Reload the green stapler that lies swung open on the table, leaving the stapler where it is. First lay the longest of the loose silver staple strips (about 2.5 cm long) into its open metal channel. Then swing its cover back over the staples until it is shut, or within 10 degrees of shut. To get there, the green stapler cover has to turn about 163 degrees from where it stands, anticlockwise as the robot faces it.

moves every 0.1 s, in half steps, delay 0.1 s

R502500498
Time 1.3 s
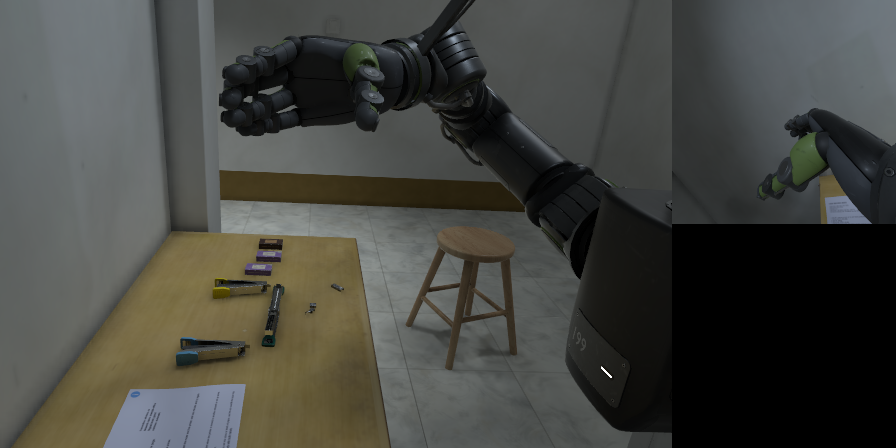C521 R494512345481530406402485515083t516498613i525600610m507602614r489602610l471598591e557529451

Ri499500500m500499500
Ri497500500m499483499r499492502l500498501
Ri495500500m499459487r498467499l501481506
Ri494500499m499452466r499447480l502457498
Ri495500499m500467462r500454457l503450477
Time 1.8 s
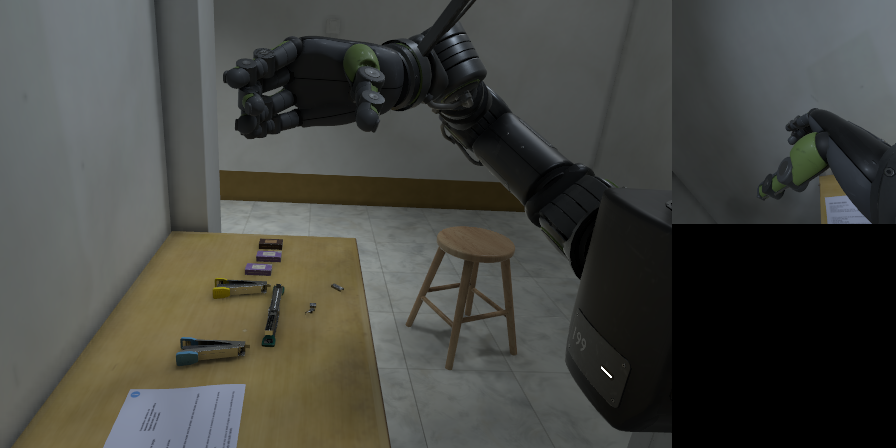C521 R494512345481530406402485515072t516498613i521600610m506573609r487581612l471587595e557529451

Ri498501500m501487469r501477456l503466463
Ri498501500m501497488l501488469
Ri499500500m501498495r500501490
Rm500499497r500500496l500500495
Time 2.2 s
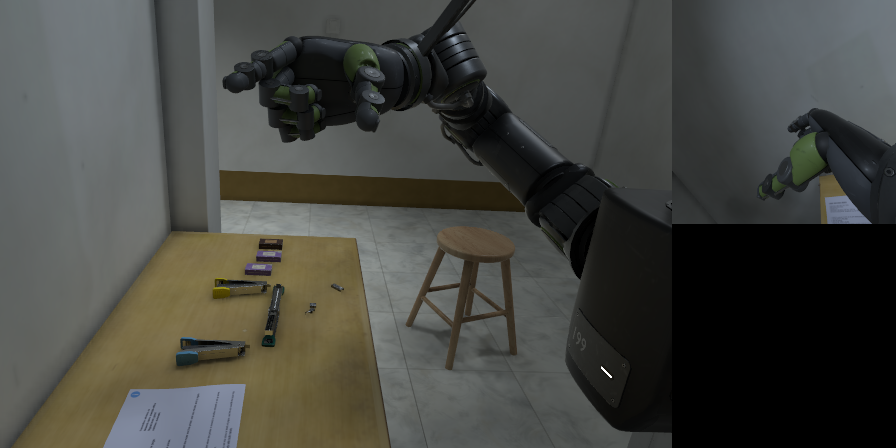C521 R494512345481530406402485515061t516498613i518601609m506550573r488546566l474544561e557529451

R502506510504502499500t500506500i499494502r500500498
R504516530511506495500t500510498i499493500
R508532556519512492500t500512494i500489492
R513544577524514489500t502512489i502489489
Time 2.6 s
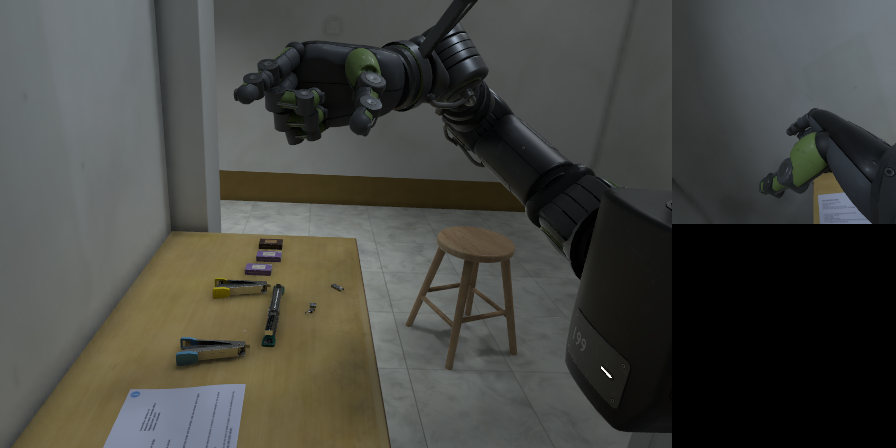C521 R494513348480533408402485516052t516503613i517595611m506550571r488546564l474544558e559530453

R515552589528516486500t502512486i502491488
R516554591530518485500t502510489i502491493
R513554589532518485500t501509493i501497497
R513554589532518485500t500502497i500498499
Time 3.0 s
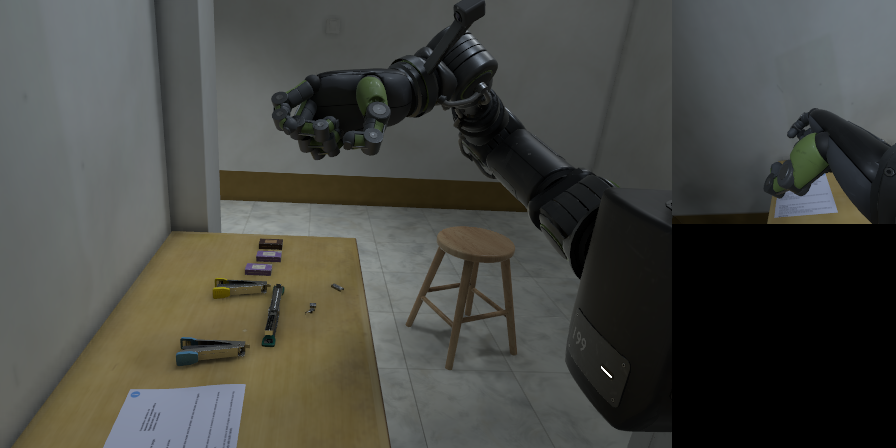C521 R497525367473552419404491526028t518520599i519579598m506550570r488546564l474544558e568538459

R513554589532518485500t500501499i500499500
R512556592532518485500t500502499i500496499r500500499l500500499
R512556592531518483500t500502500i500498500r501500500l500501500
R512554592531518483500t500503499i500497499
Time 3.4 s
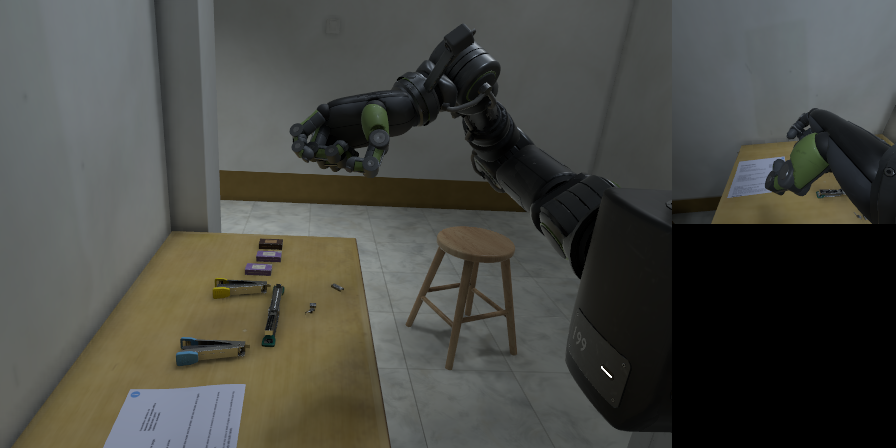C521 R499535384470568433407493535025t519522597i519577597m506550570r488546563l474544558e576546461

R512556592532518485500t501507499i501493499m500500498r500500498l500500498
R512556592530518485500t500500501i500501500m500501500r499500500l500499500
R511558590530518485500t500499501m500500501
R511558590528516486500i499504501r500500501l500500501
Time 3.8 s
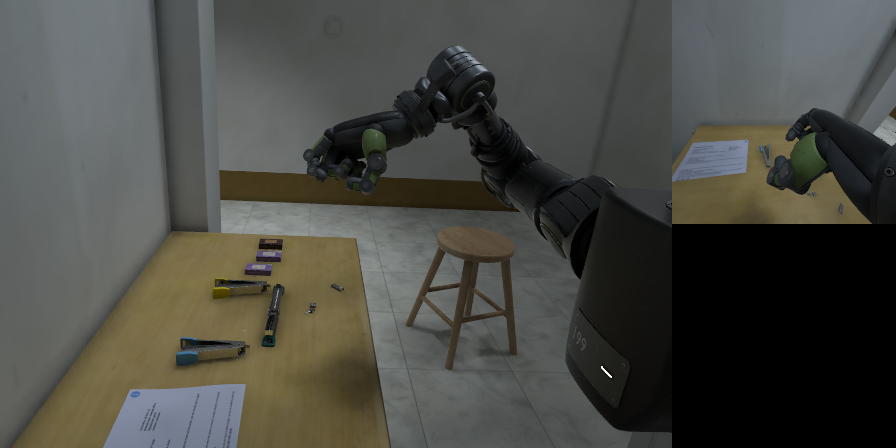C521 R502547403471583452411495545018t519527597i520572597m506550569r488546562l474544557e582555462

R511560590528516486500
R511560588526516488500
R511564588526516488500e549530489
R511564588526514488500
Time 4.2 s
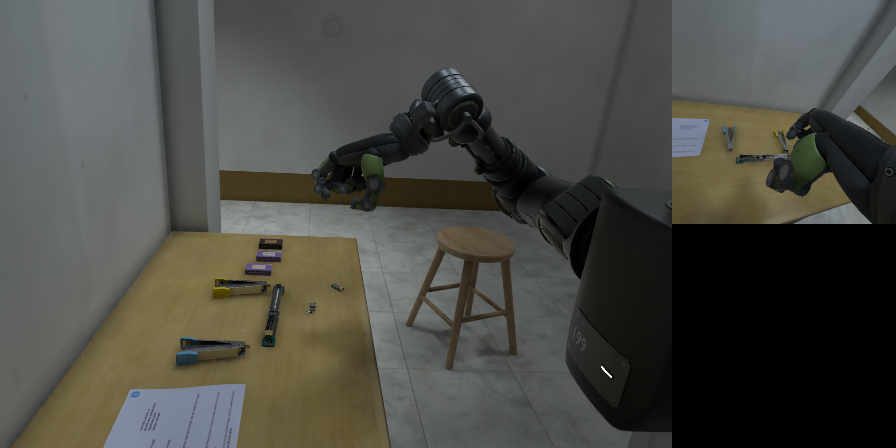C521 R504560424475593473416493554022t519524597i520577598m506550571r488546563l474544558e590563461

R511564588526514488500
R511564586524514489500
R509566586522516489500
R508566584522514489500
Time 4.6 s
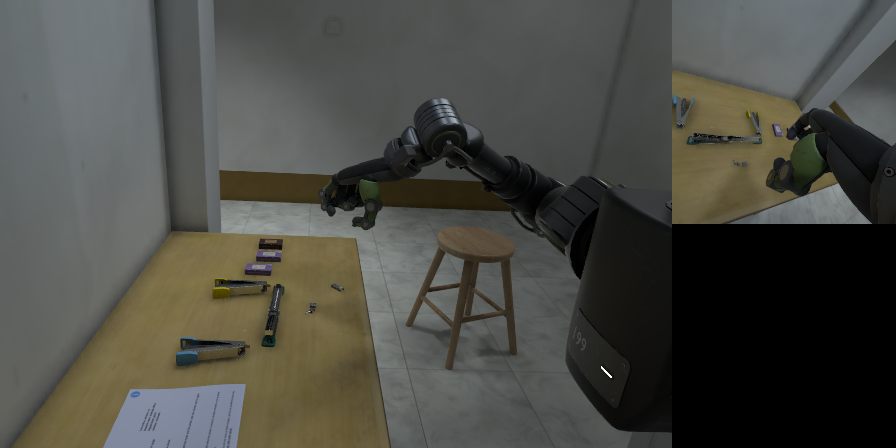C521 R507574442481598491421491561022t519524597i520577598m506550571r488546563l474544558e600568458

R509558578522512489500
R508548564519510492500
R506534546513508495500
R504522528509506496500
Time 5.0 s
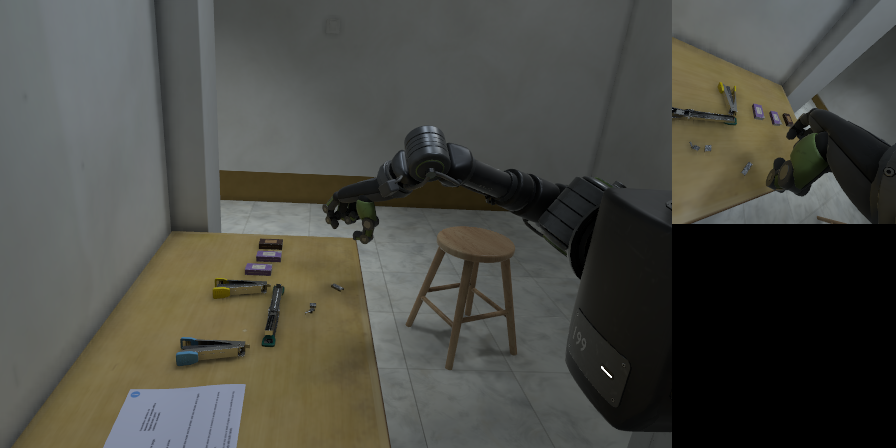C521 R509585457488599505425487565022t519524597i520577598m506550571r488546563l474544558e606569456

R501512516
R499506506
hold
hold
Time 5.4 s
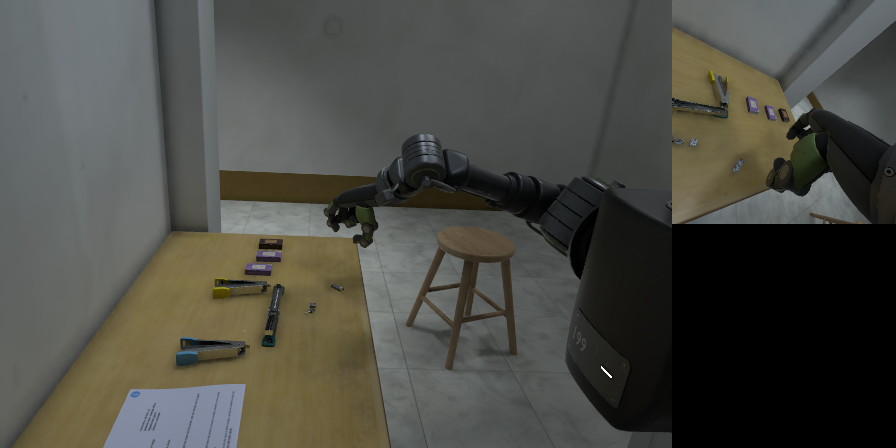C521 R509588461489599508426487566022t519524597i520577598m506550571r488546563l474544558e607569455

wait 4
R499496496
hold
R500498498
hold
hold
R499512494500500498500
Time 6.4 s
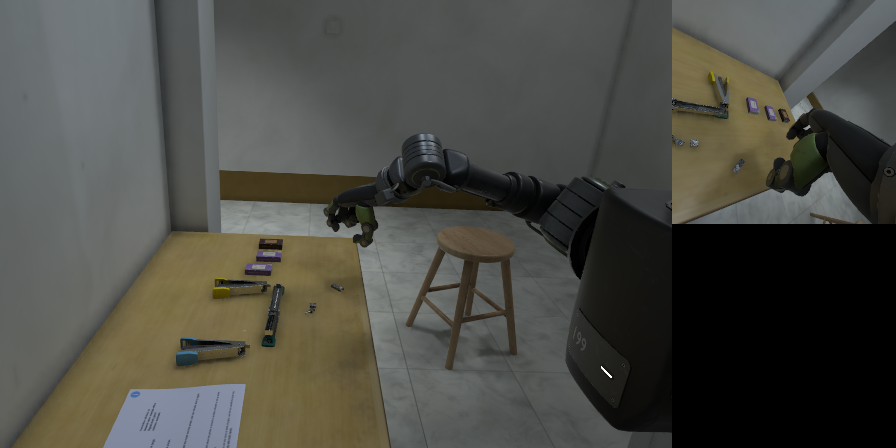C521 R509587460489599508426487566022t519524597i520577598m506550571r488546563l474544558e607569455

R496530491497500495500
R493548485494498491500
R490560482494496489500
R492558481494496489500
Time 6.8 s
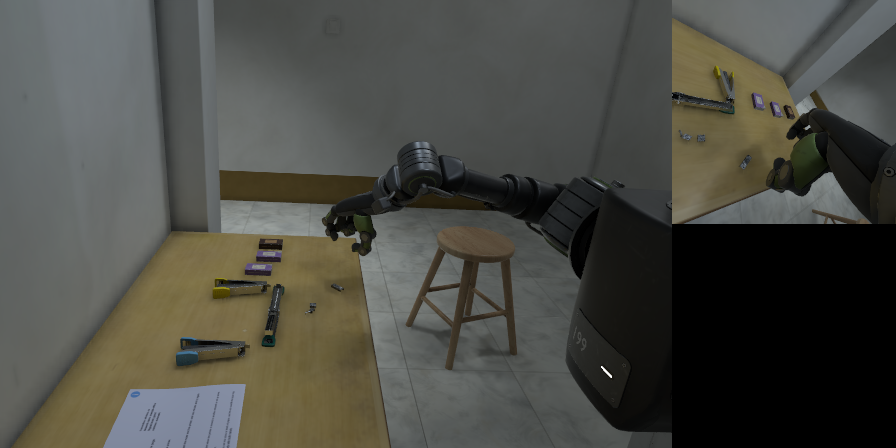C521 R509591459492599506426489566022t519524597i520577598m506550571r488546563l474544558e607568456

R492550483494496491500
R495536489494498493500
R496524493
R499512494
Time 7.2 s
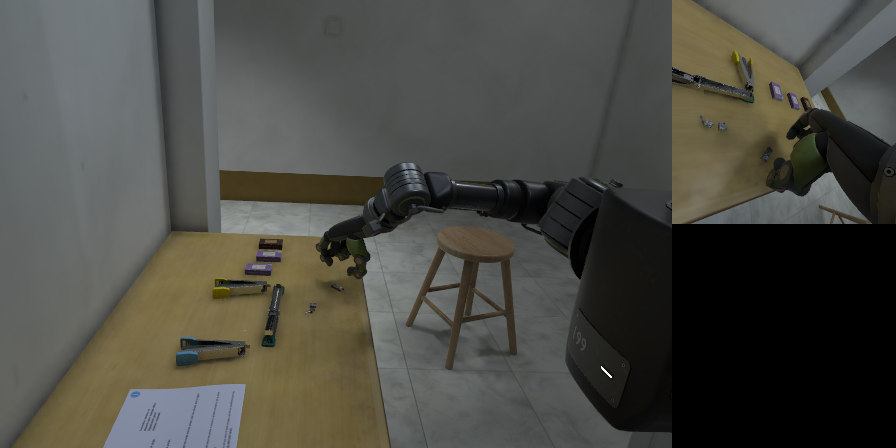C521 R507603456499600501424498565022t519524597i520577598m506550571r488546563l474544558e604566457

R499506496500498498500
hold
R500500498500500500500
R500498498
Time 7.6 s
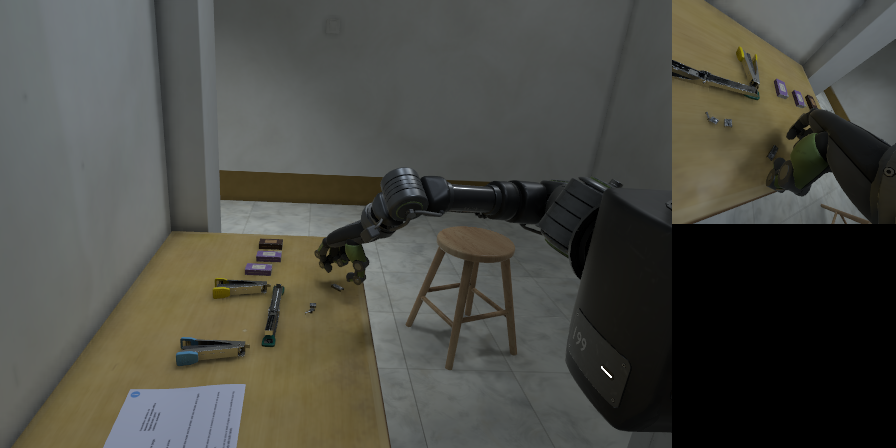C521 R507605455500600501423500564022t519524597i520577598m506550571r488546563l474544558e604566457

hold
hold
hold
R498504498
R498508498
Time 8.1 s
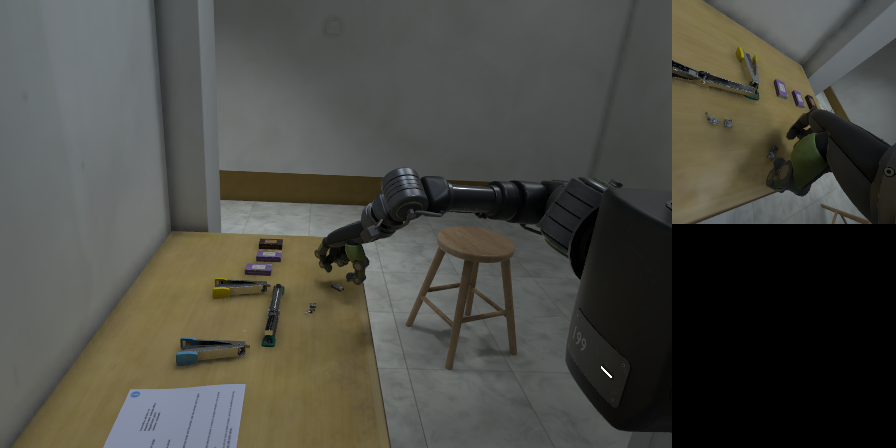C521 R507605455500600501423499564022t519524597i520577598m506550571r488546563l474544558e604566457

R498512500
R498512500
R498512498
R498512498
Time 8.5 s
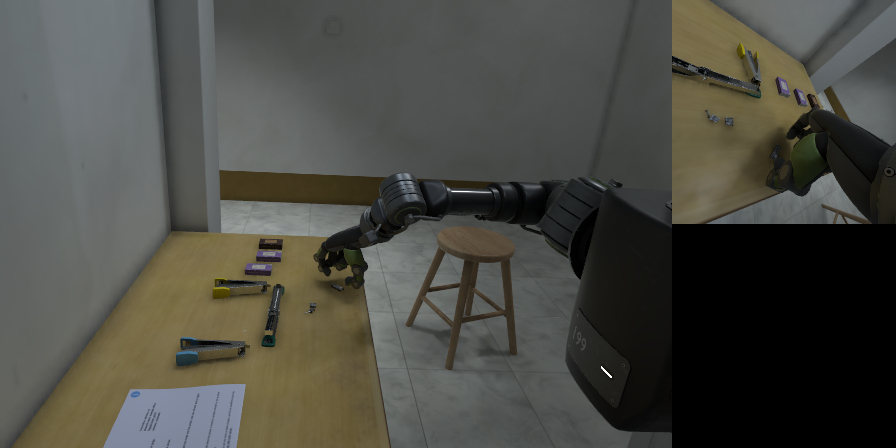C521 R506608456500600501423499564022t519524597i520577598m506550571r488546563l474544558e604566457

R498510498
R500510498498500500500
R500510498
R500508500
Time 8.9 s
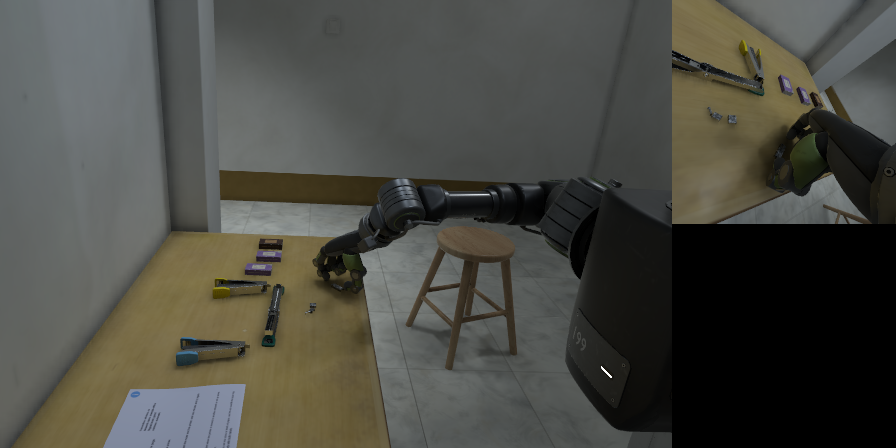C521 R506610455500600500423500564022t519524597i520577598m506550571r488546563l474544558e603566458

R500508500
R500506498
R500506498
R500506498
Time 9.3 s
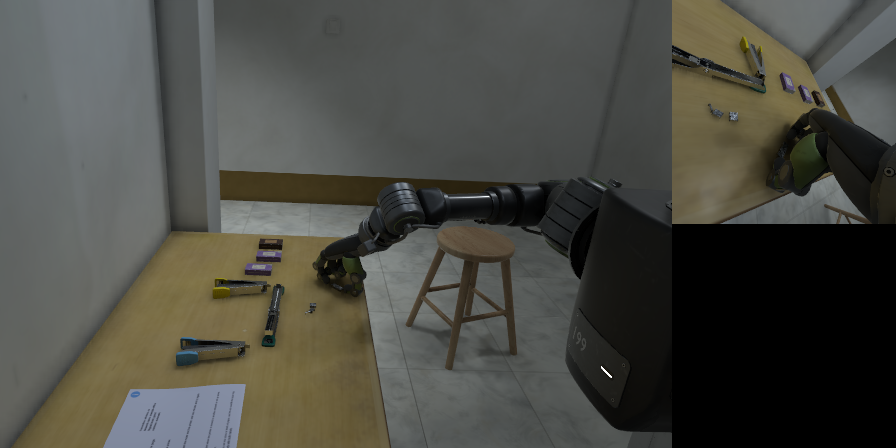C521 R506611456500600500423500564022t519524597i520576598m506550571r488546563l474544558e604566457

R500498498
hold
hold
hold
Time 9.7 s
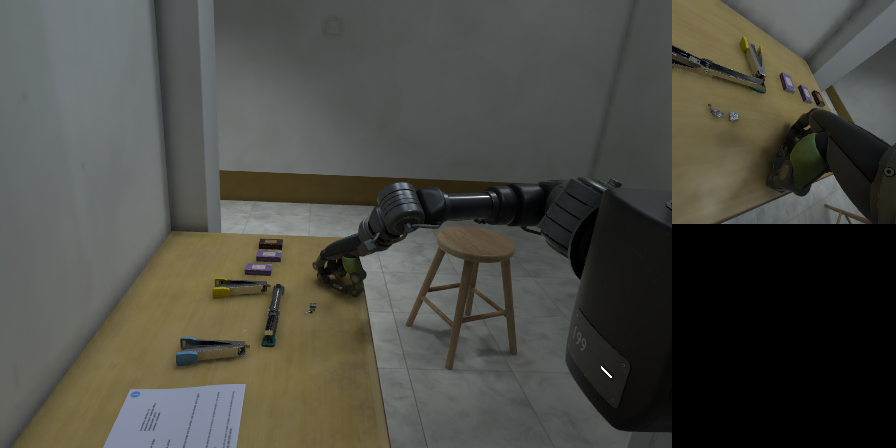C521 R506611456500600500423500564022t519524597i520577598m506550571r488546563l474544558e604566457

hold
hold
hold
R501498496
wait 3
Rt500505500i501495500
hold
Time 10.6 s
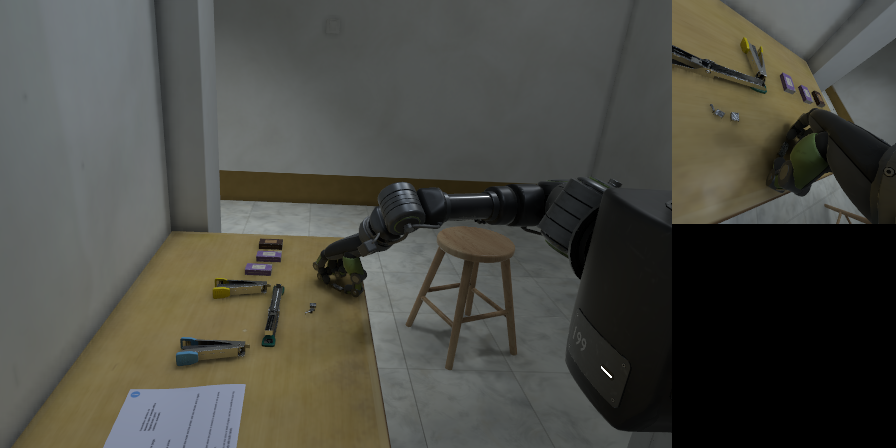C521 R506611455500600500423500564022t519524597i520577598m506550571r488546563l474544558e604566457

Ri501495500
Ri501495500
Ri501495500
Rt499502500i500495499
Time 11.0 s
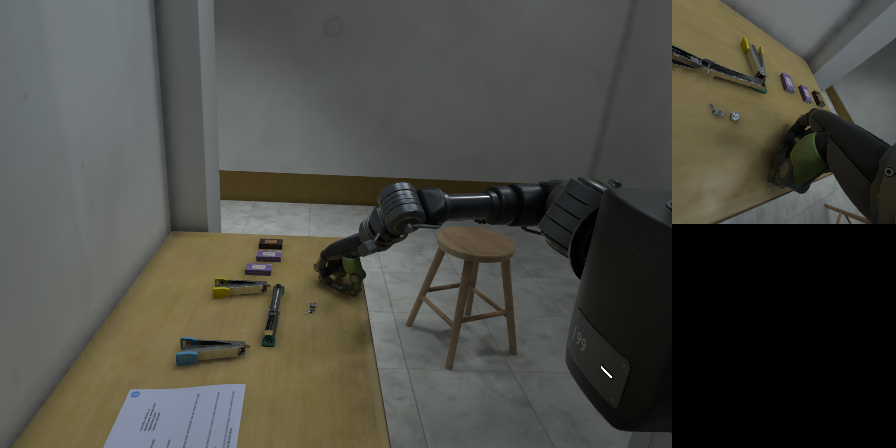C521 R506611455500600500423500564015t519529597i521571598m506550571r488546563l474544558e604566457

Rt499503500i500495499
Rt500501500i500499500
R500500498t501502499i501498499m500500499
R500502498t501504497i501496498m500500497r500500498l500500498
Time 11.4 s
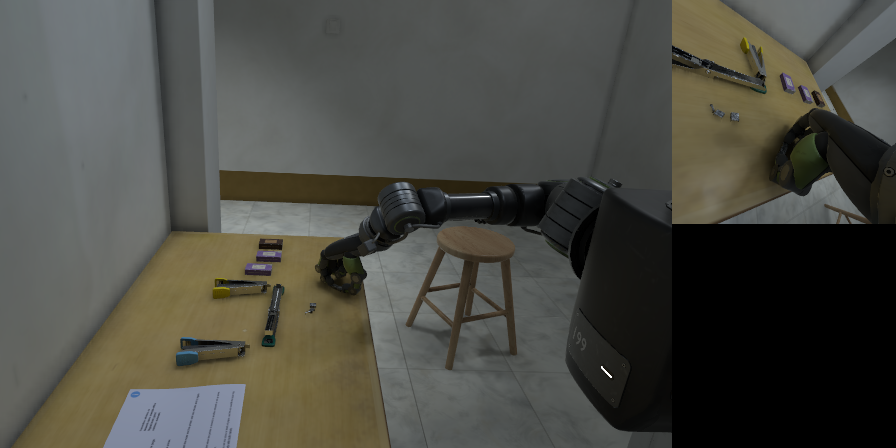C521 R506611455500600500424500564012t518530598i521567597m506550571r488546563l474544558e604566457

Ri501495498l501500498
Rt501506497i501493497m500500497r500500498
Ri501492497m500500497r500500498l501500498
Rr500500498
Rm500500497r500500498l500500498
hold
Rm500500498r500500498l500500498
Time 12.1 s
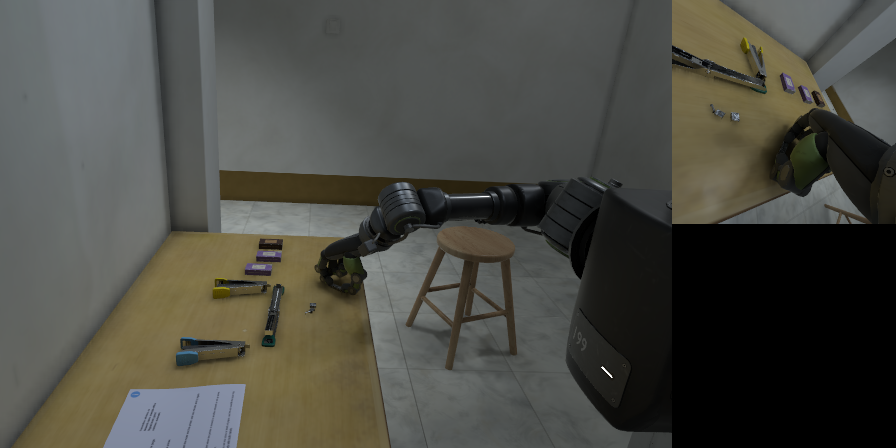C521 R506611455500600500423500564011t519531598i521568598m506550565r488546559l475544554e604566457

Rm500500498r500500498
hold
R500498498m500500498r500500498l500500499
R500494498
R498488498
R494474493
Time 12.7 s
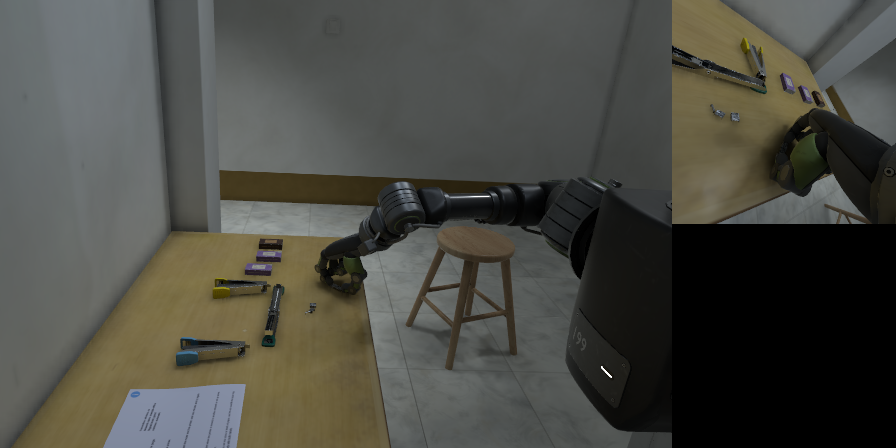C521 R506611455500600500423500564011t519531598i521567598m506550562r488546557l475544552e604566457

R491462486500502502500
R484458475502508508500
R480462465501516516500
R479466460501524524500
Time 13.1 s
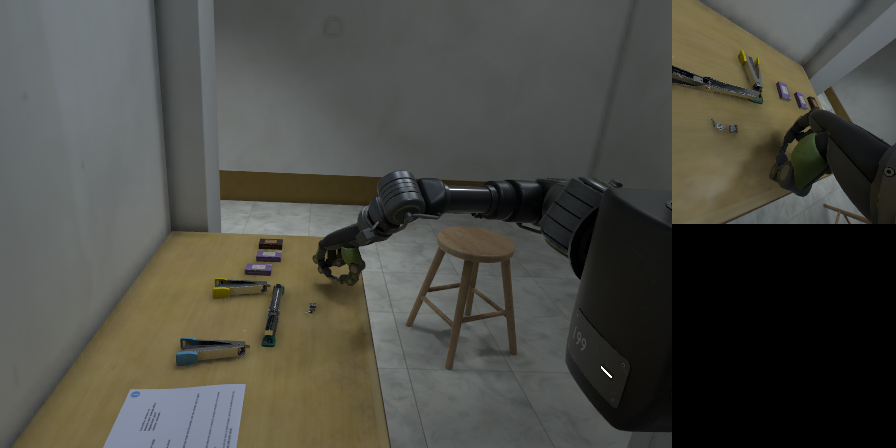C521 R505605453498600500425498566011t519531598i521567598m506550562r488546556l475544552e601565458

R477470458502526526500
R477474458502528528500
R477480460502528526500
R477482458499530525500
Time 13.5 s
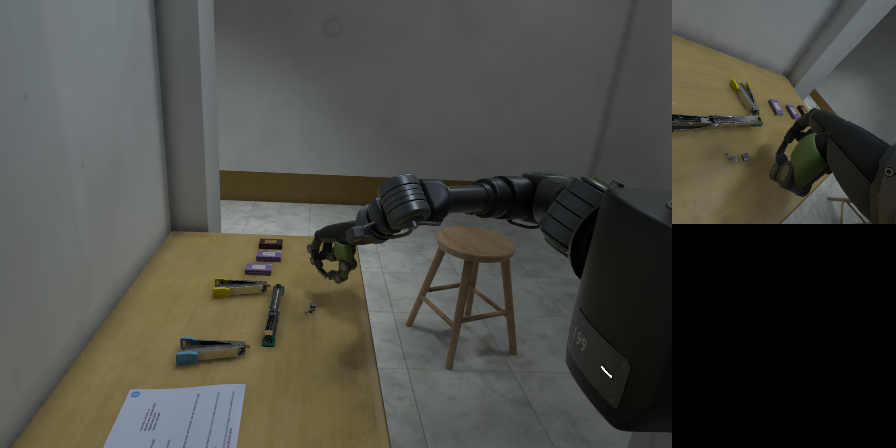C521 R500599445481598503439486578011t519531598i521567598m506550562r488546556l475544552e595563460

R474484455496530521500
R469488452492532512500
R465494450490534502500
R465498452486534491500
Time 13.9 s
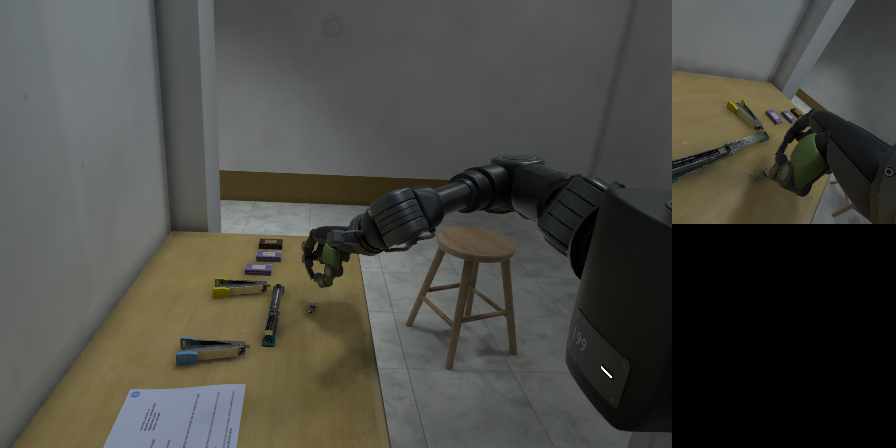C521 R494596437468595506459480589011t519531598i521567598m506550562r488546556l475544552e580556462

R468502456484530483500
R470504457481528480500
R473506459481526478500
R471506461481526478500
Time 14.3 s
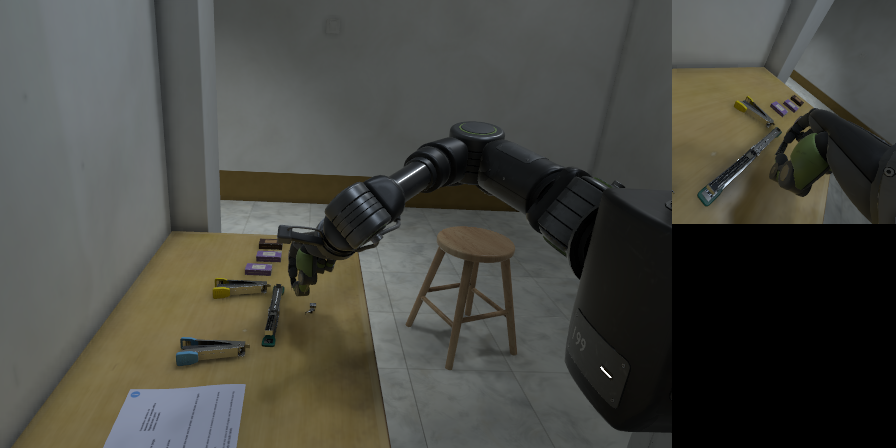C521 R488596428478598503478492597011t519531598i521567598m506550562r488546556l475544552e559543456

R473506463481524478500
R476506466484520481500
R481504471486516485500
R487502480490510490500
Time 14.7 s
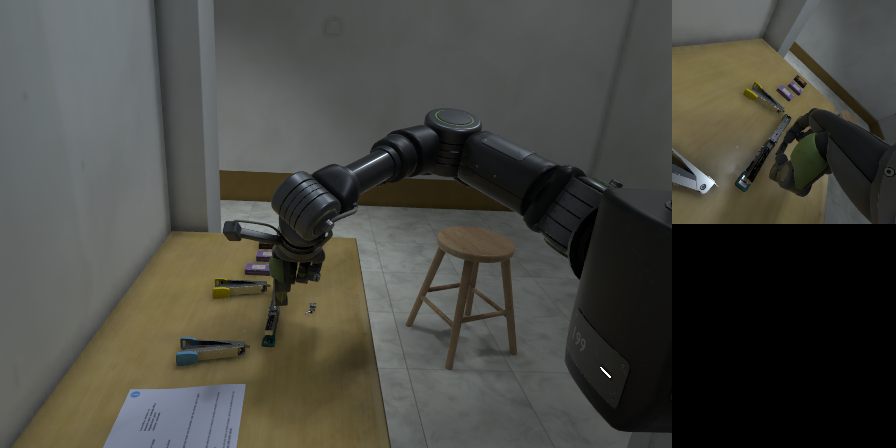C521 R483598420493599493495507600011t519531598i521567598m506550562r488546556l475544552e546539448

R493500487493506495500
hold
R500500498500502498500
hold
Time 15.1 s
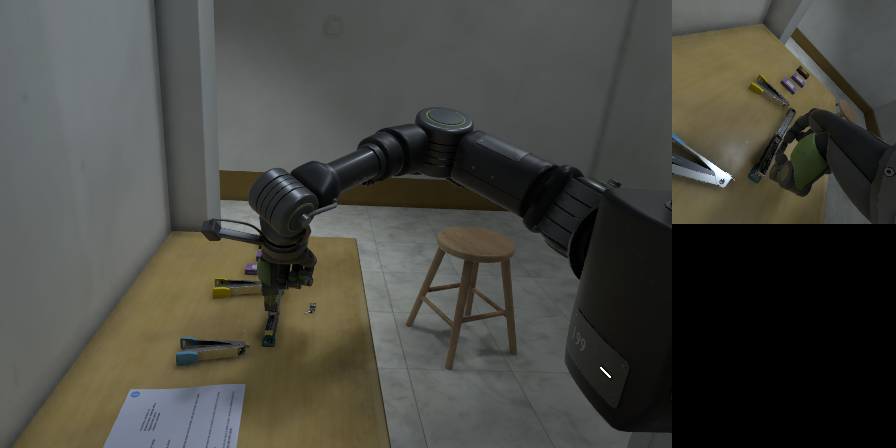C521 R481598417497599488501512599011t519531598i521567598m506550562r488546556l475544552e543538445

R502498498500500500500
R502498498
hold
hold
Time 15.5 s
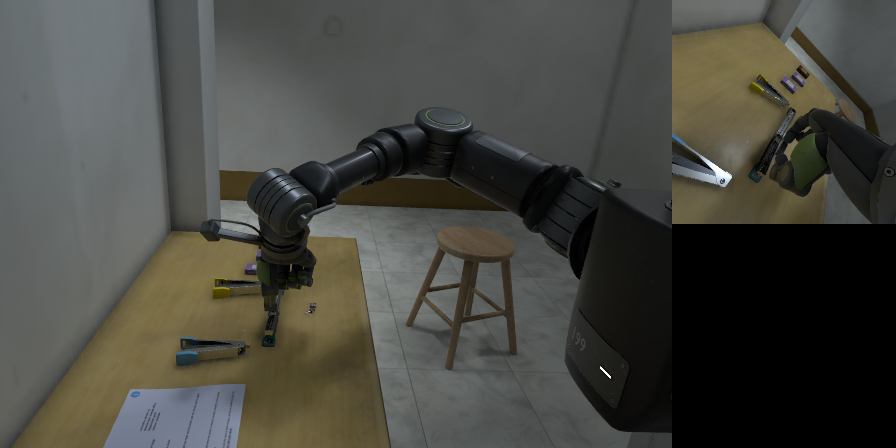C521 R481599417497599487501513599011t519531598i521567598m506550562r488546556l475544552e543538445

Rt501507496i501494498m500501499r500501499l500501499
hold
R504498499
hold
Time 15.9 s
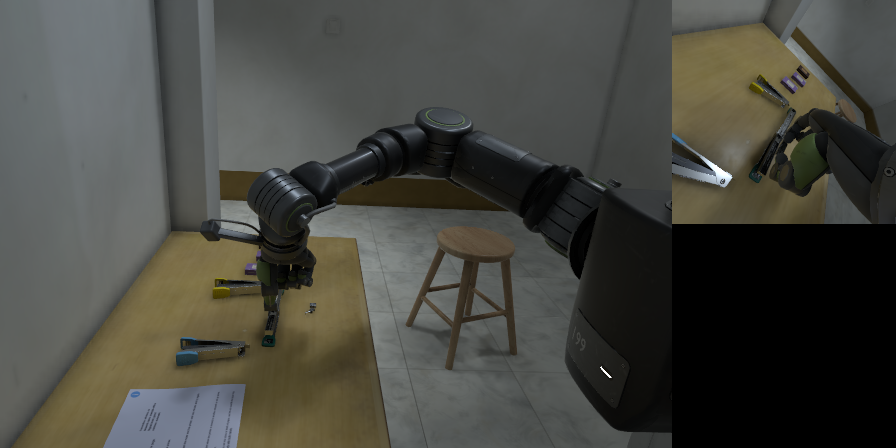C521 R481599417497599487501513599011t519531598i521567598m506550561r488547556l474545551e543538445

hold
hold
R504510499501494496500
R506522501500488492500
R506528501501488487500
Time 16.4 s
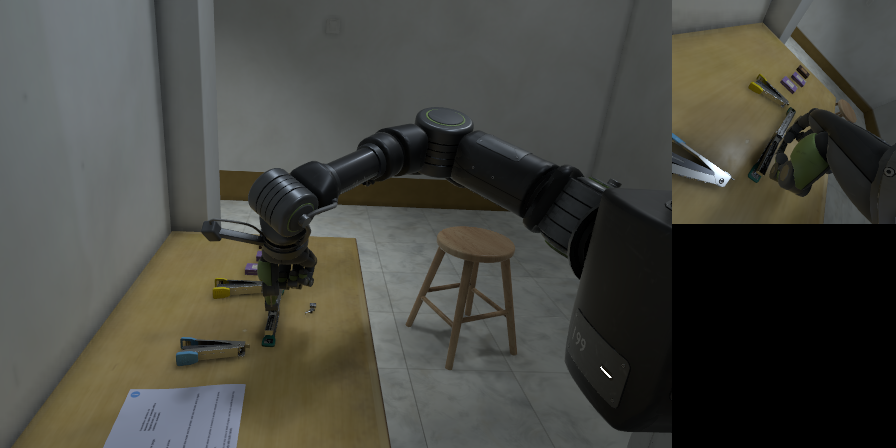C521 R481599418497599488501513599011t519531598i521567598m506551561r488547556l474545551e543538445

R503526497501494485500
R501520496500498490500
R501516496500500492500
R500508498
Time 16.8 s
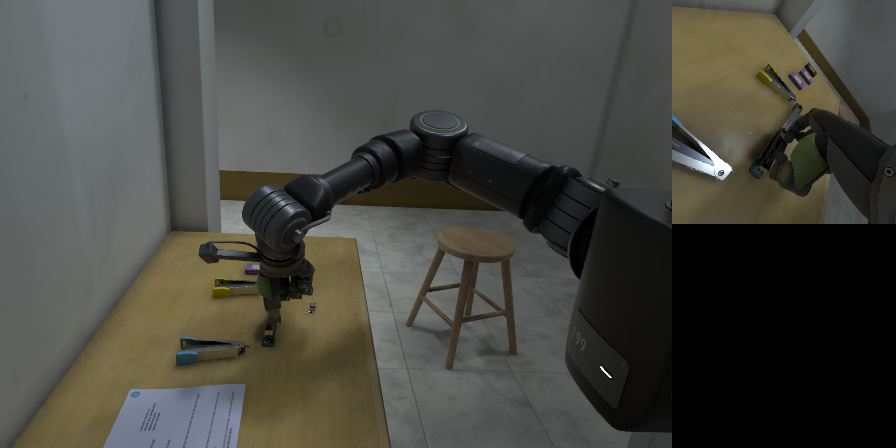C521 R482604418507599488496512599011t519531598i521567598m506551561r488547556l474545551e541540444

R500504498
R500502498500496502500
R498502498498494502500
R496500499498494502500
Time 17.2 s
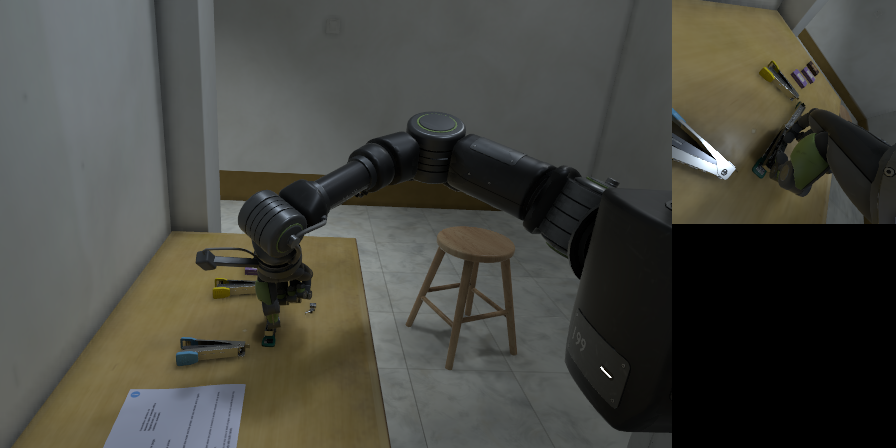C521 R482606417509599488495512599011t519531598i521567598m506551561r488547556l474545551e540540443

R498498498500496500500
R498498498500498502500
R500498498501502504500
R500500498501508504500
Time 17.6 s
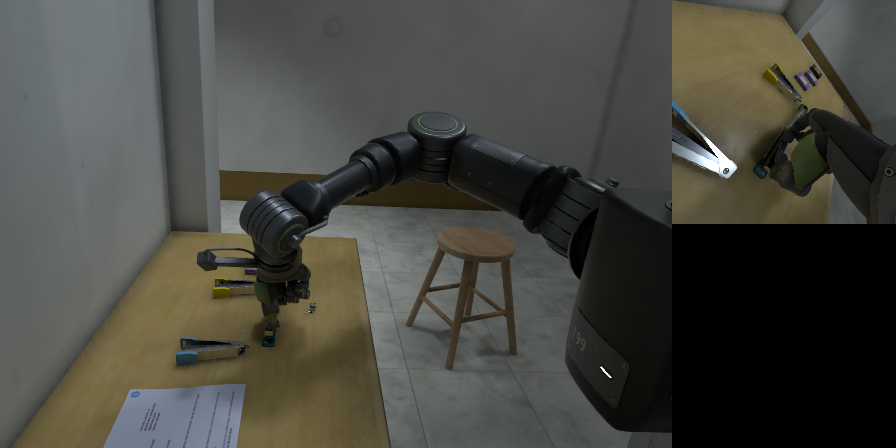C521 R481606417509599488492513599011t519531598i521567598m506551561r488547556l474545551e541540443

R500500498501512504500
R500500498501512504500
R502498498501512504500
R502498500501508504500
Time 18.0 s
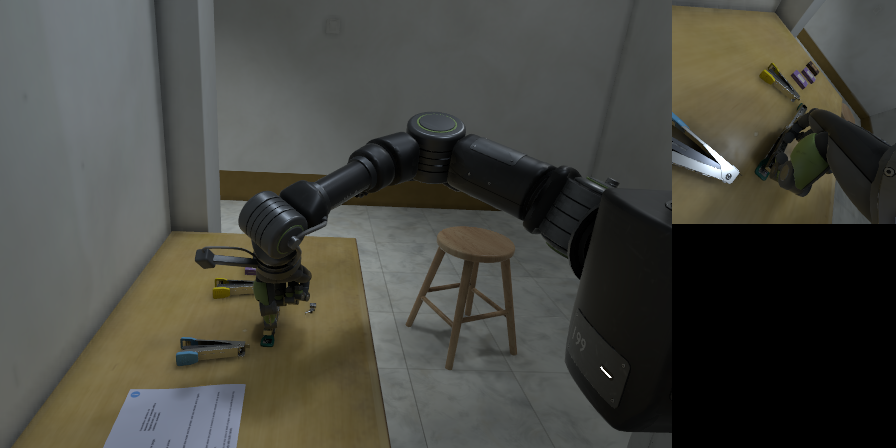C521 R481606417505599488498512599011t519531598i521567598m506551561r488547556l474545551e540540443

R502500500500504508500
R502500500499498515500
R503500497500494518500
R503500497501494522500
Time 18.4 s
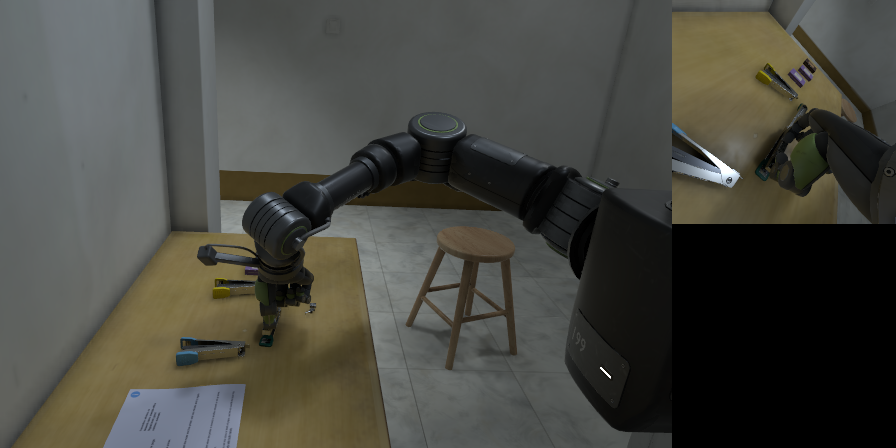C521 R481607417499599488501512599011t519531598i521567598m506551561r488547556l474545551e541540444

R503500497500496520500
hold
hold
R500498500500500502500
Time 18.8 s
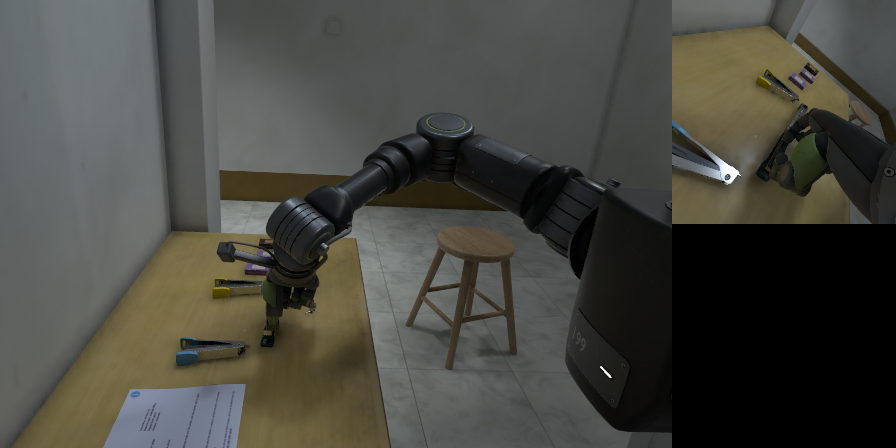C521 R481607417487598487496512599011t519531598i521567598m506551561r488547556l474545551e545541447

hold
hold
R502500498
Rt500503498i500496498
Rt500500501i500499500
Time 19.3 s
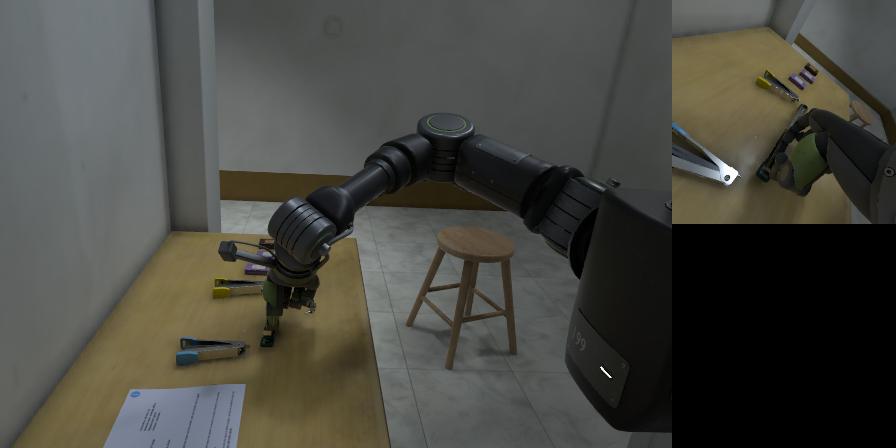C521 R481607417486598487496512599011t519531598i521567598m506551561r488547556l474545551e545541447

Rt500499500i500501500
Rt500498500i500502500
Rt500497500i500503500
Rt500496501i500504500
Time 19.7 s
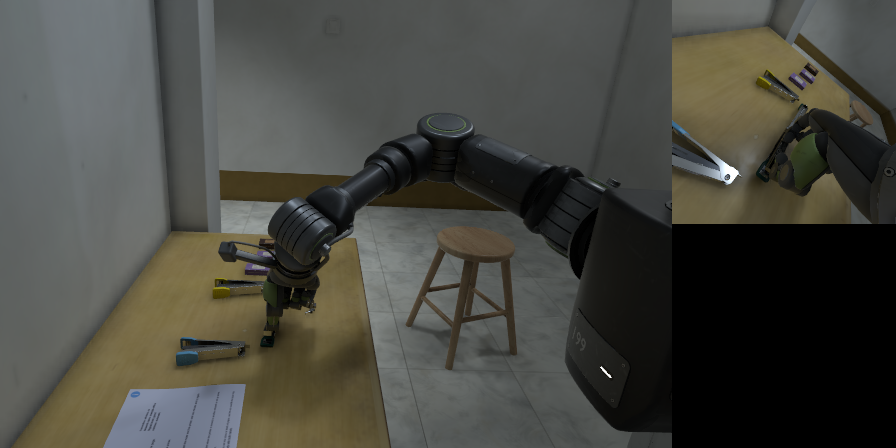C521 R481607417486598487496512599012t519531598i521568598m506551561r488547556l474545551e545541447

Rt499494501i499505500m500499504r500499503l500499503
Rt499494501m500499506
Rm500500507r500498504l499501504
Rt500497499m500500505r500500505l500500504
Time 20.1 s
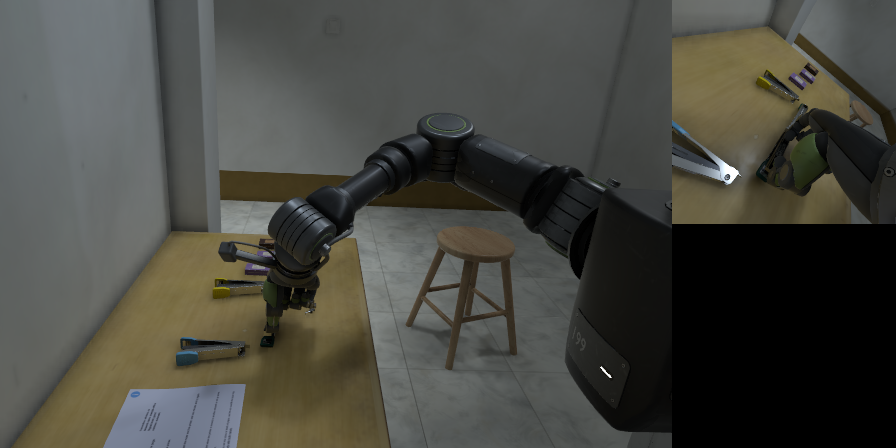C521 R481607417486598487496512599019t519526598i520573598m506550564r488546558l474544553e545541447

R502494498i500500499m500500504
R502488500t500499499r500501503l500499503
R502476500t500501500
R504466499t500504499r500500501l500500501
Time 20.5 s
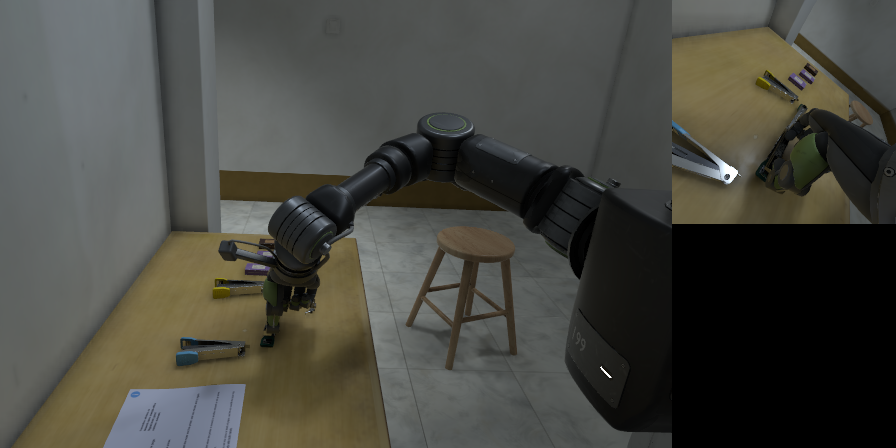C521 R481606417486598487496512599022t518523597i520574598m506550570r488546562l474544557e545540448

R506460499
R508460498t500503500
R506468499t500501501m500500501
R504480499
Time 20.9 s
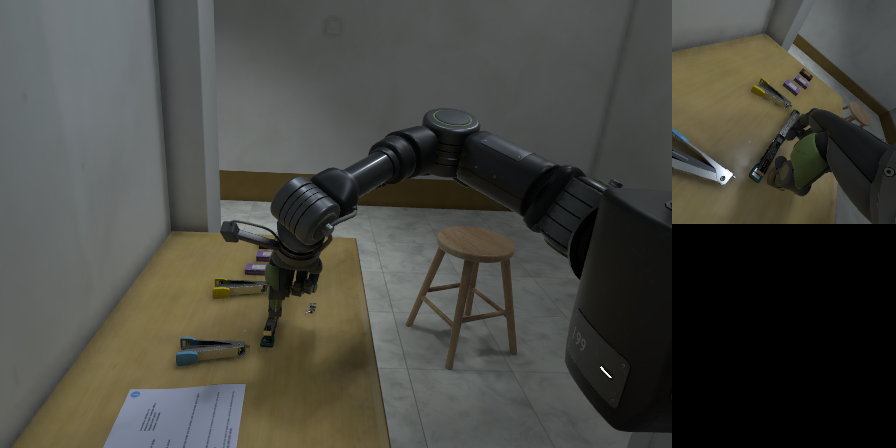C521 R482599417486598487496512599019t519527596i520574597m506550570r488546563l474544558e547539448

R502490498
hold
hold
hold
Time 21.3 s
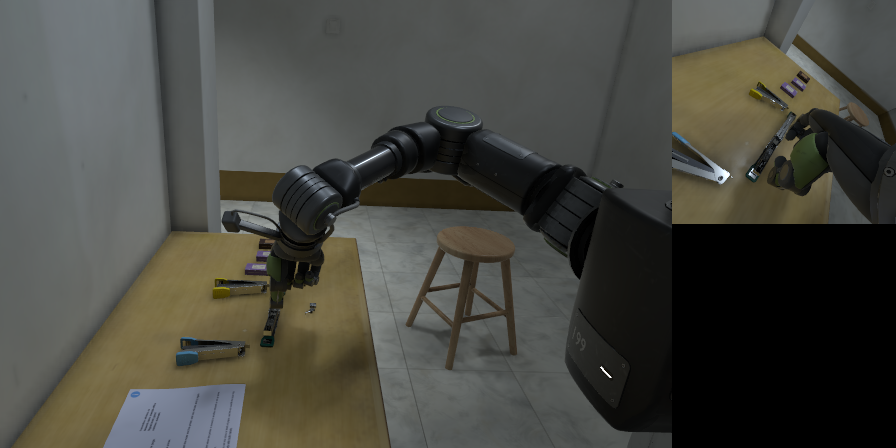C521 R482596417486598487496512599018t519527597i520574597m506550571r488546563l474544558e547538448

Rt500500501i500501502
Rt499496507i500506508m500500510
Rt498486513i501516512m499510529
Rt498477514i502520510m499536541
Rt499477509i505519504m501552532
Rt500484504m502539516
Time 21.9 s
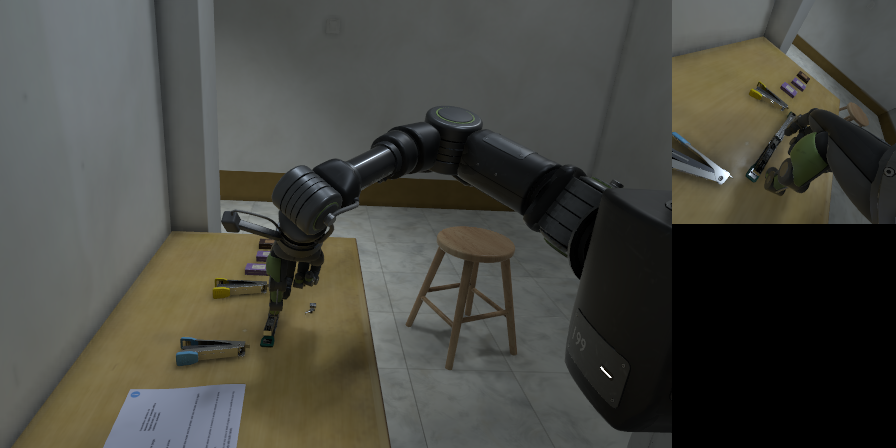C521 R482596417486598487496512599053t516511612i521593610m505567608r488546563l474544558e547538448

Ri504504500m502523502
Rt500496500i502501500m501509499
Rm500505499
R500498502502498502500t500506500i500495502m500495500
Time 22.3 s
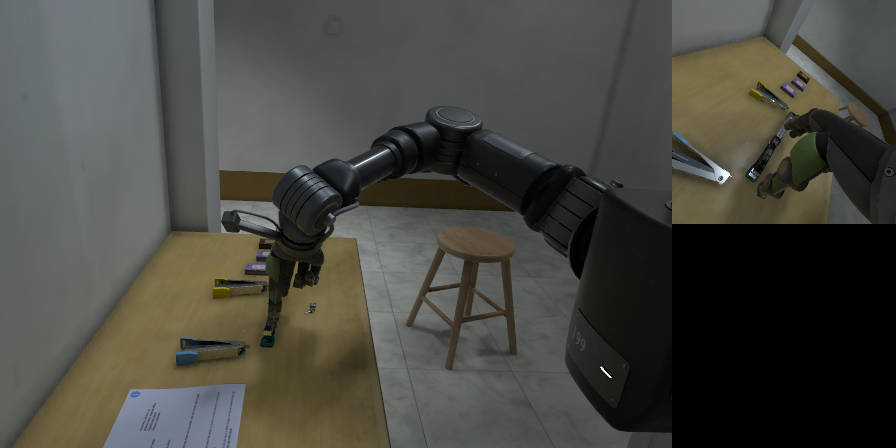C521 R482596417486598487496512599083t516499613i526600610m507601615r488546563l474544558e547538448

R501496504505490505500t500512500i500491502m500489500
R502496508510482508500i500489503m500489500
R503494512513474513500t500510500i500491502m500489500
R501492514514470515500t500510500i500493502m500489500
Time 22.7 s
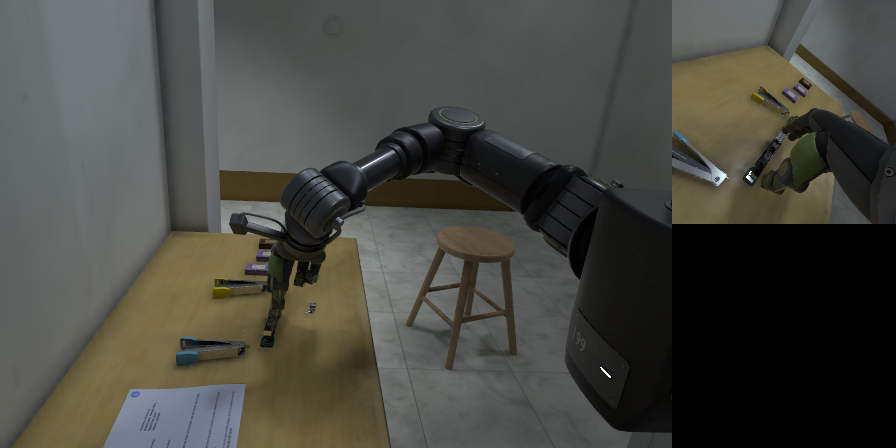C521 R482596419484598491487507599065t516509614i526590612m507591615r488546563l474544558e549538450

R501492516516468517500t500510500i500491501m500488500
R501494516516468517500t500509500i500490501m500489500
R501494516516468517500t500509500i500491501m500494500
R501494514516468517500t500501500i500502500
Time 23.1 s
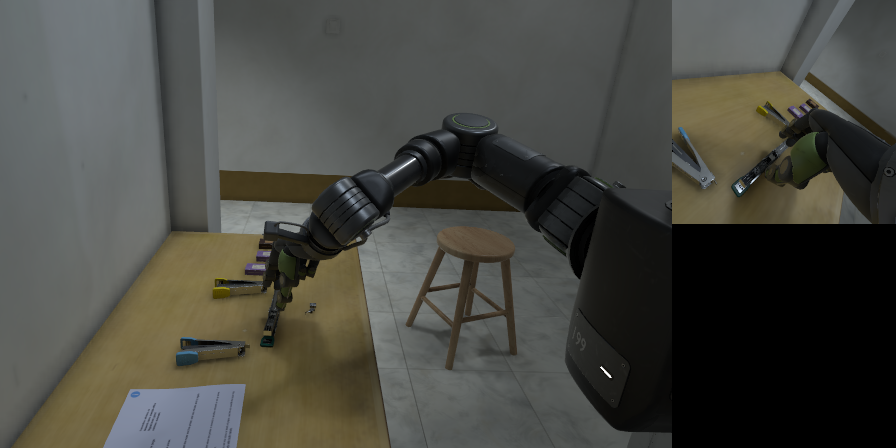C521 R482595422475597496468496595045t516518614i526581614m507579615r488546563l474544558e556541455

R501494516516466515500t500506499i500499500m500495499r500500499l500500499
R501496516515466513500t500503500i500497500m500499500r500500501l501500500
R500494516513466513500t500504499i500497500m500498499r500501500l500500499
R500498516512466510500t500501500i500499500m500501500r500500501l500500501
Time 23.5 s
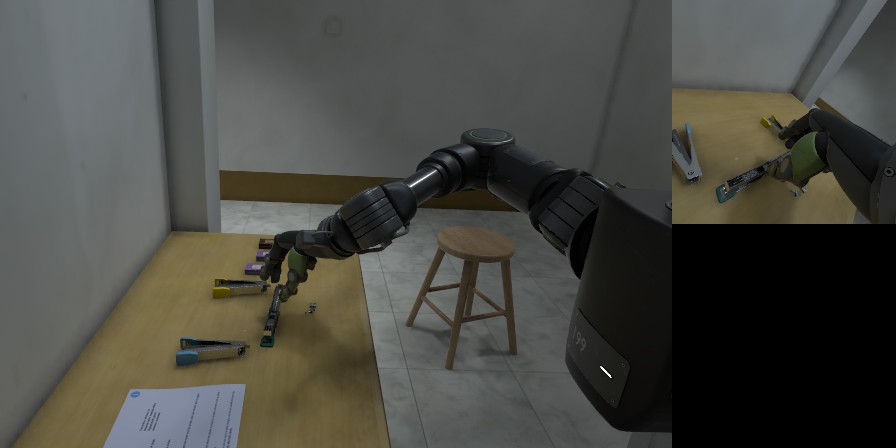C521 R482594425466594499448482584035t516524613i526578614m507574614r488546563l474544558e567547460

R500500518511464506500
R500502520510464500500t500504499i500499500m500498500r500500499l500500499
R498502521509462496500t500499500i500501500m500501500r499500500l499500500
R496504521508462492500t500503499i500499500m500499500r500500499l500500499
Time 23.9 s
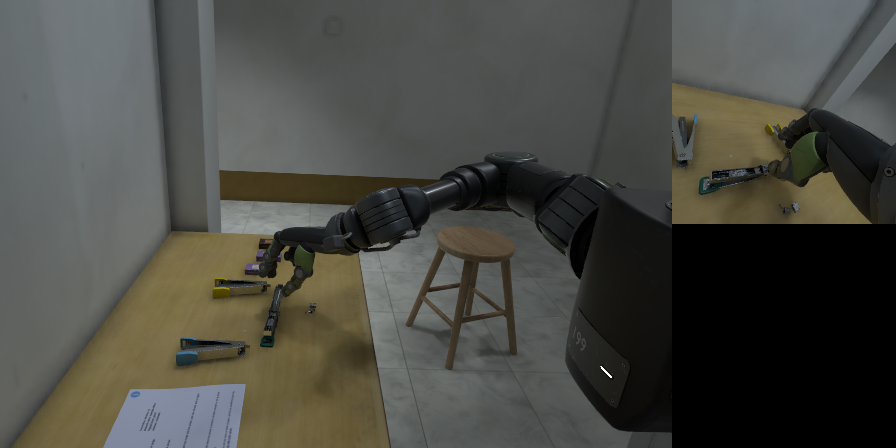C521 R481594429462593497430474567033t517526613i526577614m507574614r488546564l474544558e579556462

R496508519508464488500t500498500i500499500m500502500r500500501l500500501
R498510519507466484500
R498510517508466482500t500498501
R496510517506466480500
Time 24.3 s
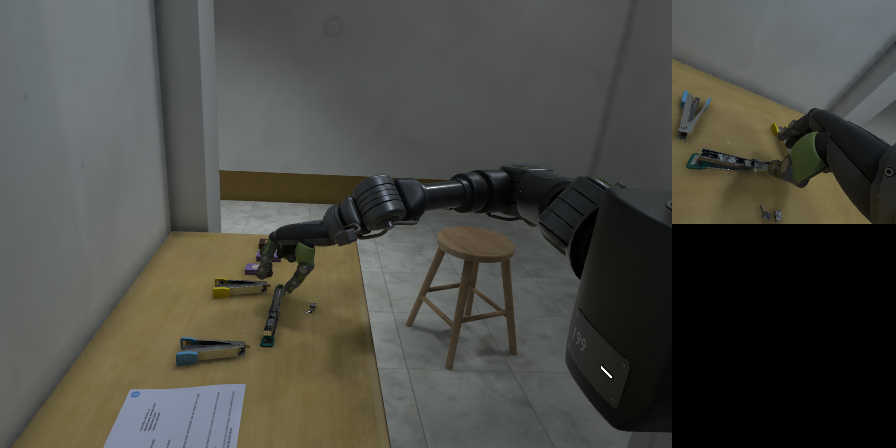C521 R481596434473596493412478543033t517526613i526576614m507575614r488546564l474544558e587561462

R496510517506466480500
R496510517506466480500
R496510517506466480500
R497508515506470482500
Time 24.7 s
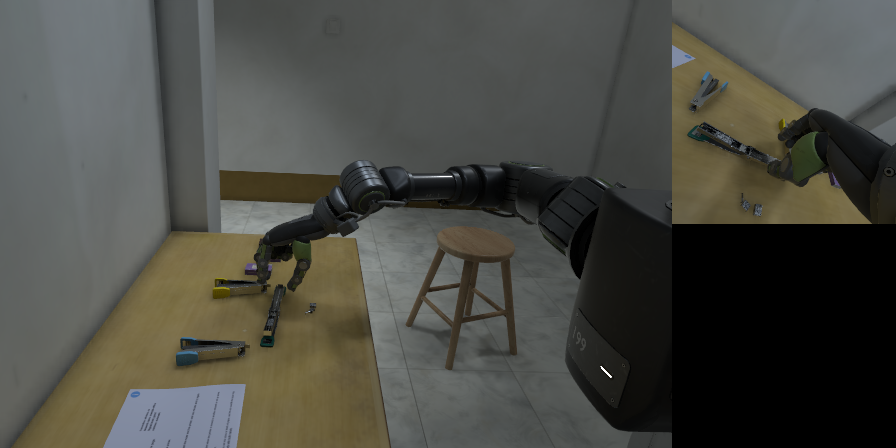C521 R480598437486599492404488523034t516525613i526576614m507575614r488546564l474544558e586560462

R497506513505474487500
R498504509504480489500
R499502504503488493500
R500502502503492495500
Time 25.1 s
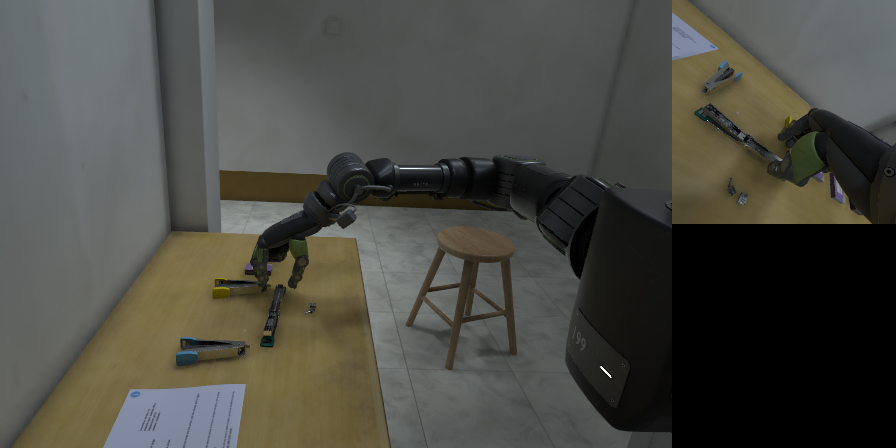C521 R480600440498600494400498504034t516525613i526576614m507575614r488546564l474544558e582557462

hold
hold
hold
R502510498
R502522498500498500500
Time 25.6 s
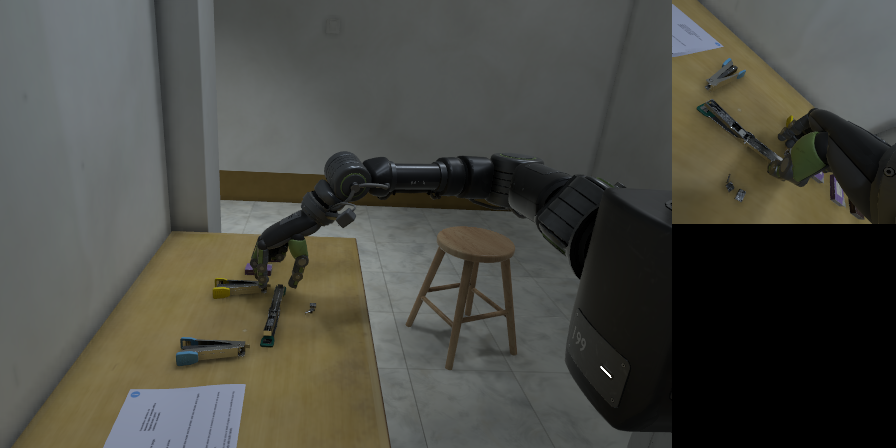C521 R480600441500600495400500501034t516525613i526576614m507575614r488546564l474544558e581557462

R502530500
R500528500
R500520498
R500512498
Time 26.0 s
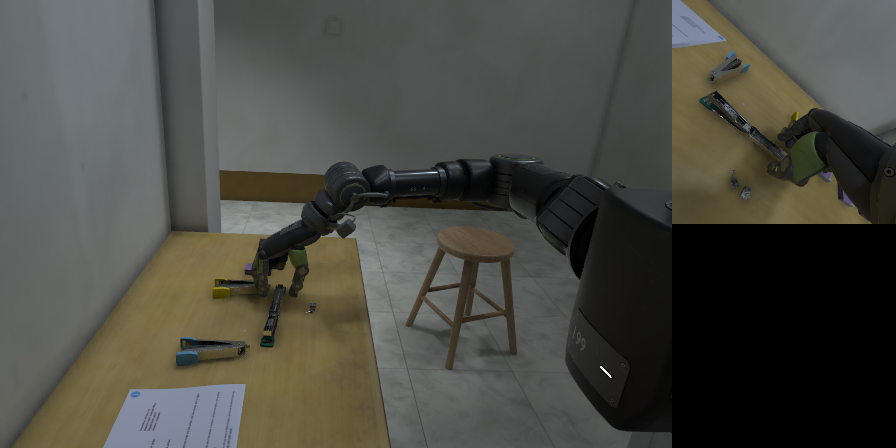C521 R480605441500600495400500500034t516525613i526576614m507575614r488546564l474544558e582557462

hold
hold
hold
Rt500505500i500497500m500496500
hold
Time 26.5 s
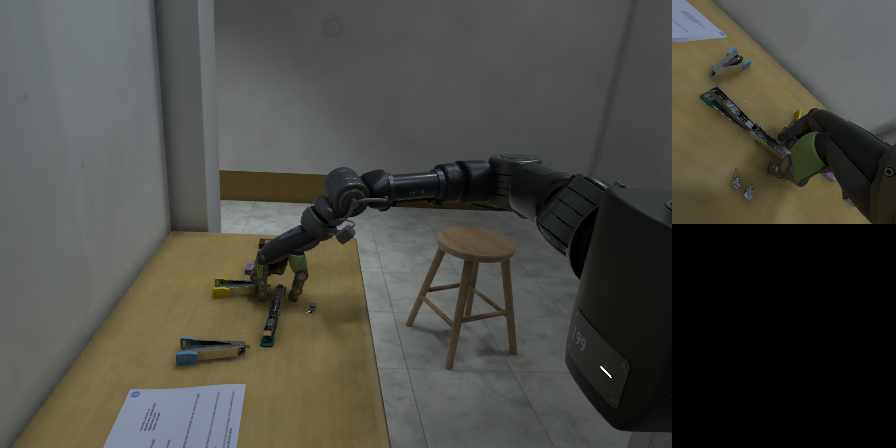C521 R480607441500600495400500500034t516525613i526576614m507575614r488546564l474544558e581557462

Rt500505500i500497500m500496500
Rt500505500i500496500m500496500
Rt500505500i500495500m500496500
Rt500505500i500495500m500496500
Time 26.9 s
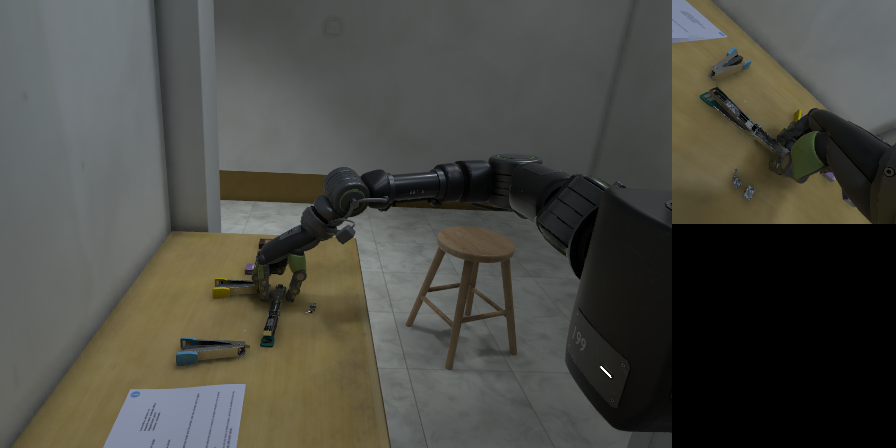C521 R480607441500600495400500501025t517531614i526572614m507571614r488546564l474544558e581557462

Rt500505499i500495499m500496500
Rt500505500i500496499m500496500
Rt500505500i500494499m500495500
Rt500499500i501500500m500495500
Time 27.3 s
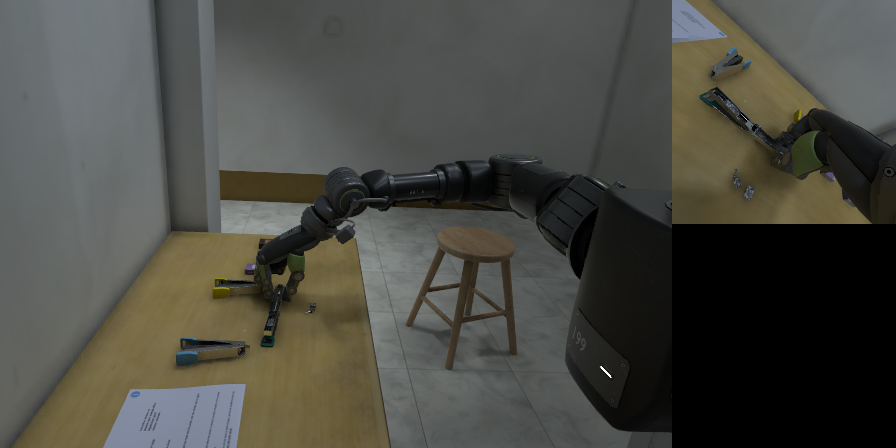C521 R480607441500600495400500501014t517535613i526565613m507567614r488546564l474544558e581557462

Rt500503499i500499500m500499500
Rt501511497i499496499m500498499r500500499l500500499
Rt502518494i499493498m499496498r500500497l500500498
Rt503521492i499491498m499493497l501500498
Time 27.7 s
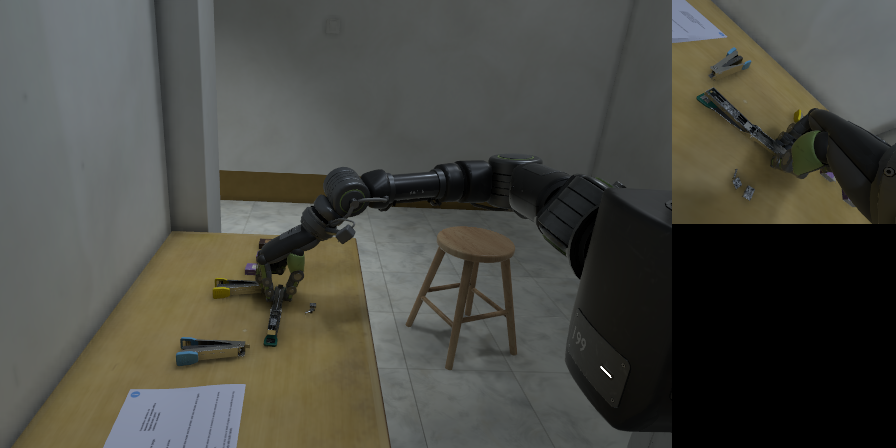C521 R480607441500600495400500501012t516535614i526563613m507564614r488546564l474544558e581557462

Rt503519493l501500498
Rt503518493i498490497r500500498l501500498
Rm500492497r500500498
Rr500500498l500500498
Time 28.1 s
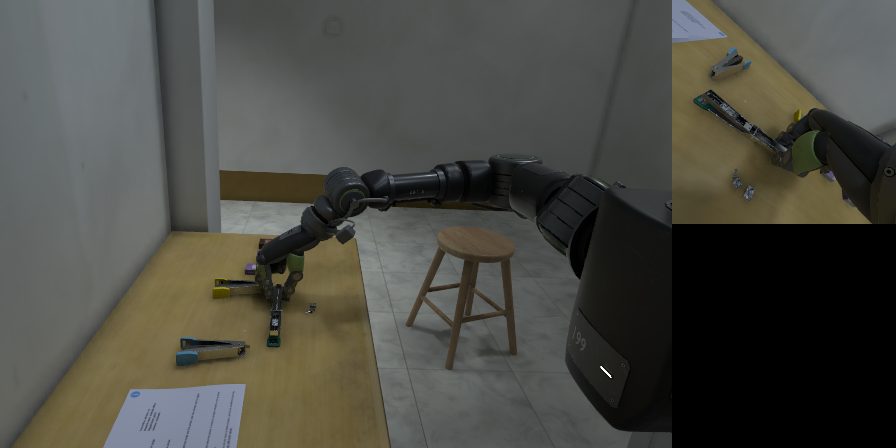C521 R480607441500600495400500501010t516538613i526563613m507564614r488546561l475544556e581557462

hold
Rr500500498l500500498
R502498498506500501500
R501494496516502500500
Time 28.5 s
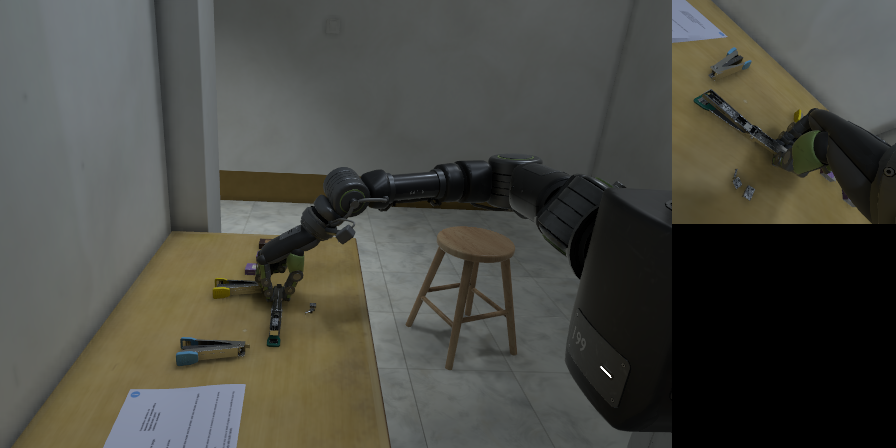C521 R480607441500600495400500501010t515537613i525563613m507564614r488546559l475544554e581557462

R500488492527504500500t504518493r500500498l500500499
R500484490535504503500
R502482489540504504500
R502484489542504503500
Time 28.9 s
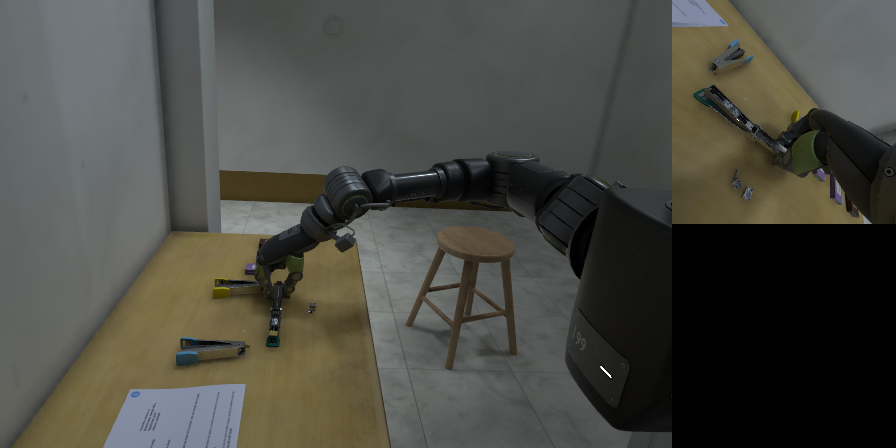C521 R480606440499600508400499502010t515537613i525563613m507564614r488546557l475544552e580556462

R501484487543504501500
R501486485541504501500
R500486484541504501500
R501488485541504499500
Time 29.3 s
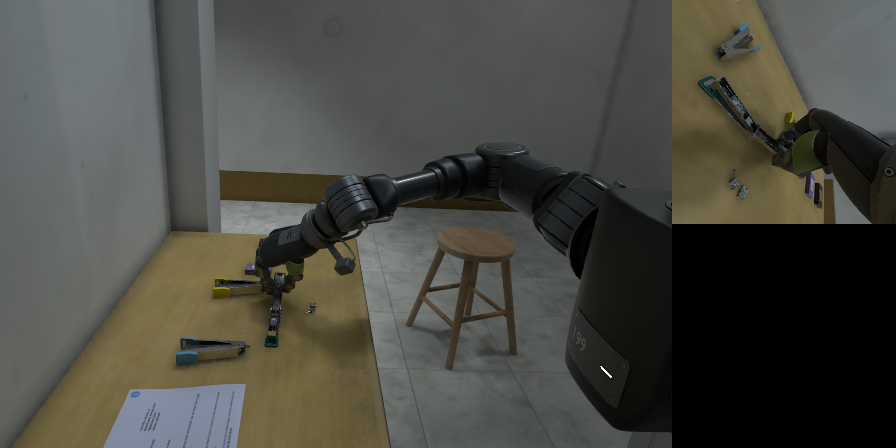C521 R480602439498592539400496504010t516537613i525563613m507564614r488546557l475544552e574552461

R499488486541504499500
R500490484541504499500e442480480
R500490482543502501500e444484479
R500492482541500499500
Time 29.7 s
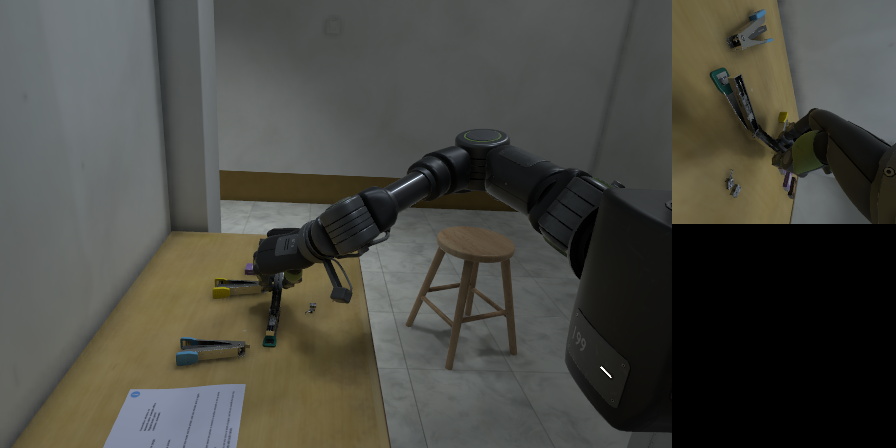C521 R480600437500578563400495506010t516537613i525563613m507564614r488546557l475544552e563547459

R499492486533500499500
R500494490522500499500
hold
hold
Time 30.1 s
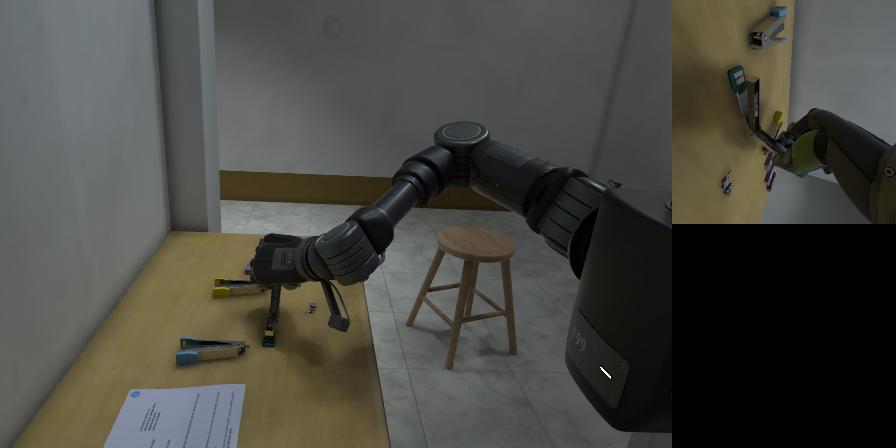C521 R480598435500563578400494505010t516537613i525563613m507564614r488546557l475544552e554545454

hold
hold
Rt504513495i499493498m499494497r500501499
R502498498t501505498i500498499m500498499r500500499
Rt500499500i500501500m500501500r500499500
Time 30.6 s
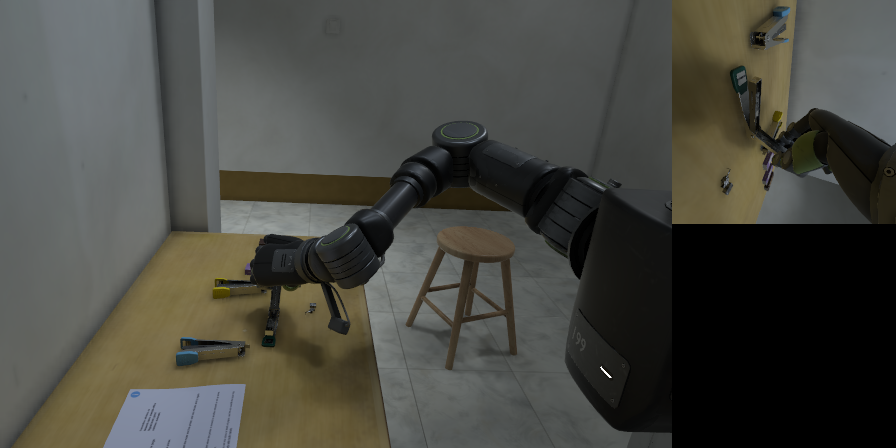C521 R480598435500561580400494505010t516537613i525563613m507564614r488546556l475544552e554545454

Ri500501500m500502500r500499501
Rt500499500i500502500m500502500
Rt500498500i500502501m500503500
Rt500493500i500506501m500505500r500500501l500500501
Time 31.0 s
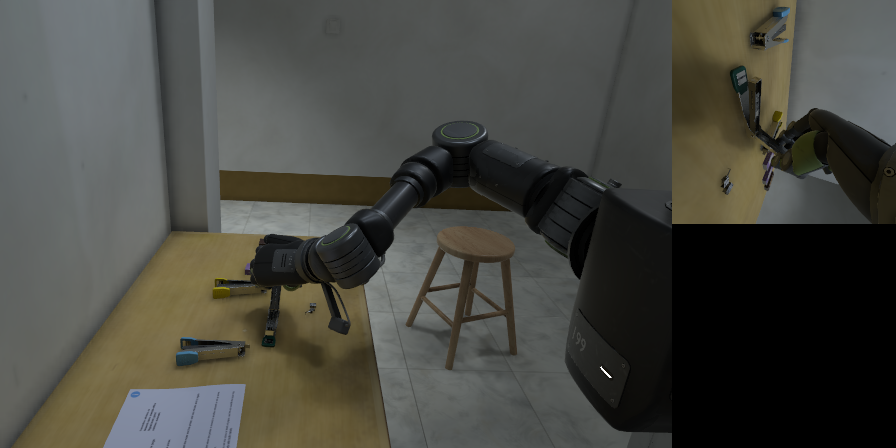C521 R480598434500561580400494505014t516535614i526565613m507567614r488546557l475544552e554545454

Rt500489500i500510501m500508500r500501503l500500503
Rt500491500r500500503l500499503
Ri500504500r500499503l500500504
Rt500498500i500501500r500499503
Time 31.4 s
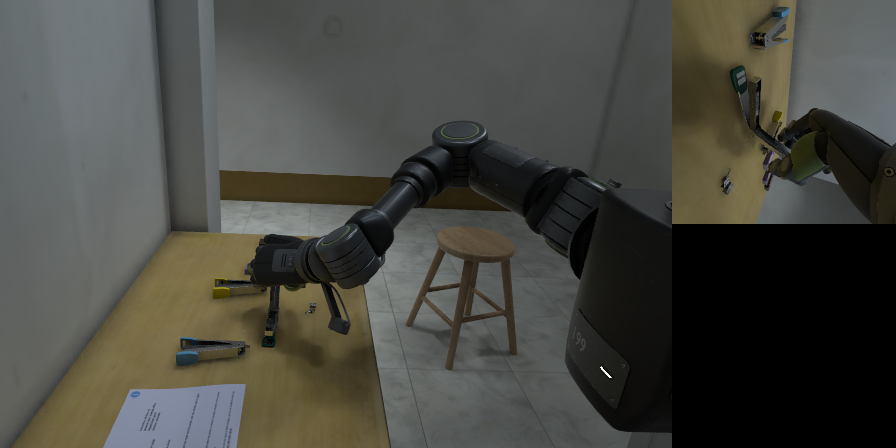C521 R480598434500561580400494505032t516526614i526575614m507574614r488546560l474543555e554545454

Rr500500503l500501503
Rr500501503
R500496502494504499500
R499492506485506497500
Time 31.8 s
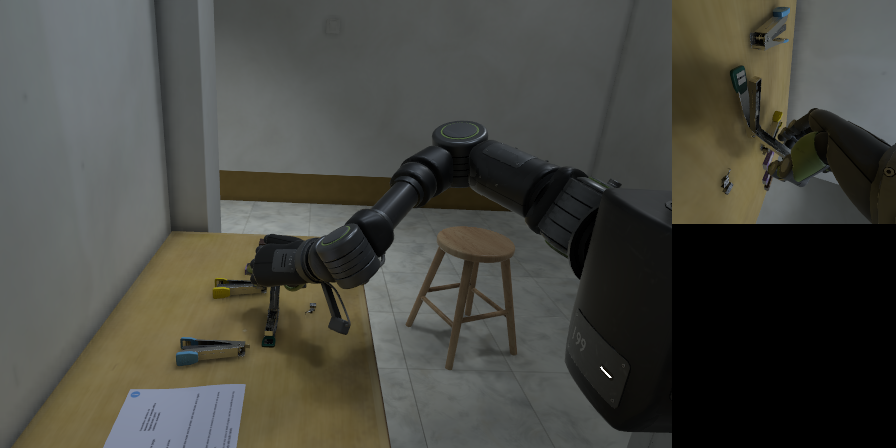C521 R480598434500561579400494505034t516525614i526575614m507575614r488546563l474544558e554545454

R498486511478508494500
R499484513474508493500
R501484512472508492500
R500484510472508492500
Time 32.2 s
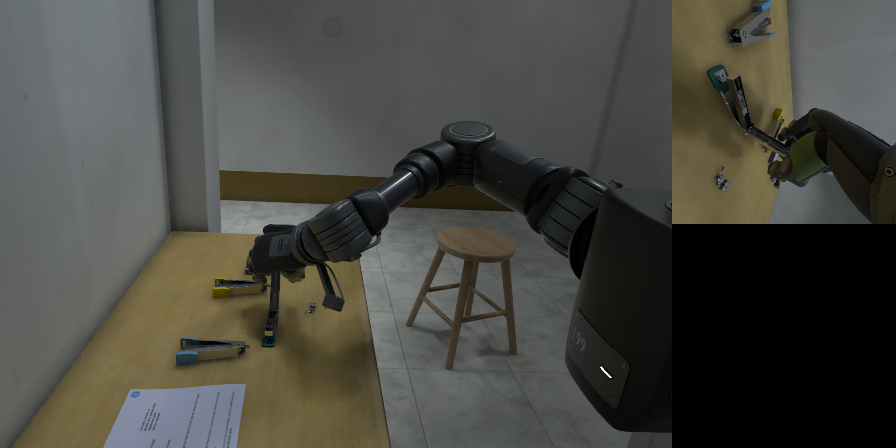C521 R480596436506570571401498510034t516525614i526575614m507575614r488546564l474544558e557544456

R498486511476506493500
R498488509481506496500
R501494504487504499500
R502496502
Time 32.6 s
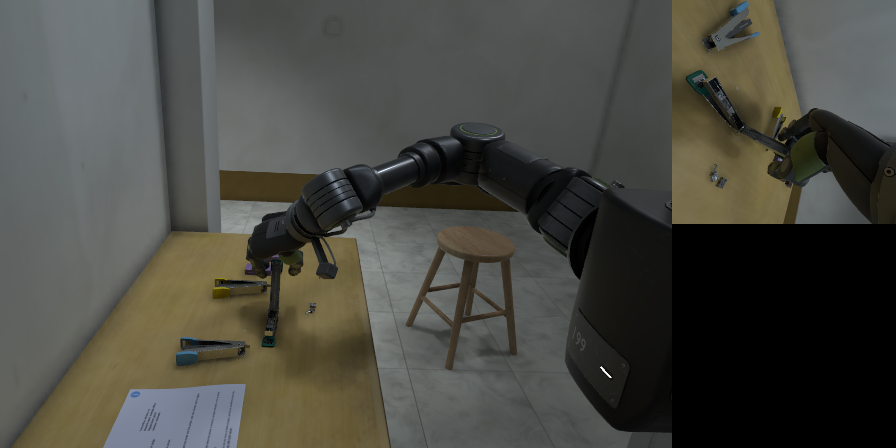C521 R480594438513582556401505515034t516525614i526575614m507575614r488546564l474544558e561545457

hold
R500498498
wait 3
Rt501506500i500498500m500495500
hold
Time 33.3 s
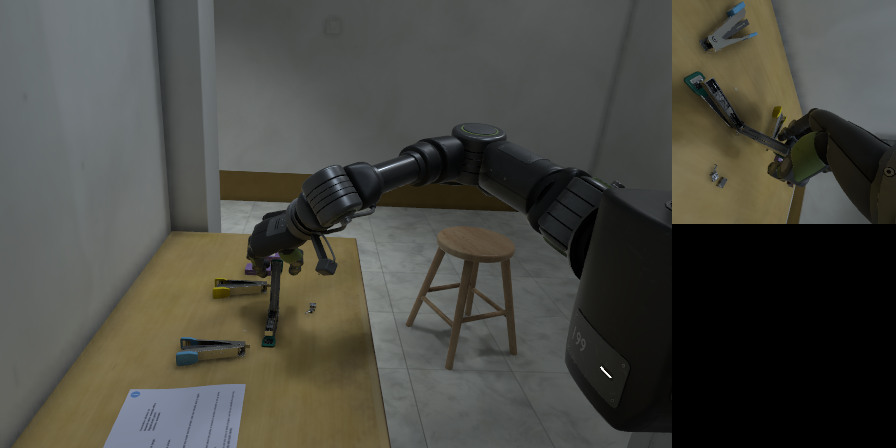C521 R480594439513583555401505515034t516525614i526575614m507575614r488546564l474544558e562545458

Rt500506500
Rt500506500i500498500m500495500
Rt500505500i500498500m500495500
Rt500505500i500498500m500495500
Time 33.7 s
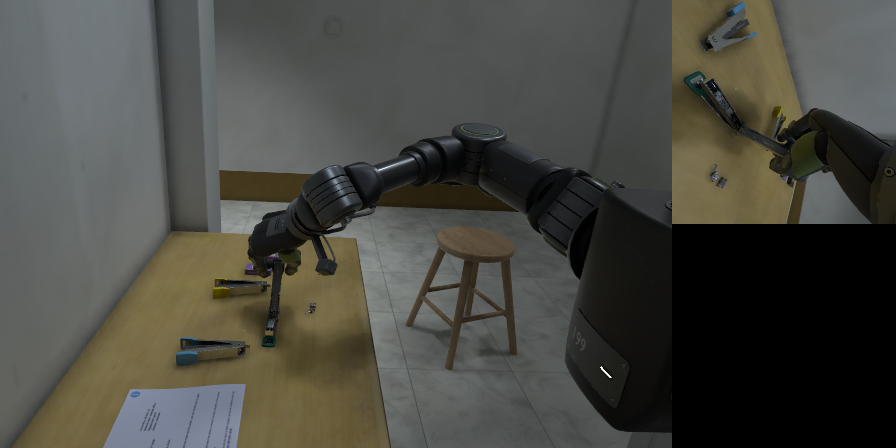C521 R480594439513583555401505515022t516532614i526573614m507569614r488546564l474544558e561545458

Rt500501500i500496500m499500500
Ri500495500
hold
Ri500495499
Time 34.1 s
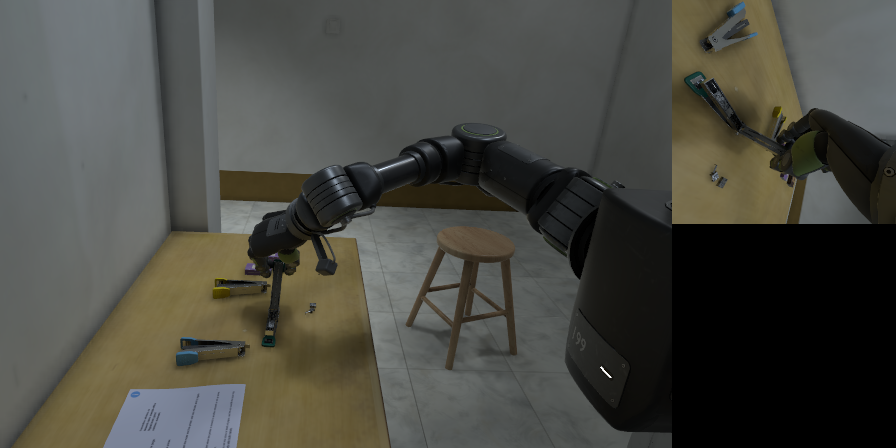C521 R480594439513582555401505515020t516533614i526569614m507568615r488546564l474544558e561545458

Ri500495499
Ri500498500
Rt501510497i500499500m500496499r500500499l500500499
Rt502518494i500497499m500494498r500500498l500500498
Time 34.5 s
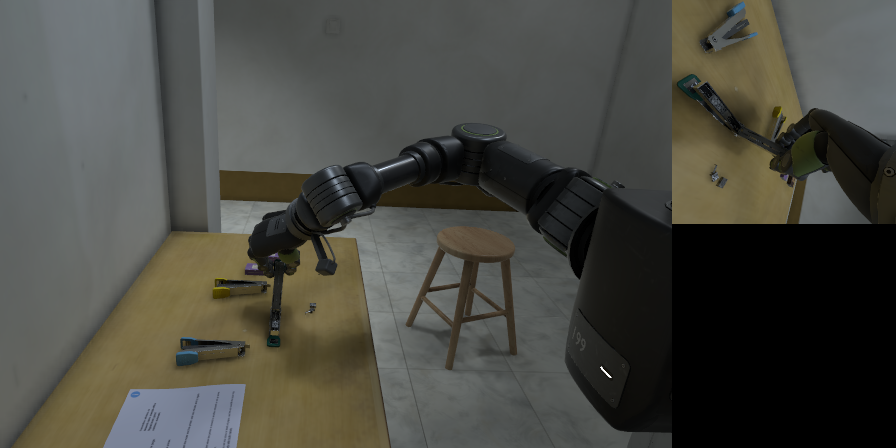C521 R480594439513583555401505515017t516532614i526563613m506568614r488546564l474544558e561545458

Rt503521492i499493498m500492497
Rt503518493i499492498m500491497r500500498l500500498
Rr500500498l500500498
Rr500500498
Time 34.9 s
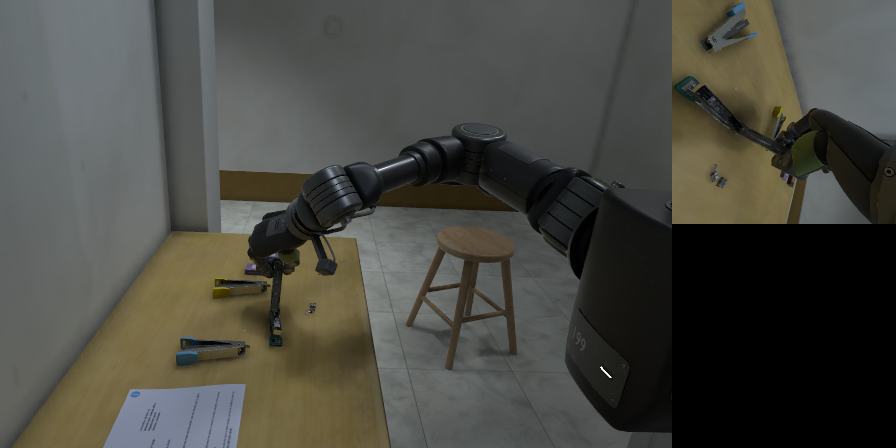C521 R480594439513583555401505515013t516536613i526563613m507567614r488546561l474544556e561545458

Rt502511497i499494499m500495499r500500498l501500498
Rr500500498
Rm500495498r500500498l500500498
R502498498502500500500i499495499r500500498l500500498
R501496496506500501500
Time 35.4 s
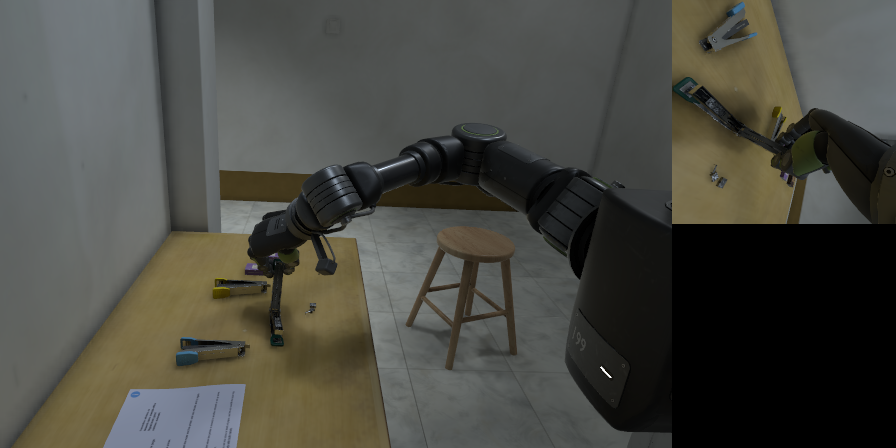C521 R480594439513583555401505515013t516535614i526562613m507567614r488546559l475544553e561545458

R500494490515502501500t503513495i499496499r500500498
R500492484525504501500
R499492478531504501500
R501494475535504501500
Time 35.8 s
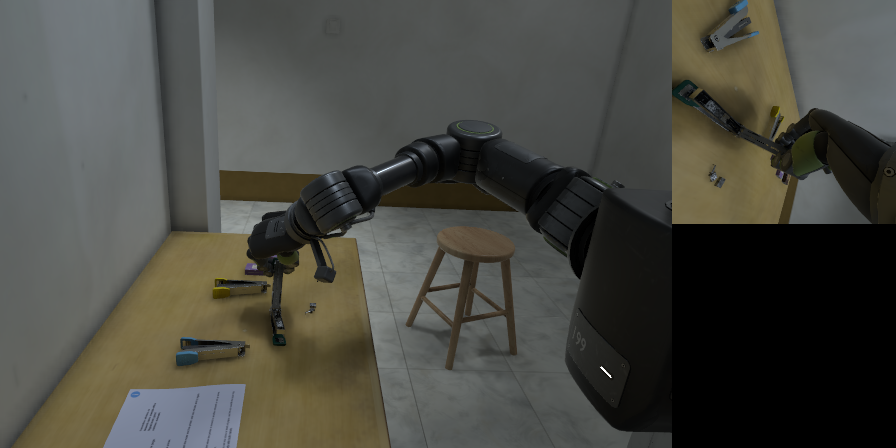C521 R480593438513579560401504516013t516535613i526562613m507567614r488546557l475544552e558543456

R499494476537504500500
R499496476537504500500t503514496r500501499l500501499
R499496476537504502500t503516495i499495499m499494498e445494457
R501498475537504502500t504516495e450500458
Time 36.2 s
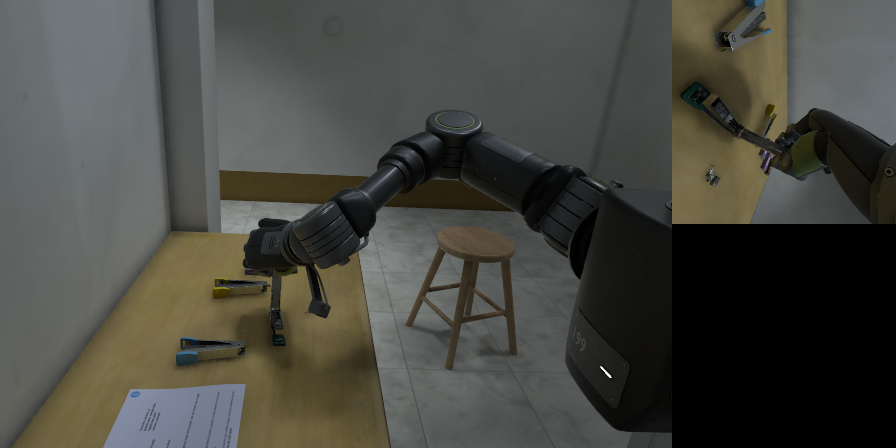C521 R480591433515560579402498520013t516535613i526562613m507567614r488546556l475544552e547539449

R501498475535502501500r499501499
R500500480529502500500t504512496i499496499m500495499
R501498485520500500500i499495499e475492471
Re488492484
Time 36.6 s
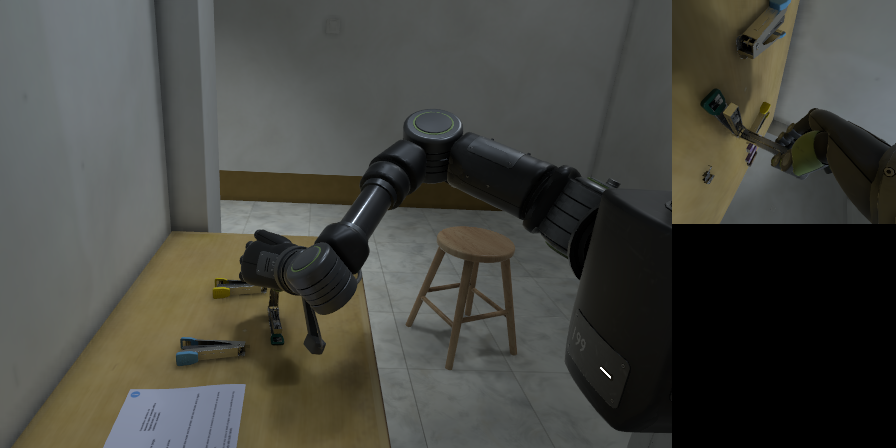C521 R479591429516540590402493521013t516535613i526563613m506566614r488548555l475545551e538539441

R502498498
hold
hold
hold
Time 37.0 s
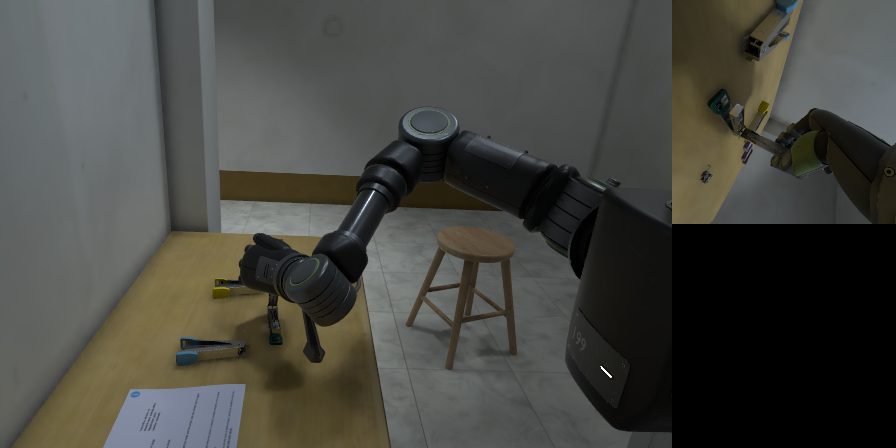C521 R479591428516536592402492520013t517535613i525563613m506566614r487548555l474545551e537538439

Rt501506498i500498499m500498499
Rt499500500i500501500m500499500
Rt500499500m500501500
Rt500499500i500503501m500502500
Rt501499500i500504501m500503500
Rt501498500i500505501m500503500
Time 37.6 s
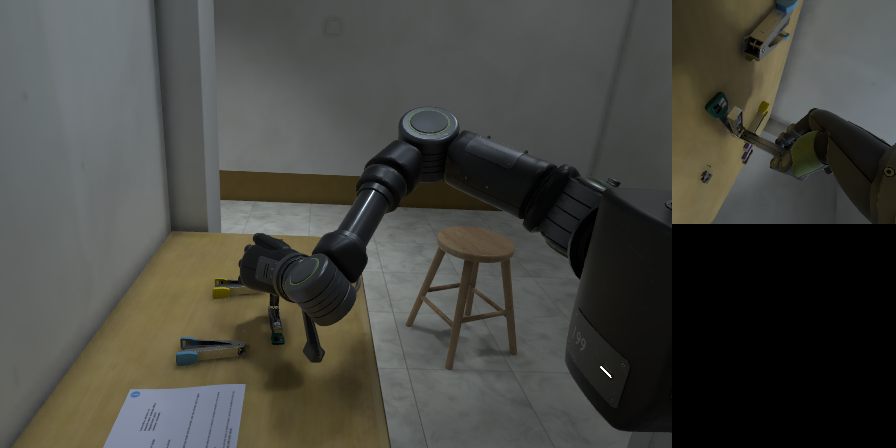C521 R479591428516536592402492520016t516532614i525563613m507567614r487548555l474545551e537538439

Rt500493500i500510501m500508500r500499503l500500502
Ri500509501l500499503
Rm500505500r500499506l500499505
Rl500499504
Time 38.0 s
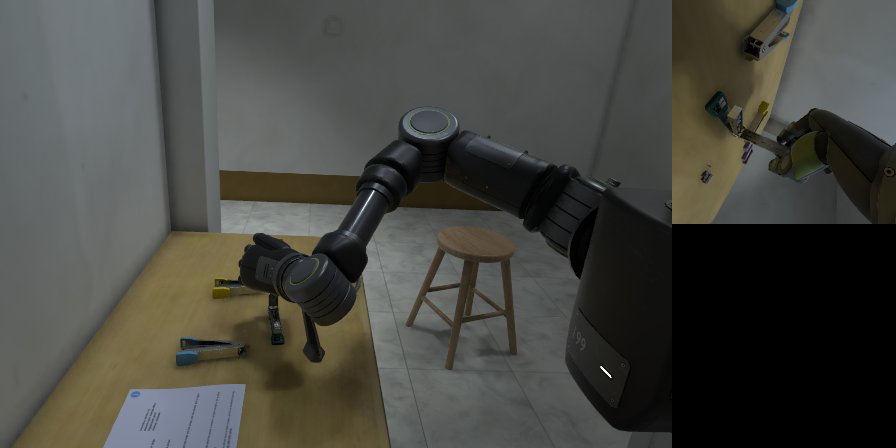C521 R479590428516536592402492520026t516529614i526570614m507572614r488547556l474545552e537538439

hold
Rr500500502
Rl500500501
Rr500500502l500500502
R502494498497498503500
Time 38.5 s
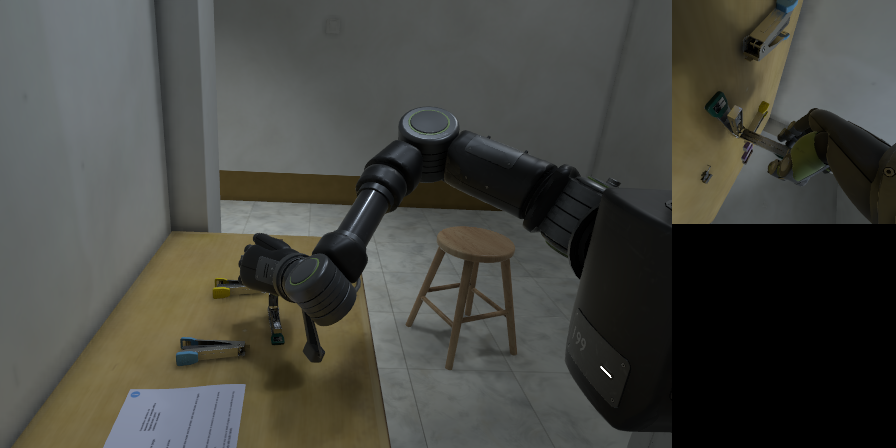C521 R479591428516536592402492520033t516526614i525574614m507575614r488546562l474544556e537538439

R501486496489496505500e514480507
R503476493480494504500e527474521
R505468493473492506500e537480531
R505466493467490507500
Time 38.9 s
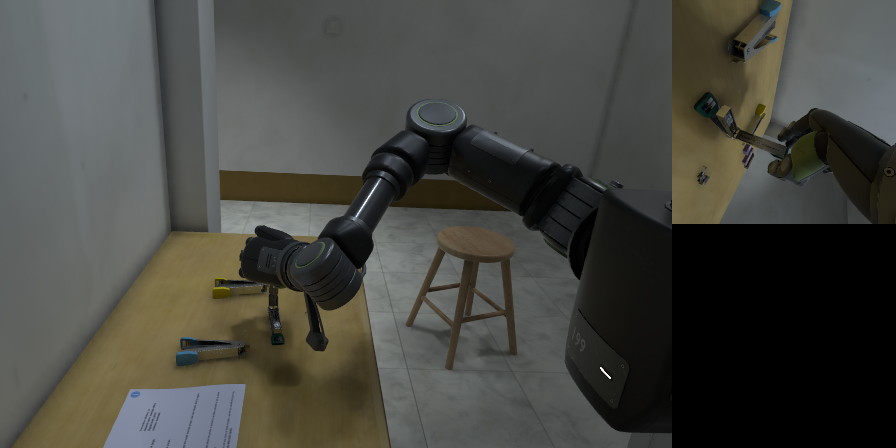C521 R479588428512545588402492518033t516525614i525574614m507575614r488546563l474544558e539535440

R507470496465488508500
R510474500465488508500
R511478504467488509500
R511480506467490509500
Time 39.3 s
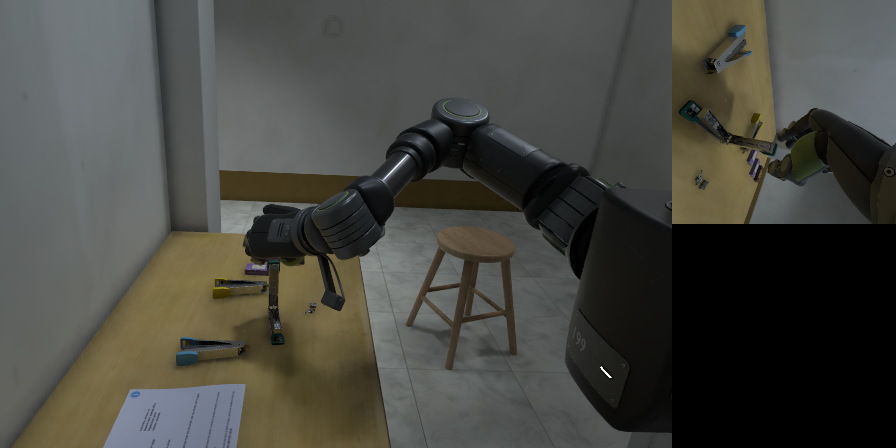C521 R481583427503566575401490512033t516525614i525574614m507575614r488546563l474544558e550535449

R513482505467490507500
R513482505465488508500
R513484505467488507500
R511488506465488508500
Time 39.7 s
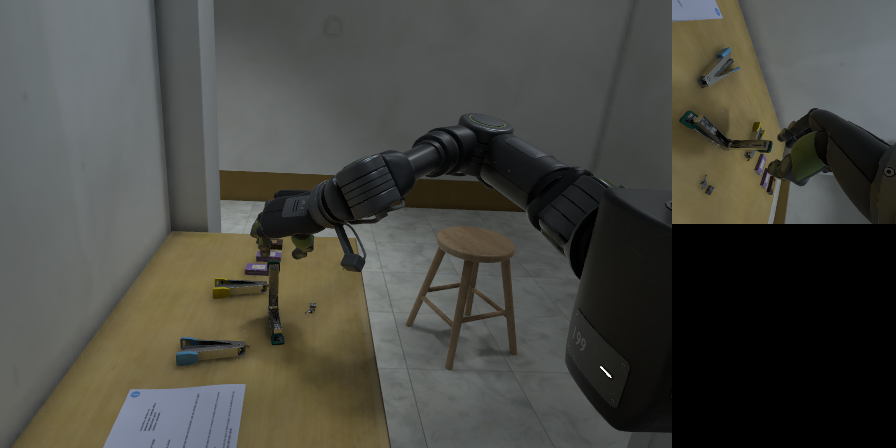C521 R483580428493581558401487507033t516525614i525574614m507575614r488546563l474544558e563541458

R510494506467490507500
R508500508467490507500
R508504508467488507500
R508506508465488510500
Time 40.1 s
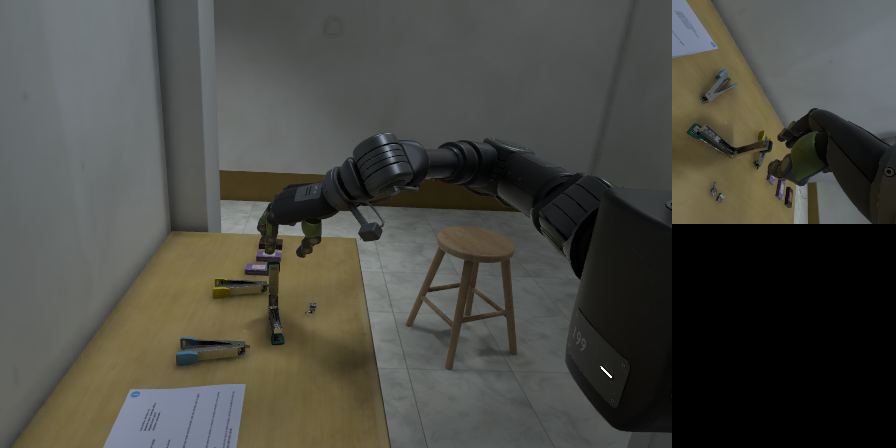C521 R484579429485592537402483503033t516525614i525574614m507575614r488546563l474544558e575551462

R510506508465490510500
R508506508469490507500e554542496
R506504507475492506500
R503504505480494504500
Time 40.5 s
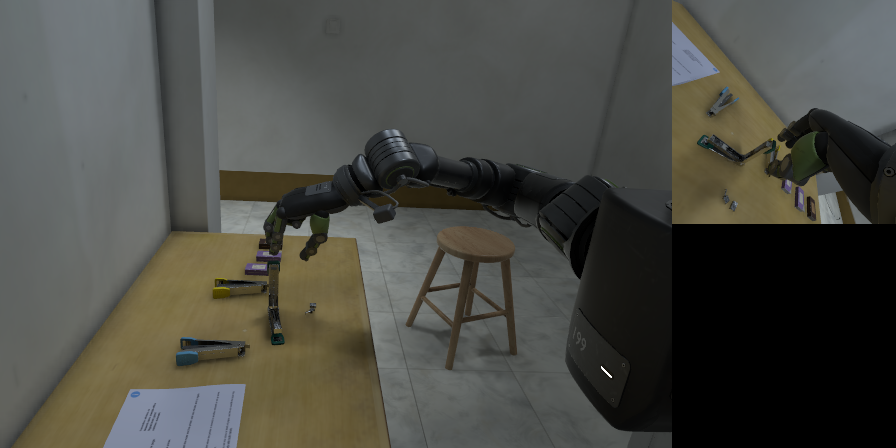C521 R486581430478597514403478500033t516525614i525574614m507575614r488546563l474544558e586562461

R502502502486496503500
R502500500
R502500500498498500500
hold
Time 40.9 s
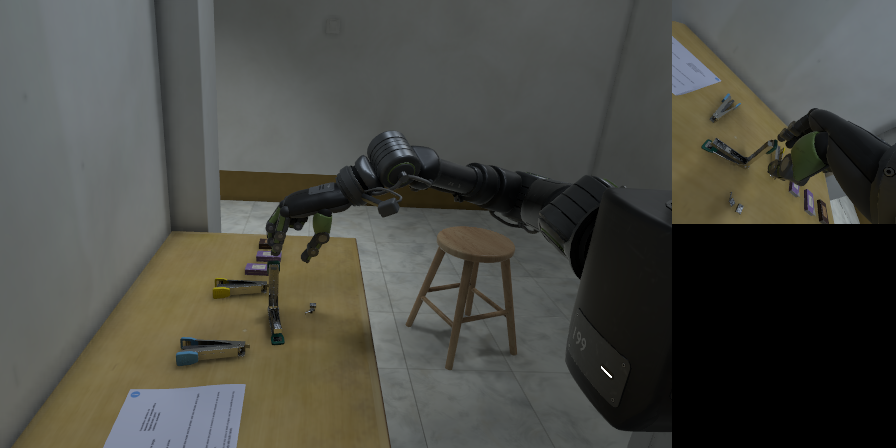C521 R486581431476597505403476500033t516525614i525574614m507575614r488546563l474544558e590565461

hold
hold
R498504498500488500500
R498508500500476500500
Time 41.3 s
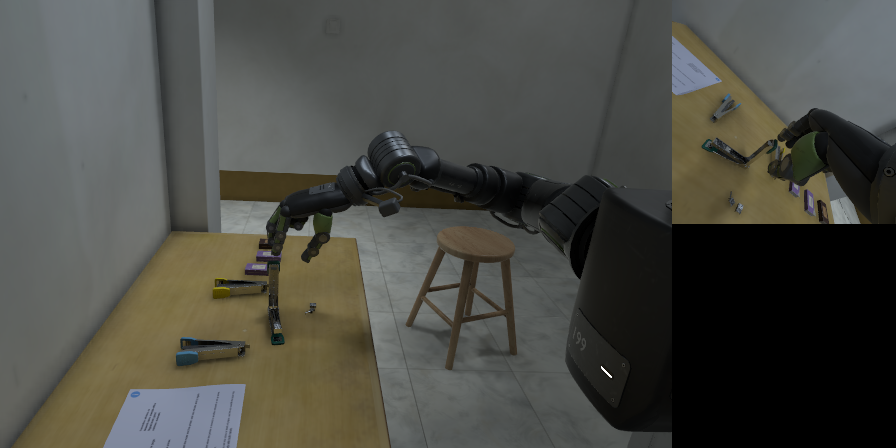C521 R486582431476597505403476499033t516525614i525574614m507575614r488546563l474544558e591565460

R498512502500470500500
R498512500500472500500
R498514500500482500500
R498514500
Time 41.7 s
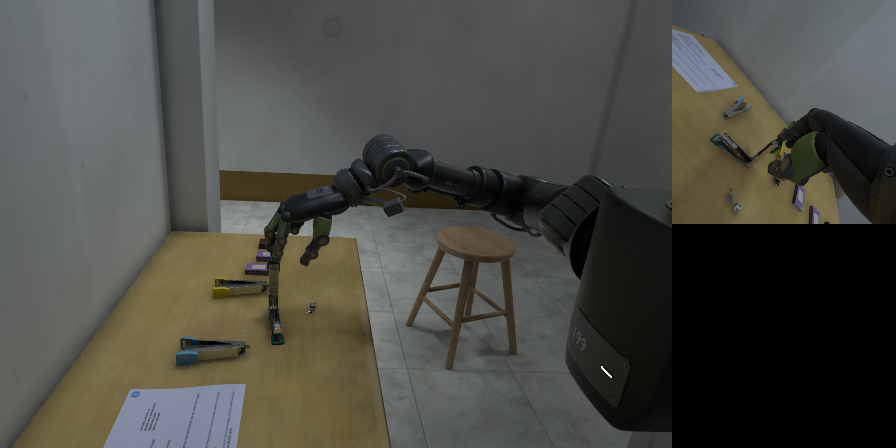C521 R486584431475597500405476480033t516525614i525574614m507575614r488546563l474544558e592566460

R500512498
R501508496502500502500
R503504485513500501500
R506502472523500503500
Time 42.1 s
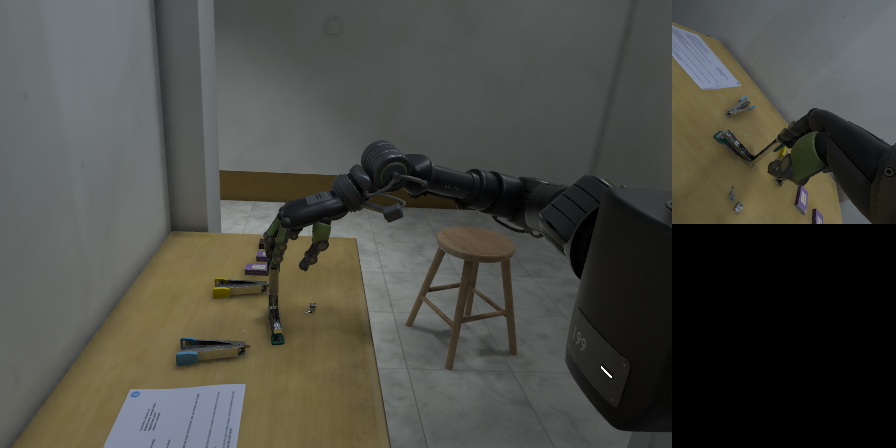C521 R486586431475597501405475479033t516525614i526574614m506576614r488546563l474544558e593567460

R508504461530500506500i500501500
R508506461530500508500
R508506461526500507500i500502500m501499500
R508508461519500504500
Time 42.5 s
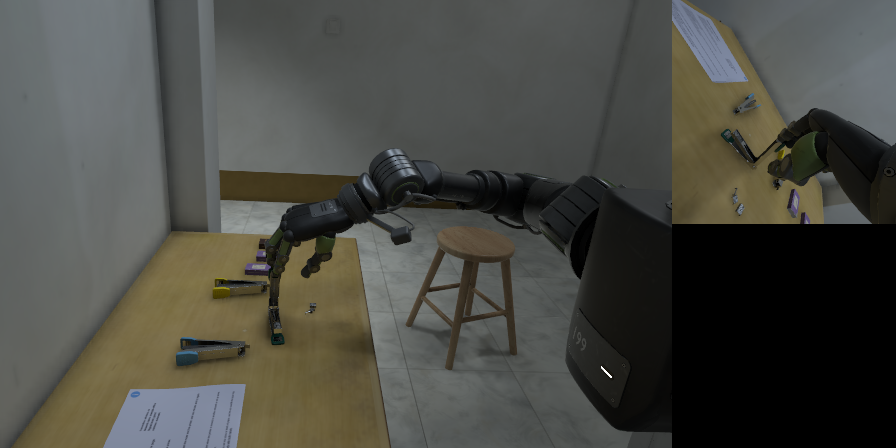C521 R487587425471594519406476474033t516525614i526574614m506576614r488546563l474544558e591565460

R508512461
R506514464
R507518466
R506520470496500499500i500502500
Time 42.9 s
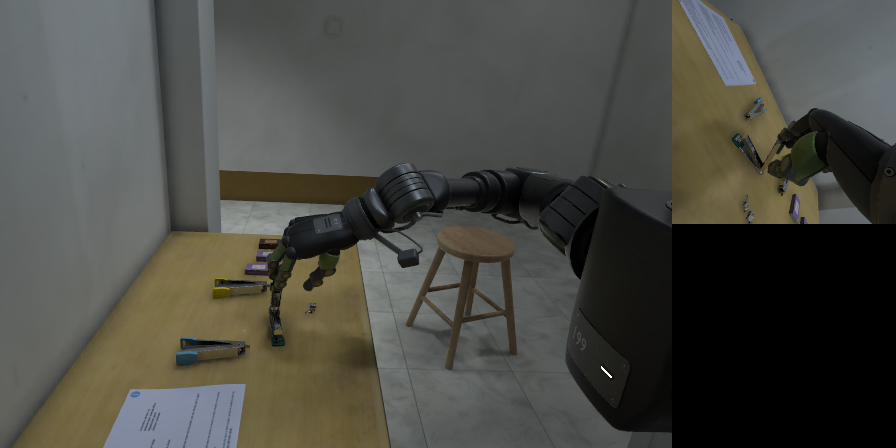C521 R489589418470592525407477473033t516525614i526575614m507575614r488546563l474544558e588562461

R505522474487500497500
R504522479481500496500
R503520485478500494500i500501500
R504518489481500496500i500499500m499500500
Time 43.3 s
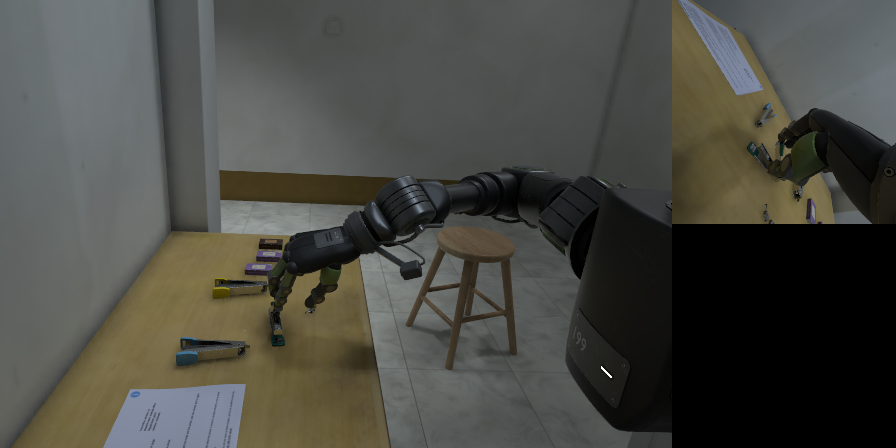C521 R490594413472594517406476475033t516525614i526576614m507575614r488546563l474544558e587562461

R502514491483500498500
R500514492485500497500
R501512494489500498500
R501510494493500497500
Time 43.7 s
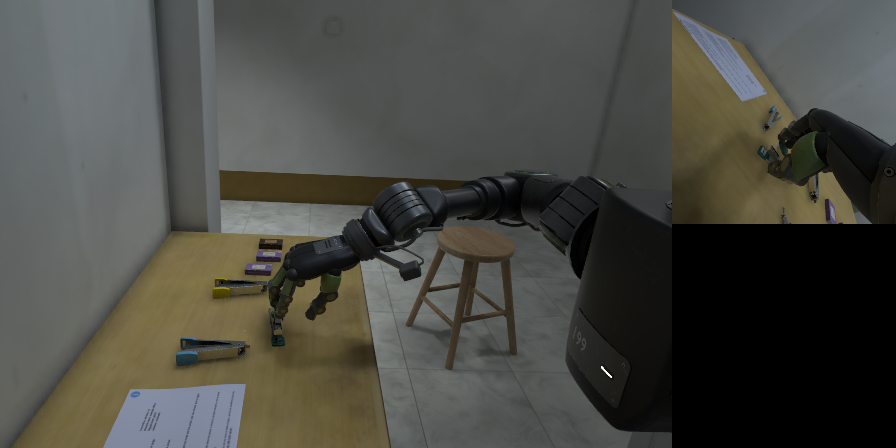C521 R490597411474596506406476478033t516525614i526575614m506575614r488546563l474544558e589563461

R501506496
R501504496
hold
hold
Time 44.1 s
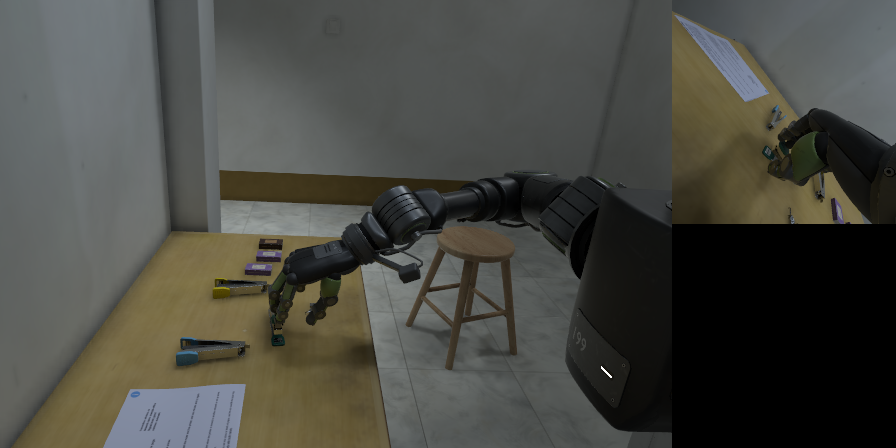C521 R490599411475597504405476478033t516525614i526575614m506575614r488546563l474544558e589563461

R500500498
Rm501501500
hold
hold
hold
R499500496
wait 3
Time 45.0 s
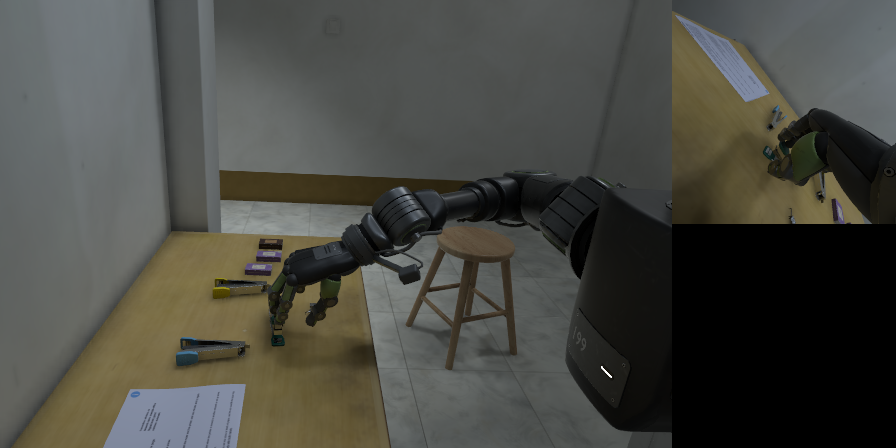C521 R490599410475597504405476478033t516525614i526575614m507576614r488546563l474544558e589563461

R500486500t500495500i500505500m500505500
R500466500t500489499i500510499m499512500
R500438498t500487500i500512499m499514500
R500418498m500509500
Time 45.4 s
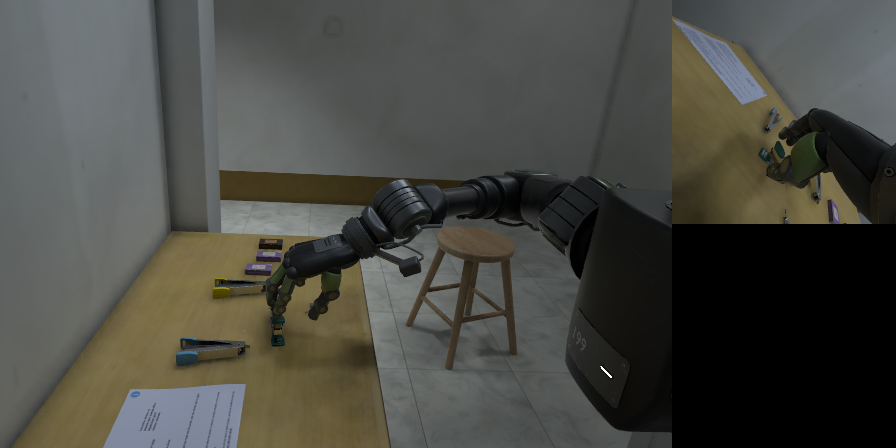C521 R490596411475597504405476478041t516521614i526579614m507580614r488546563l474544558e589563461

R500406498t500495500m500503500
R500408498
R500424498
R500444498
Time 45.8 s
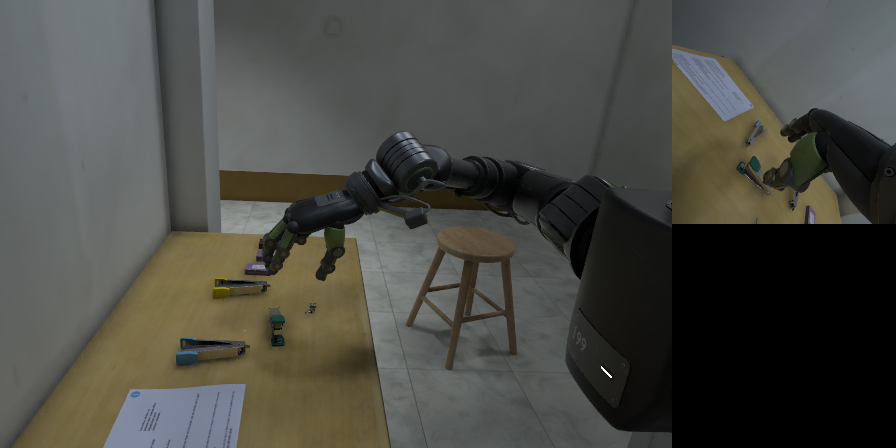C521 R490579411475597504405476478058t516513614i525586613m507589614r488546563l474544558e585560462

R500468498
hold
hold
hold
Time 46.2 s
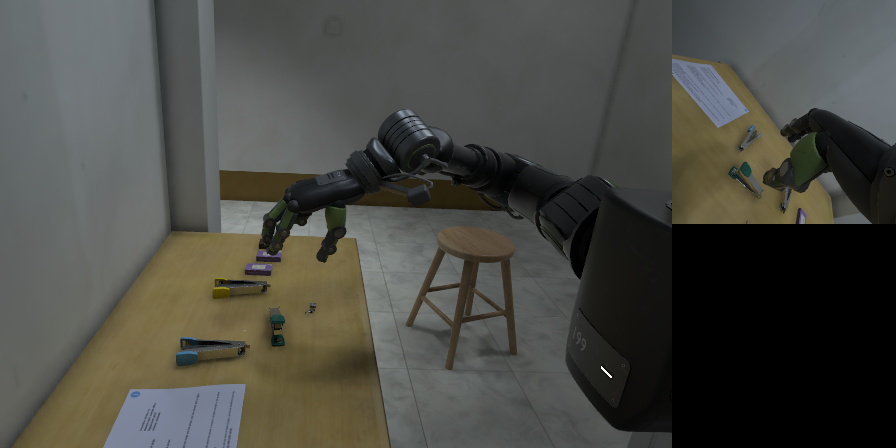C521 R490571410475597504405476478058t516512613i525586613m507588614r488546563l474544558e583558462

hold
hold
hold
hold
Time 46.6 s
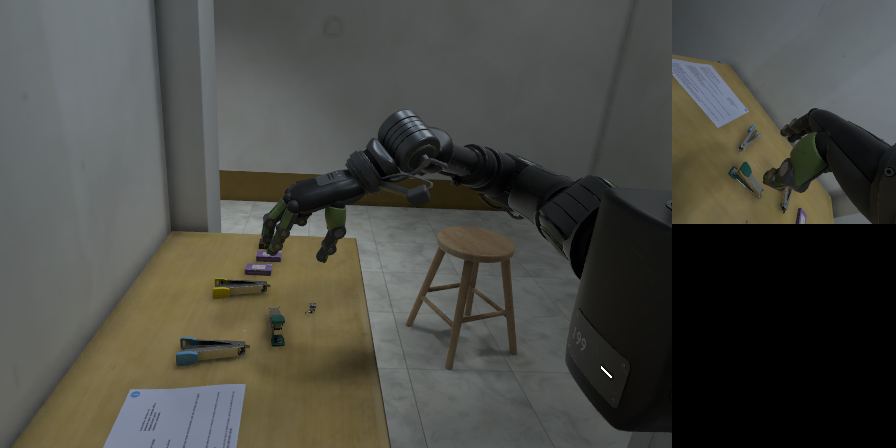C521 R490572410475597504405476478058t516512613i525586613m507588614r488546563l474544558e583558462

hold
hold
hold
hold
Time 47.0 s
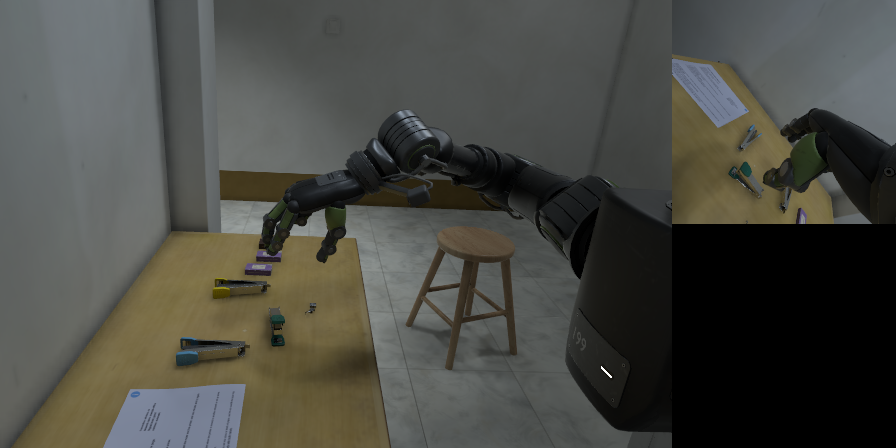C521 R490572410475597504405476478058t516512613i525586613m507588614r488546563l474544558e583558462

done
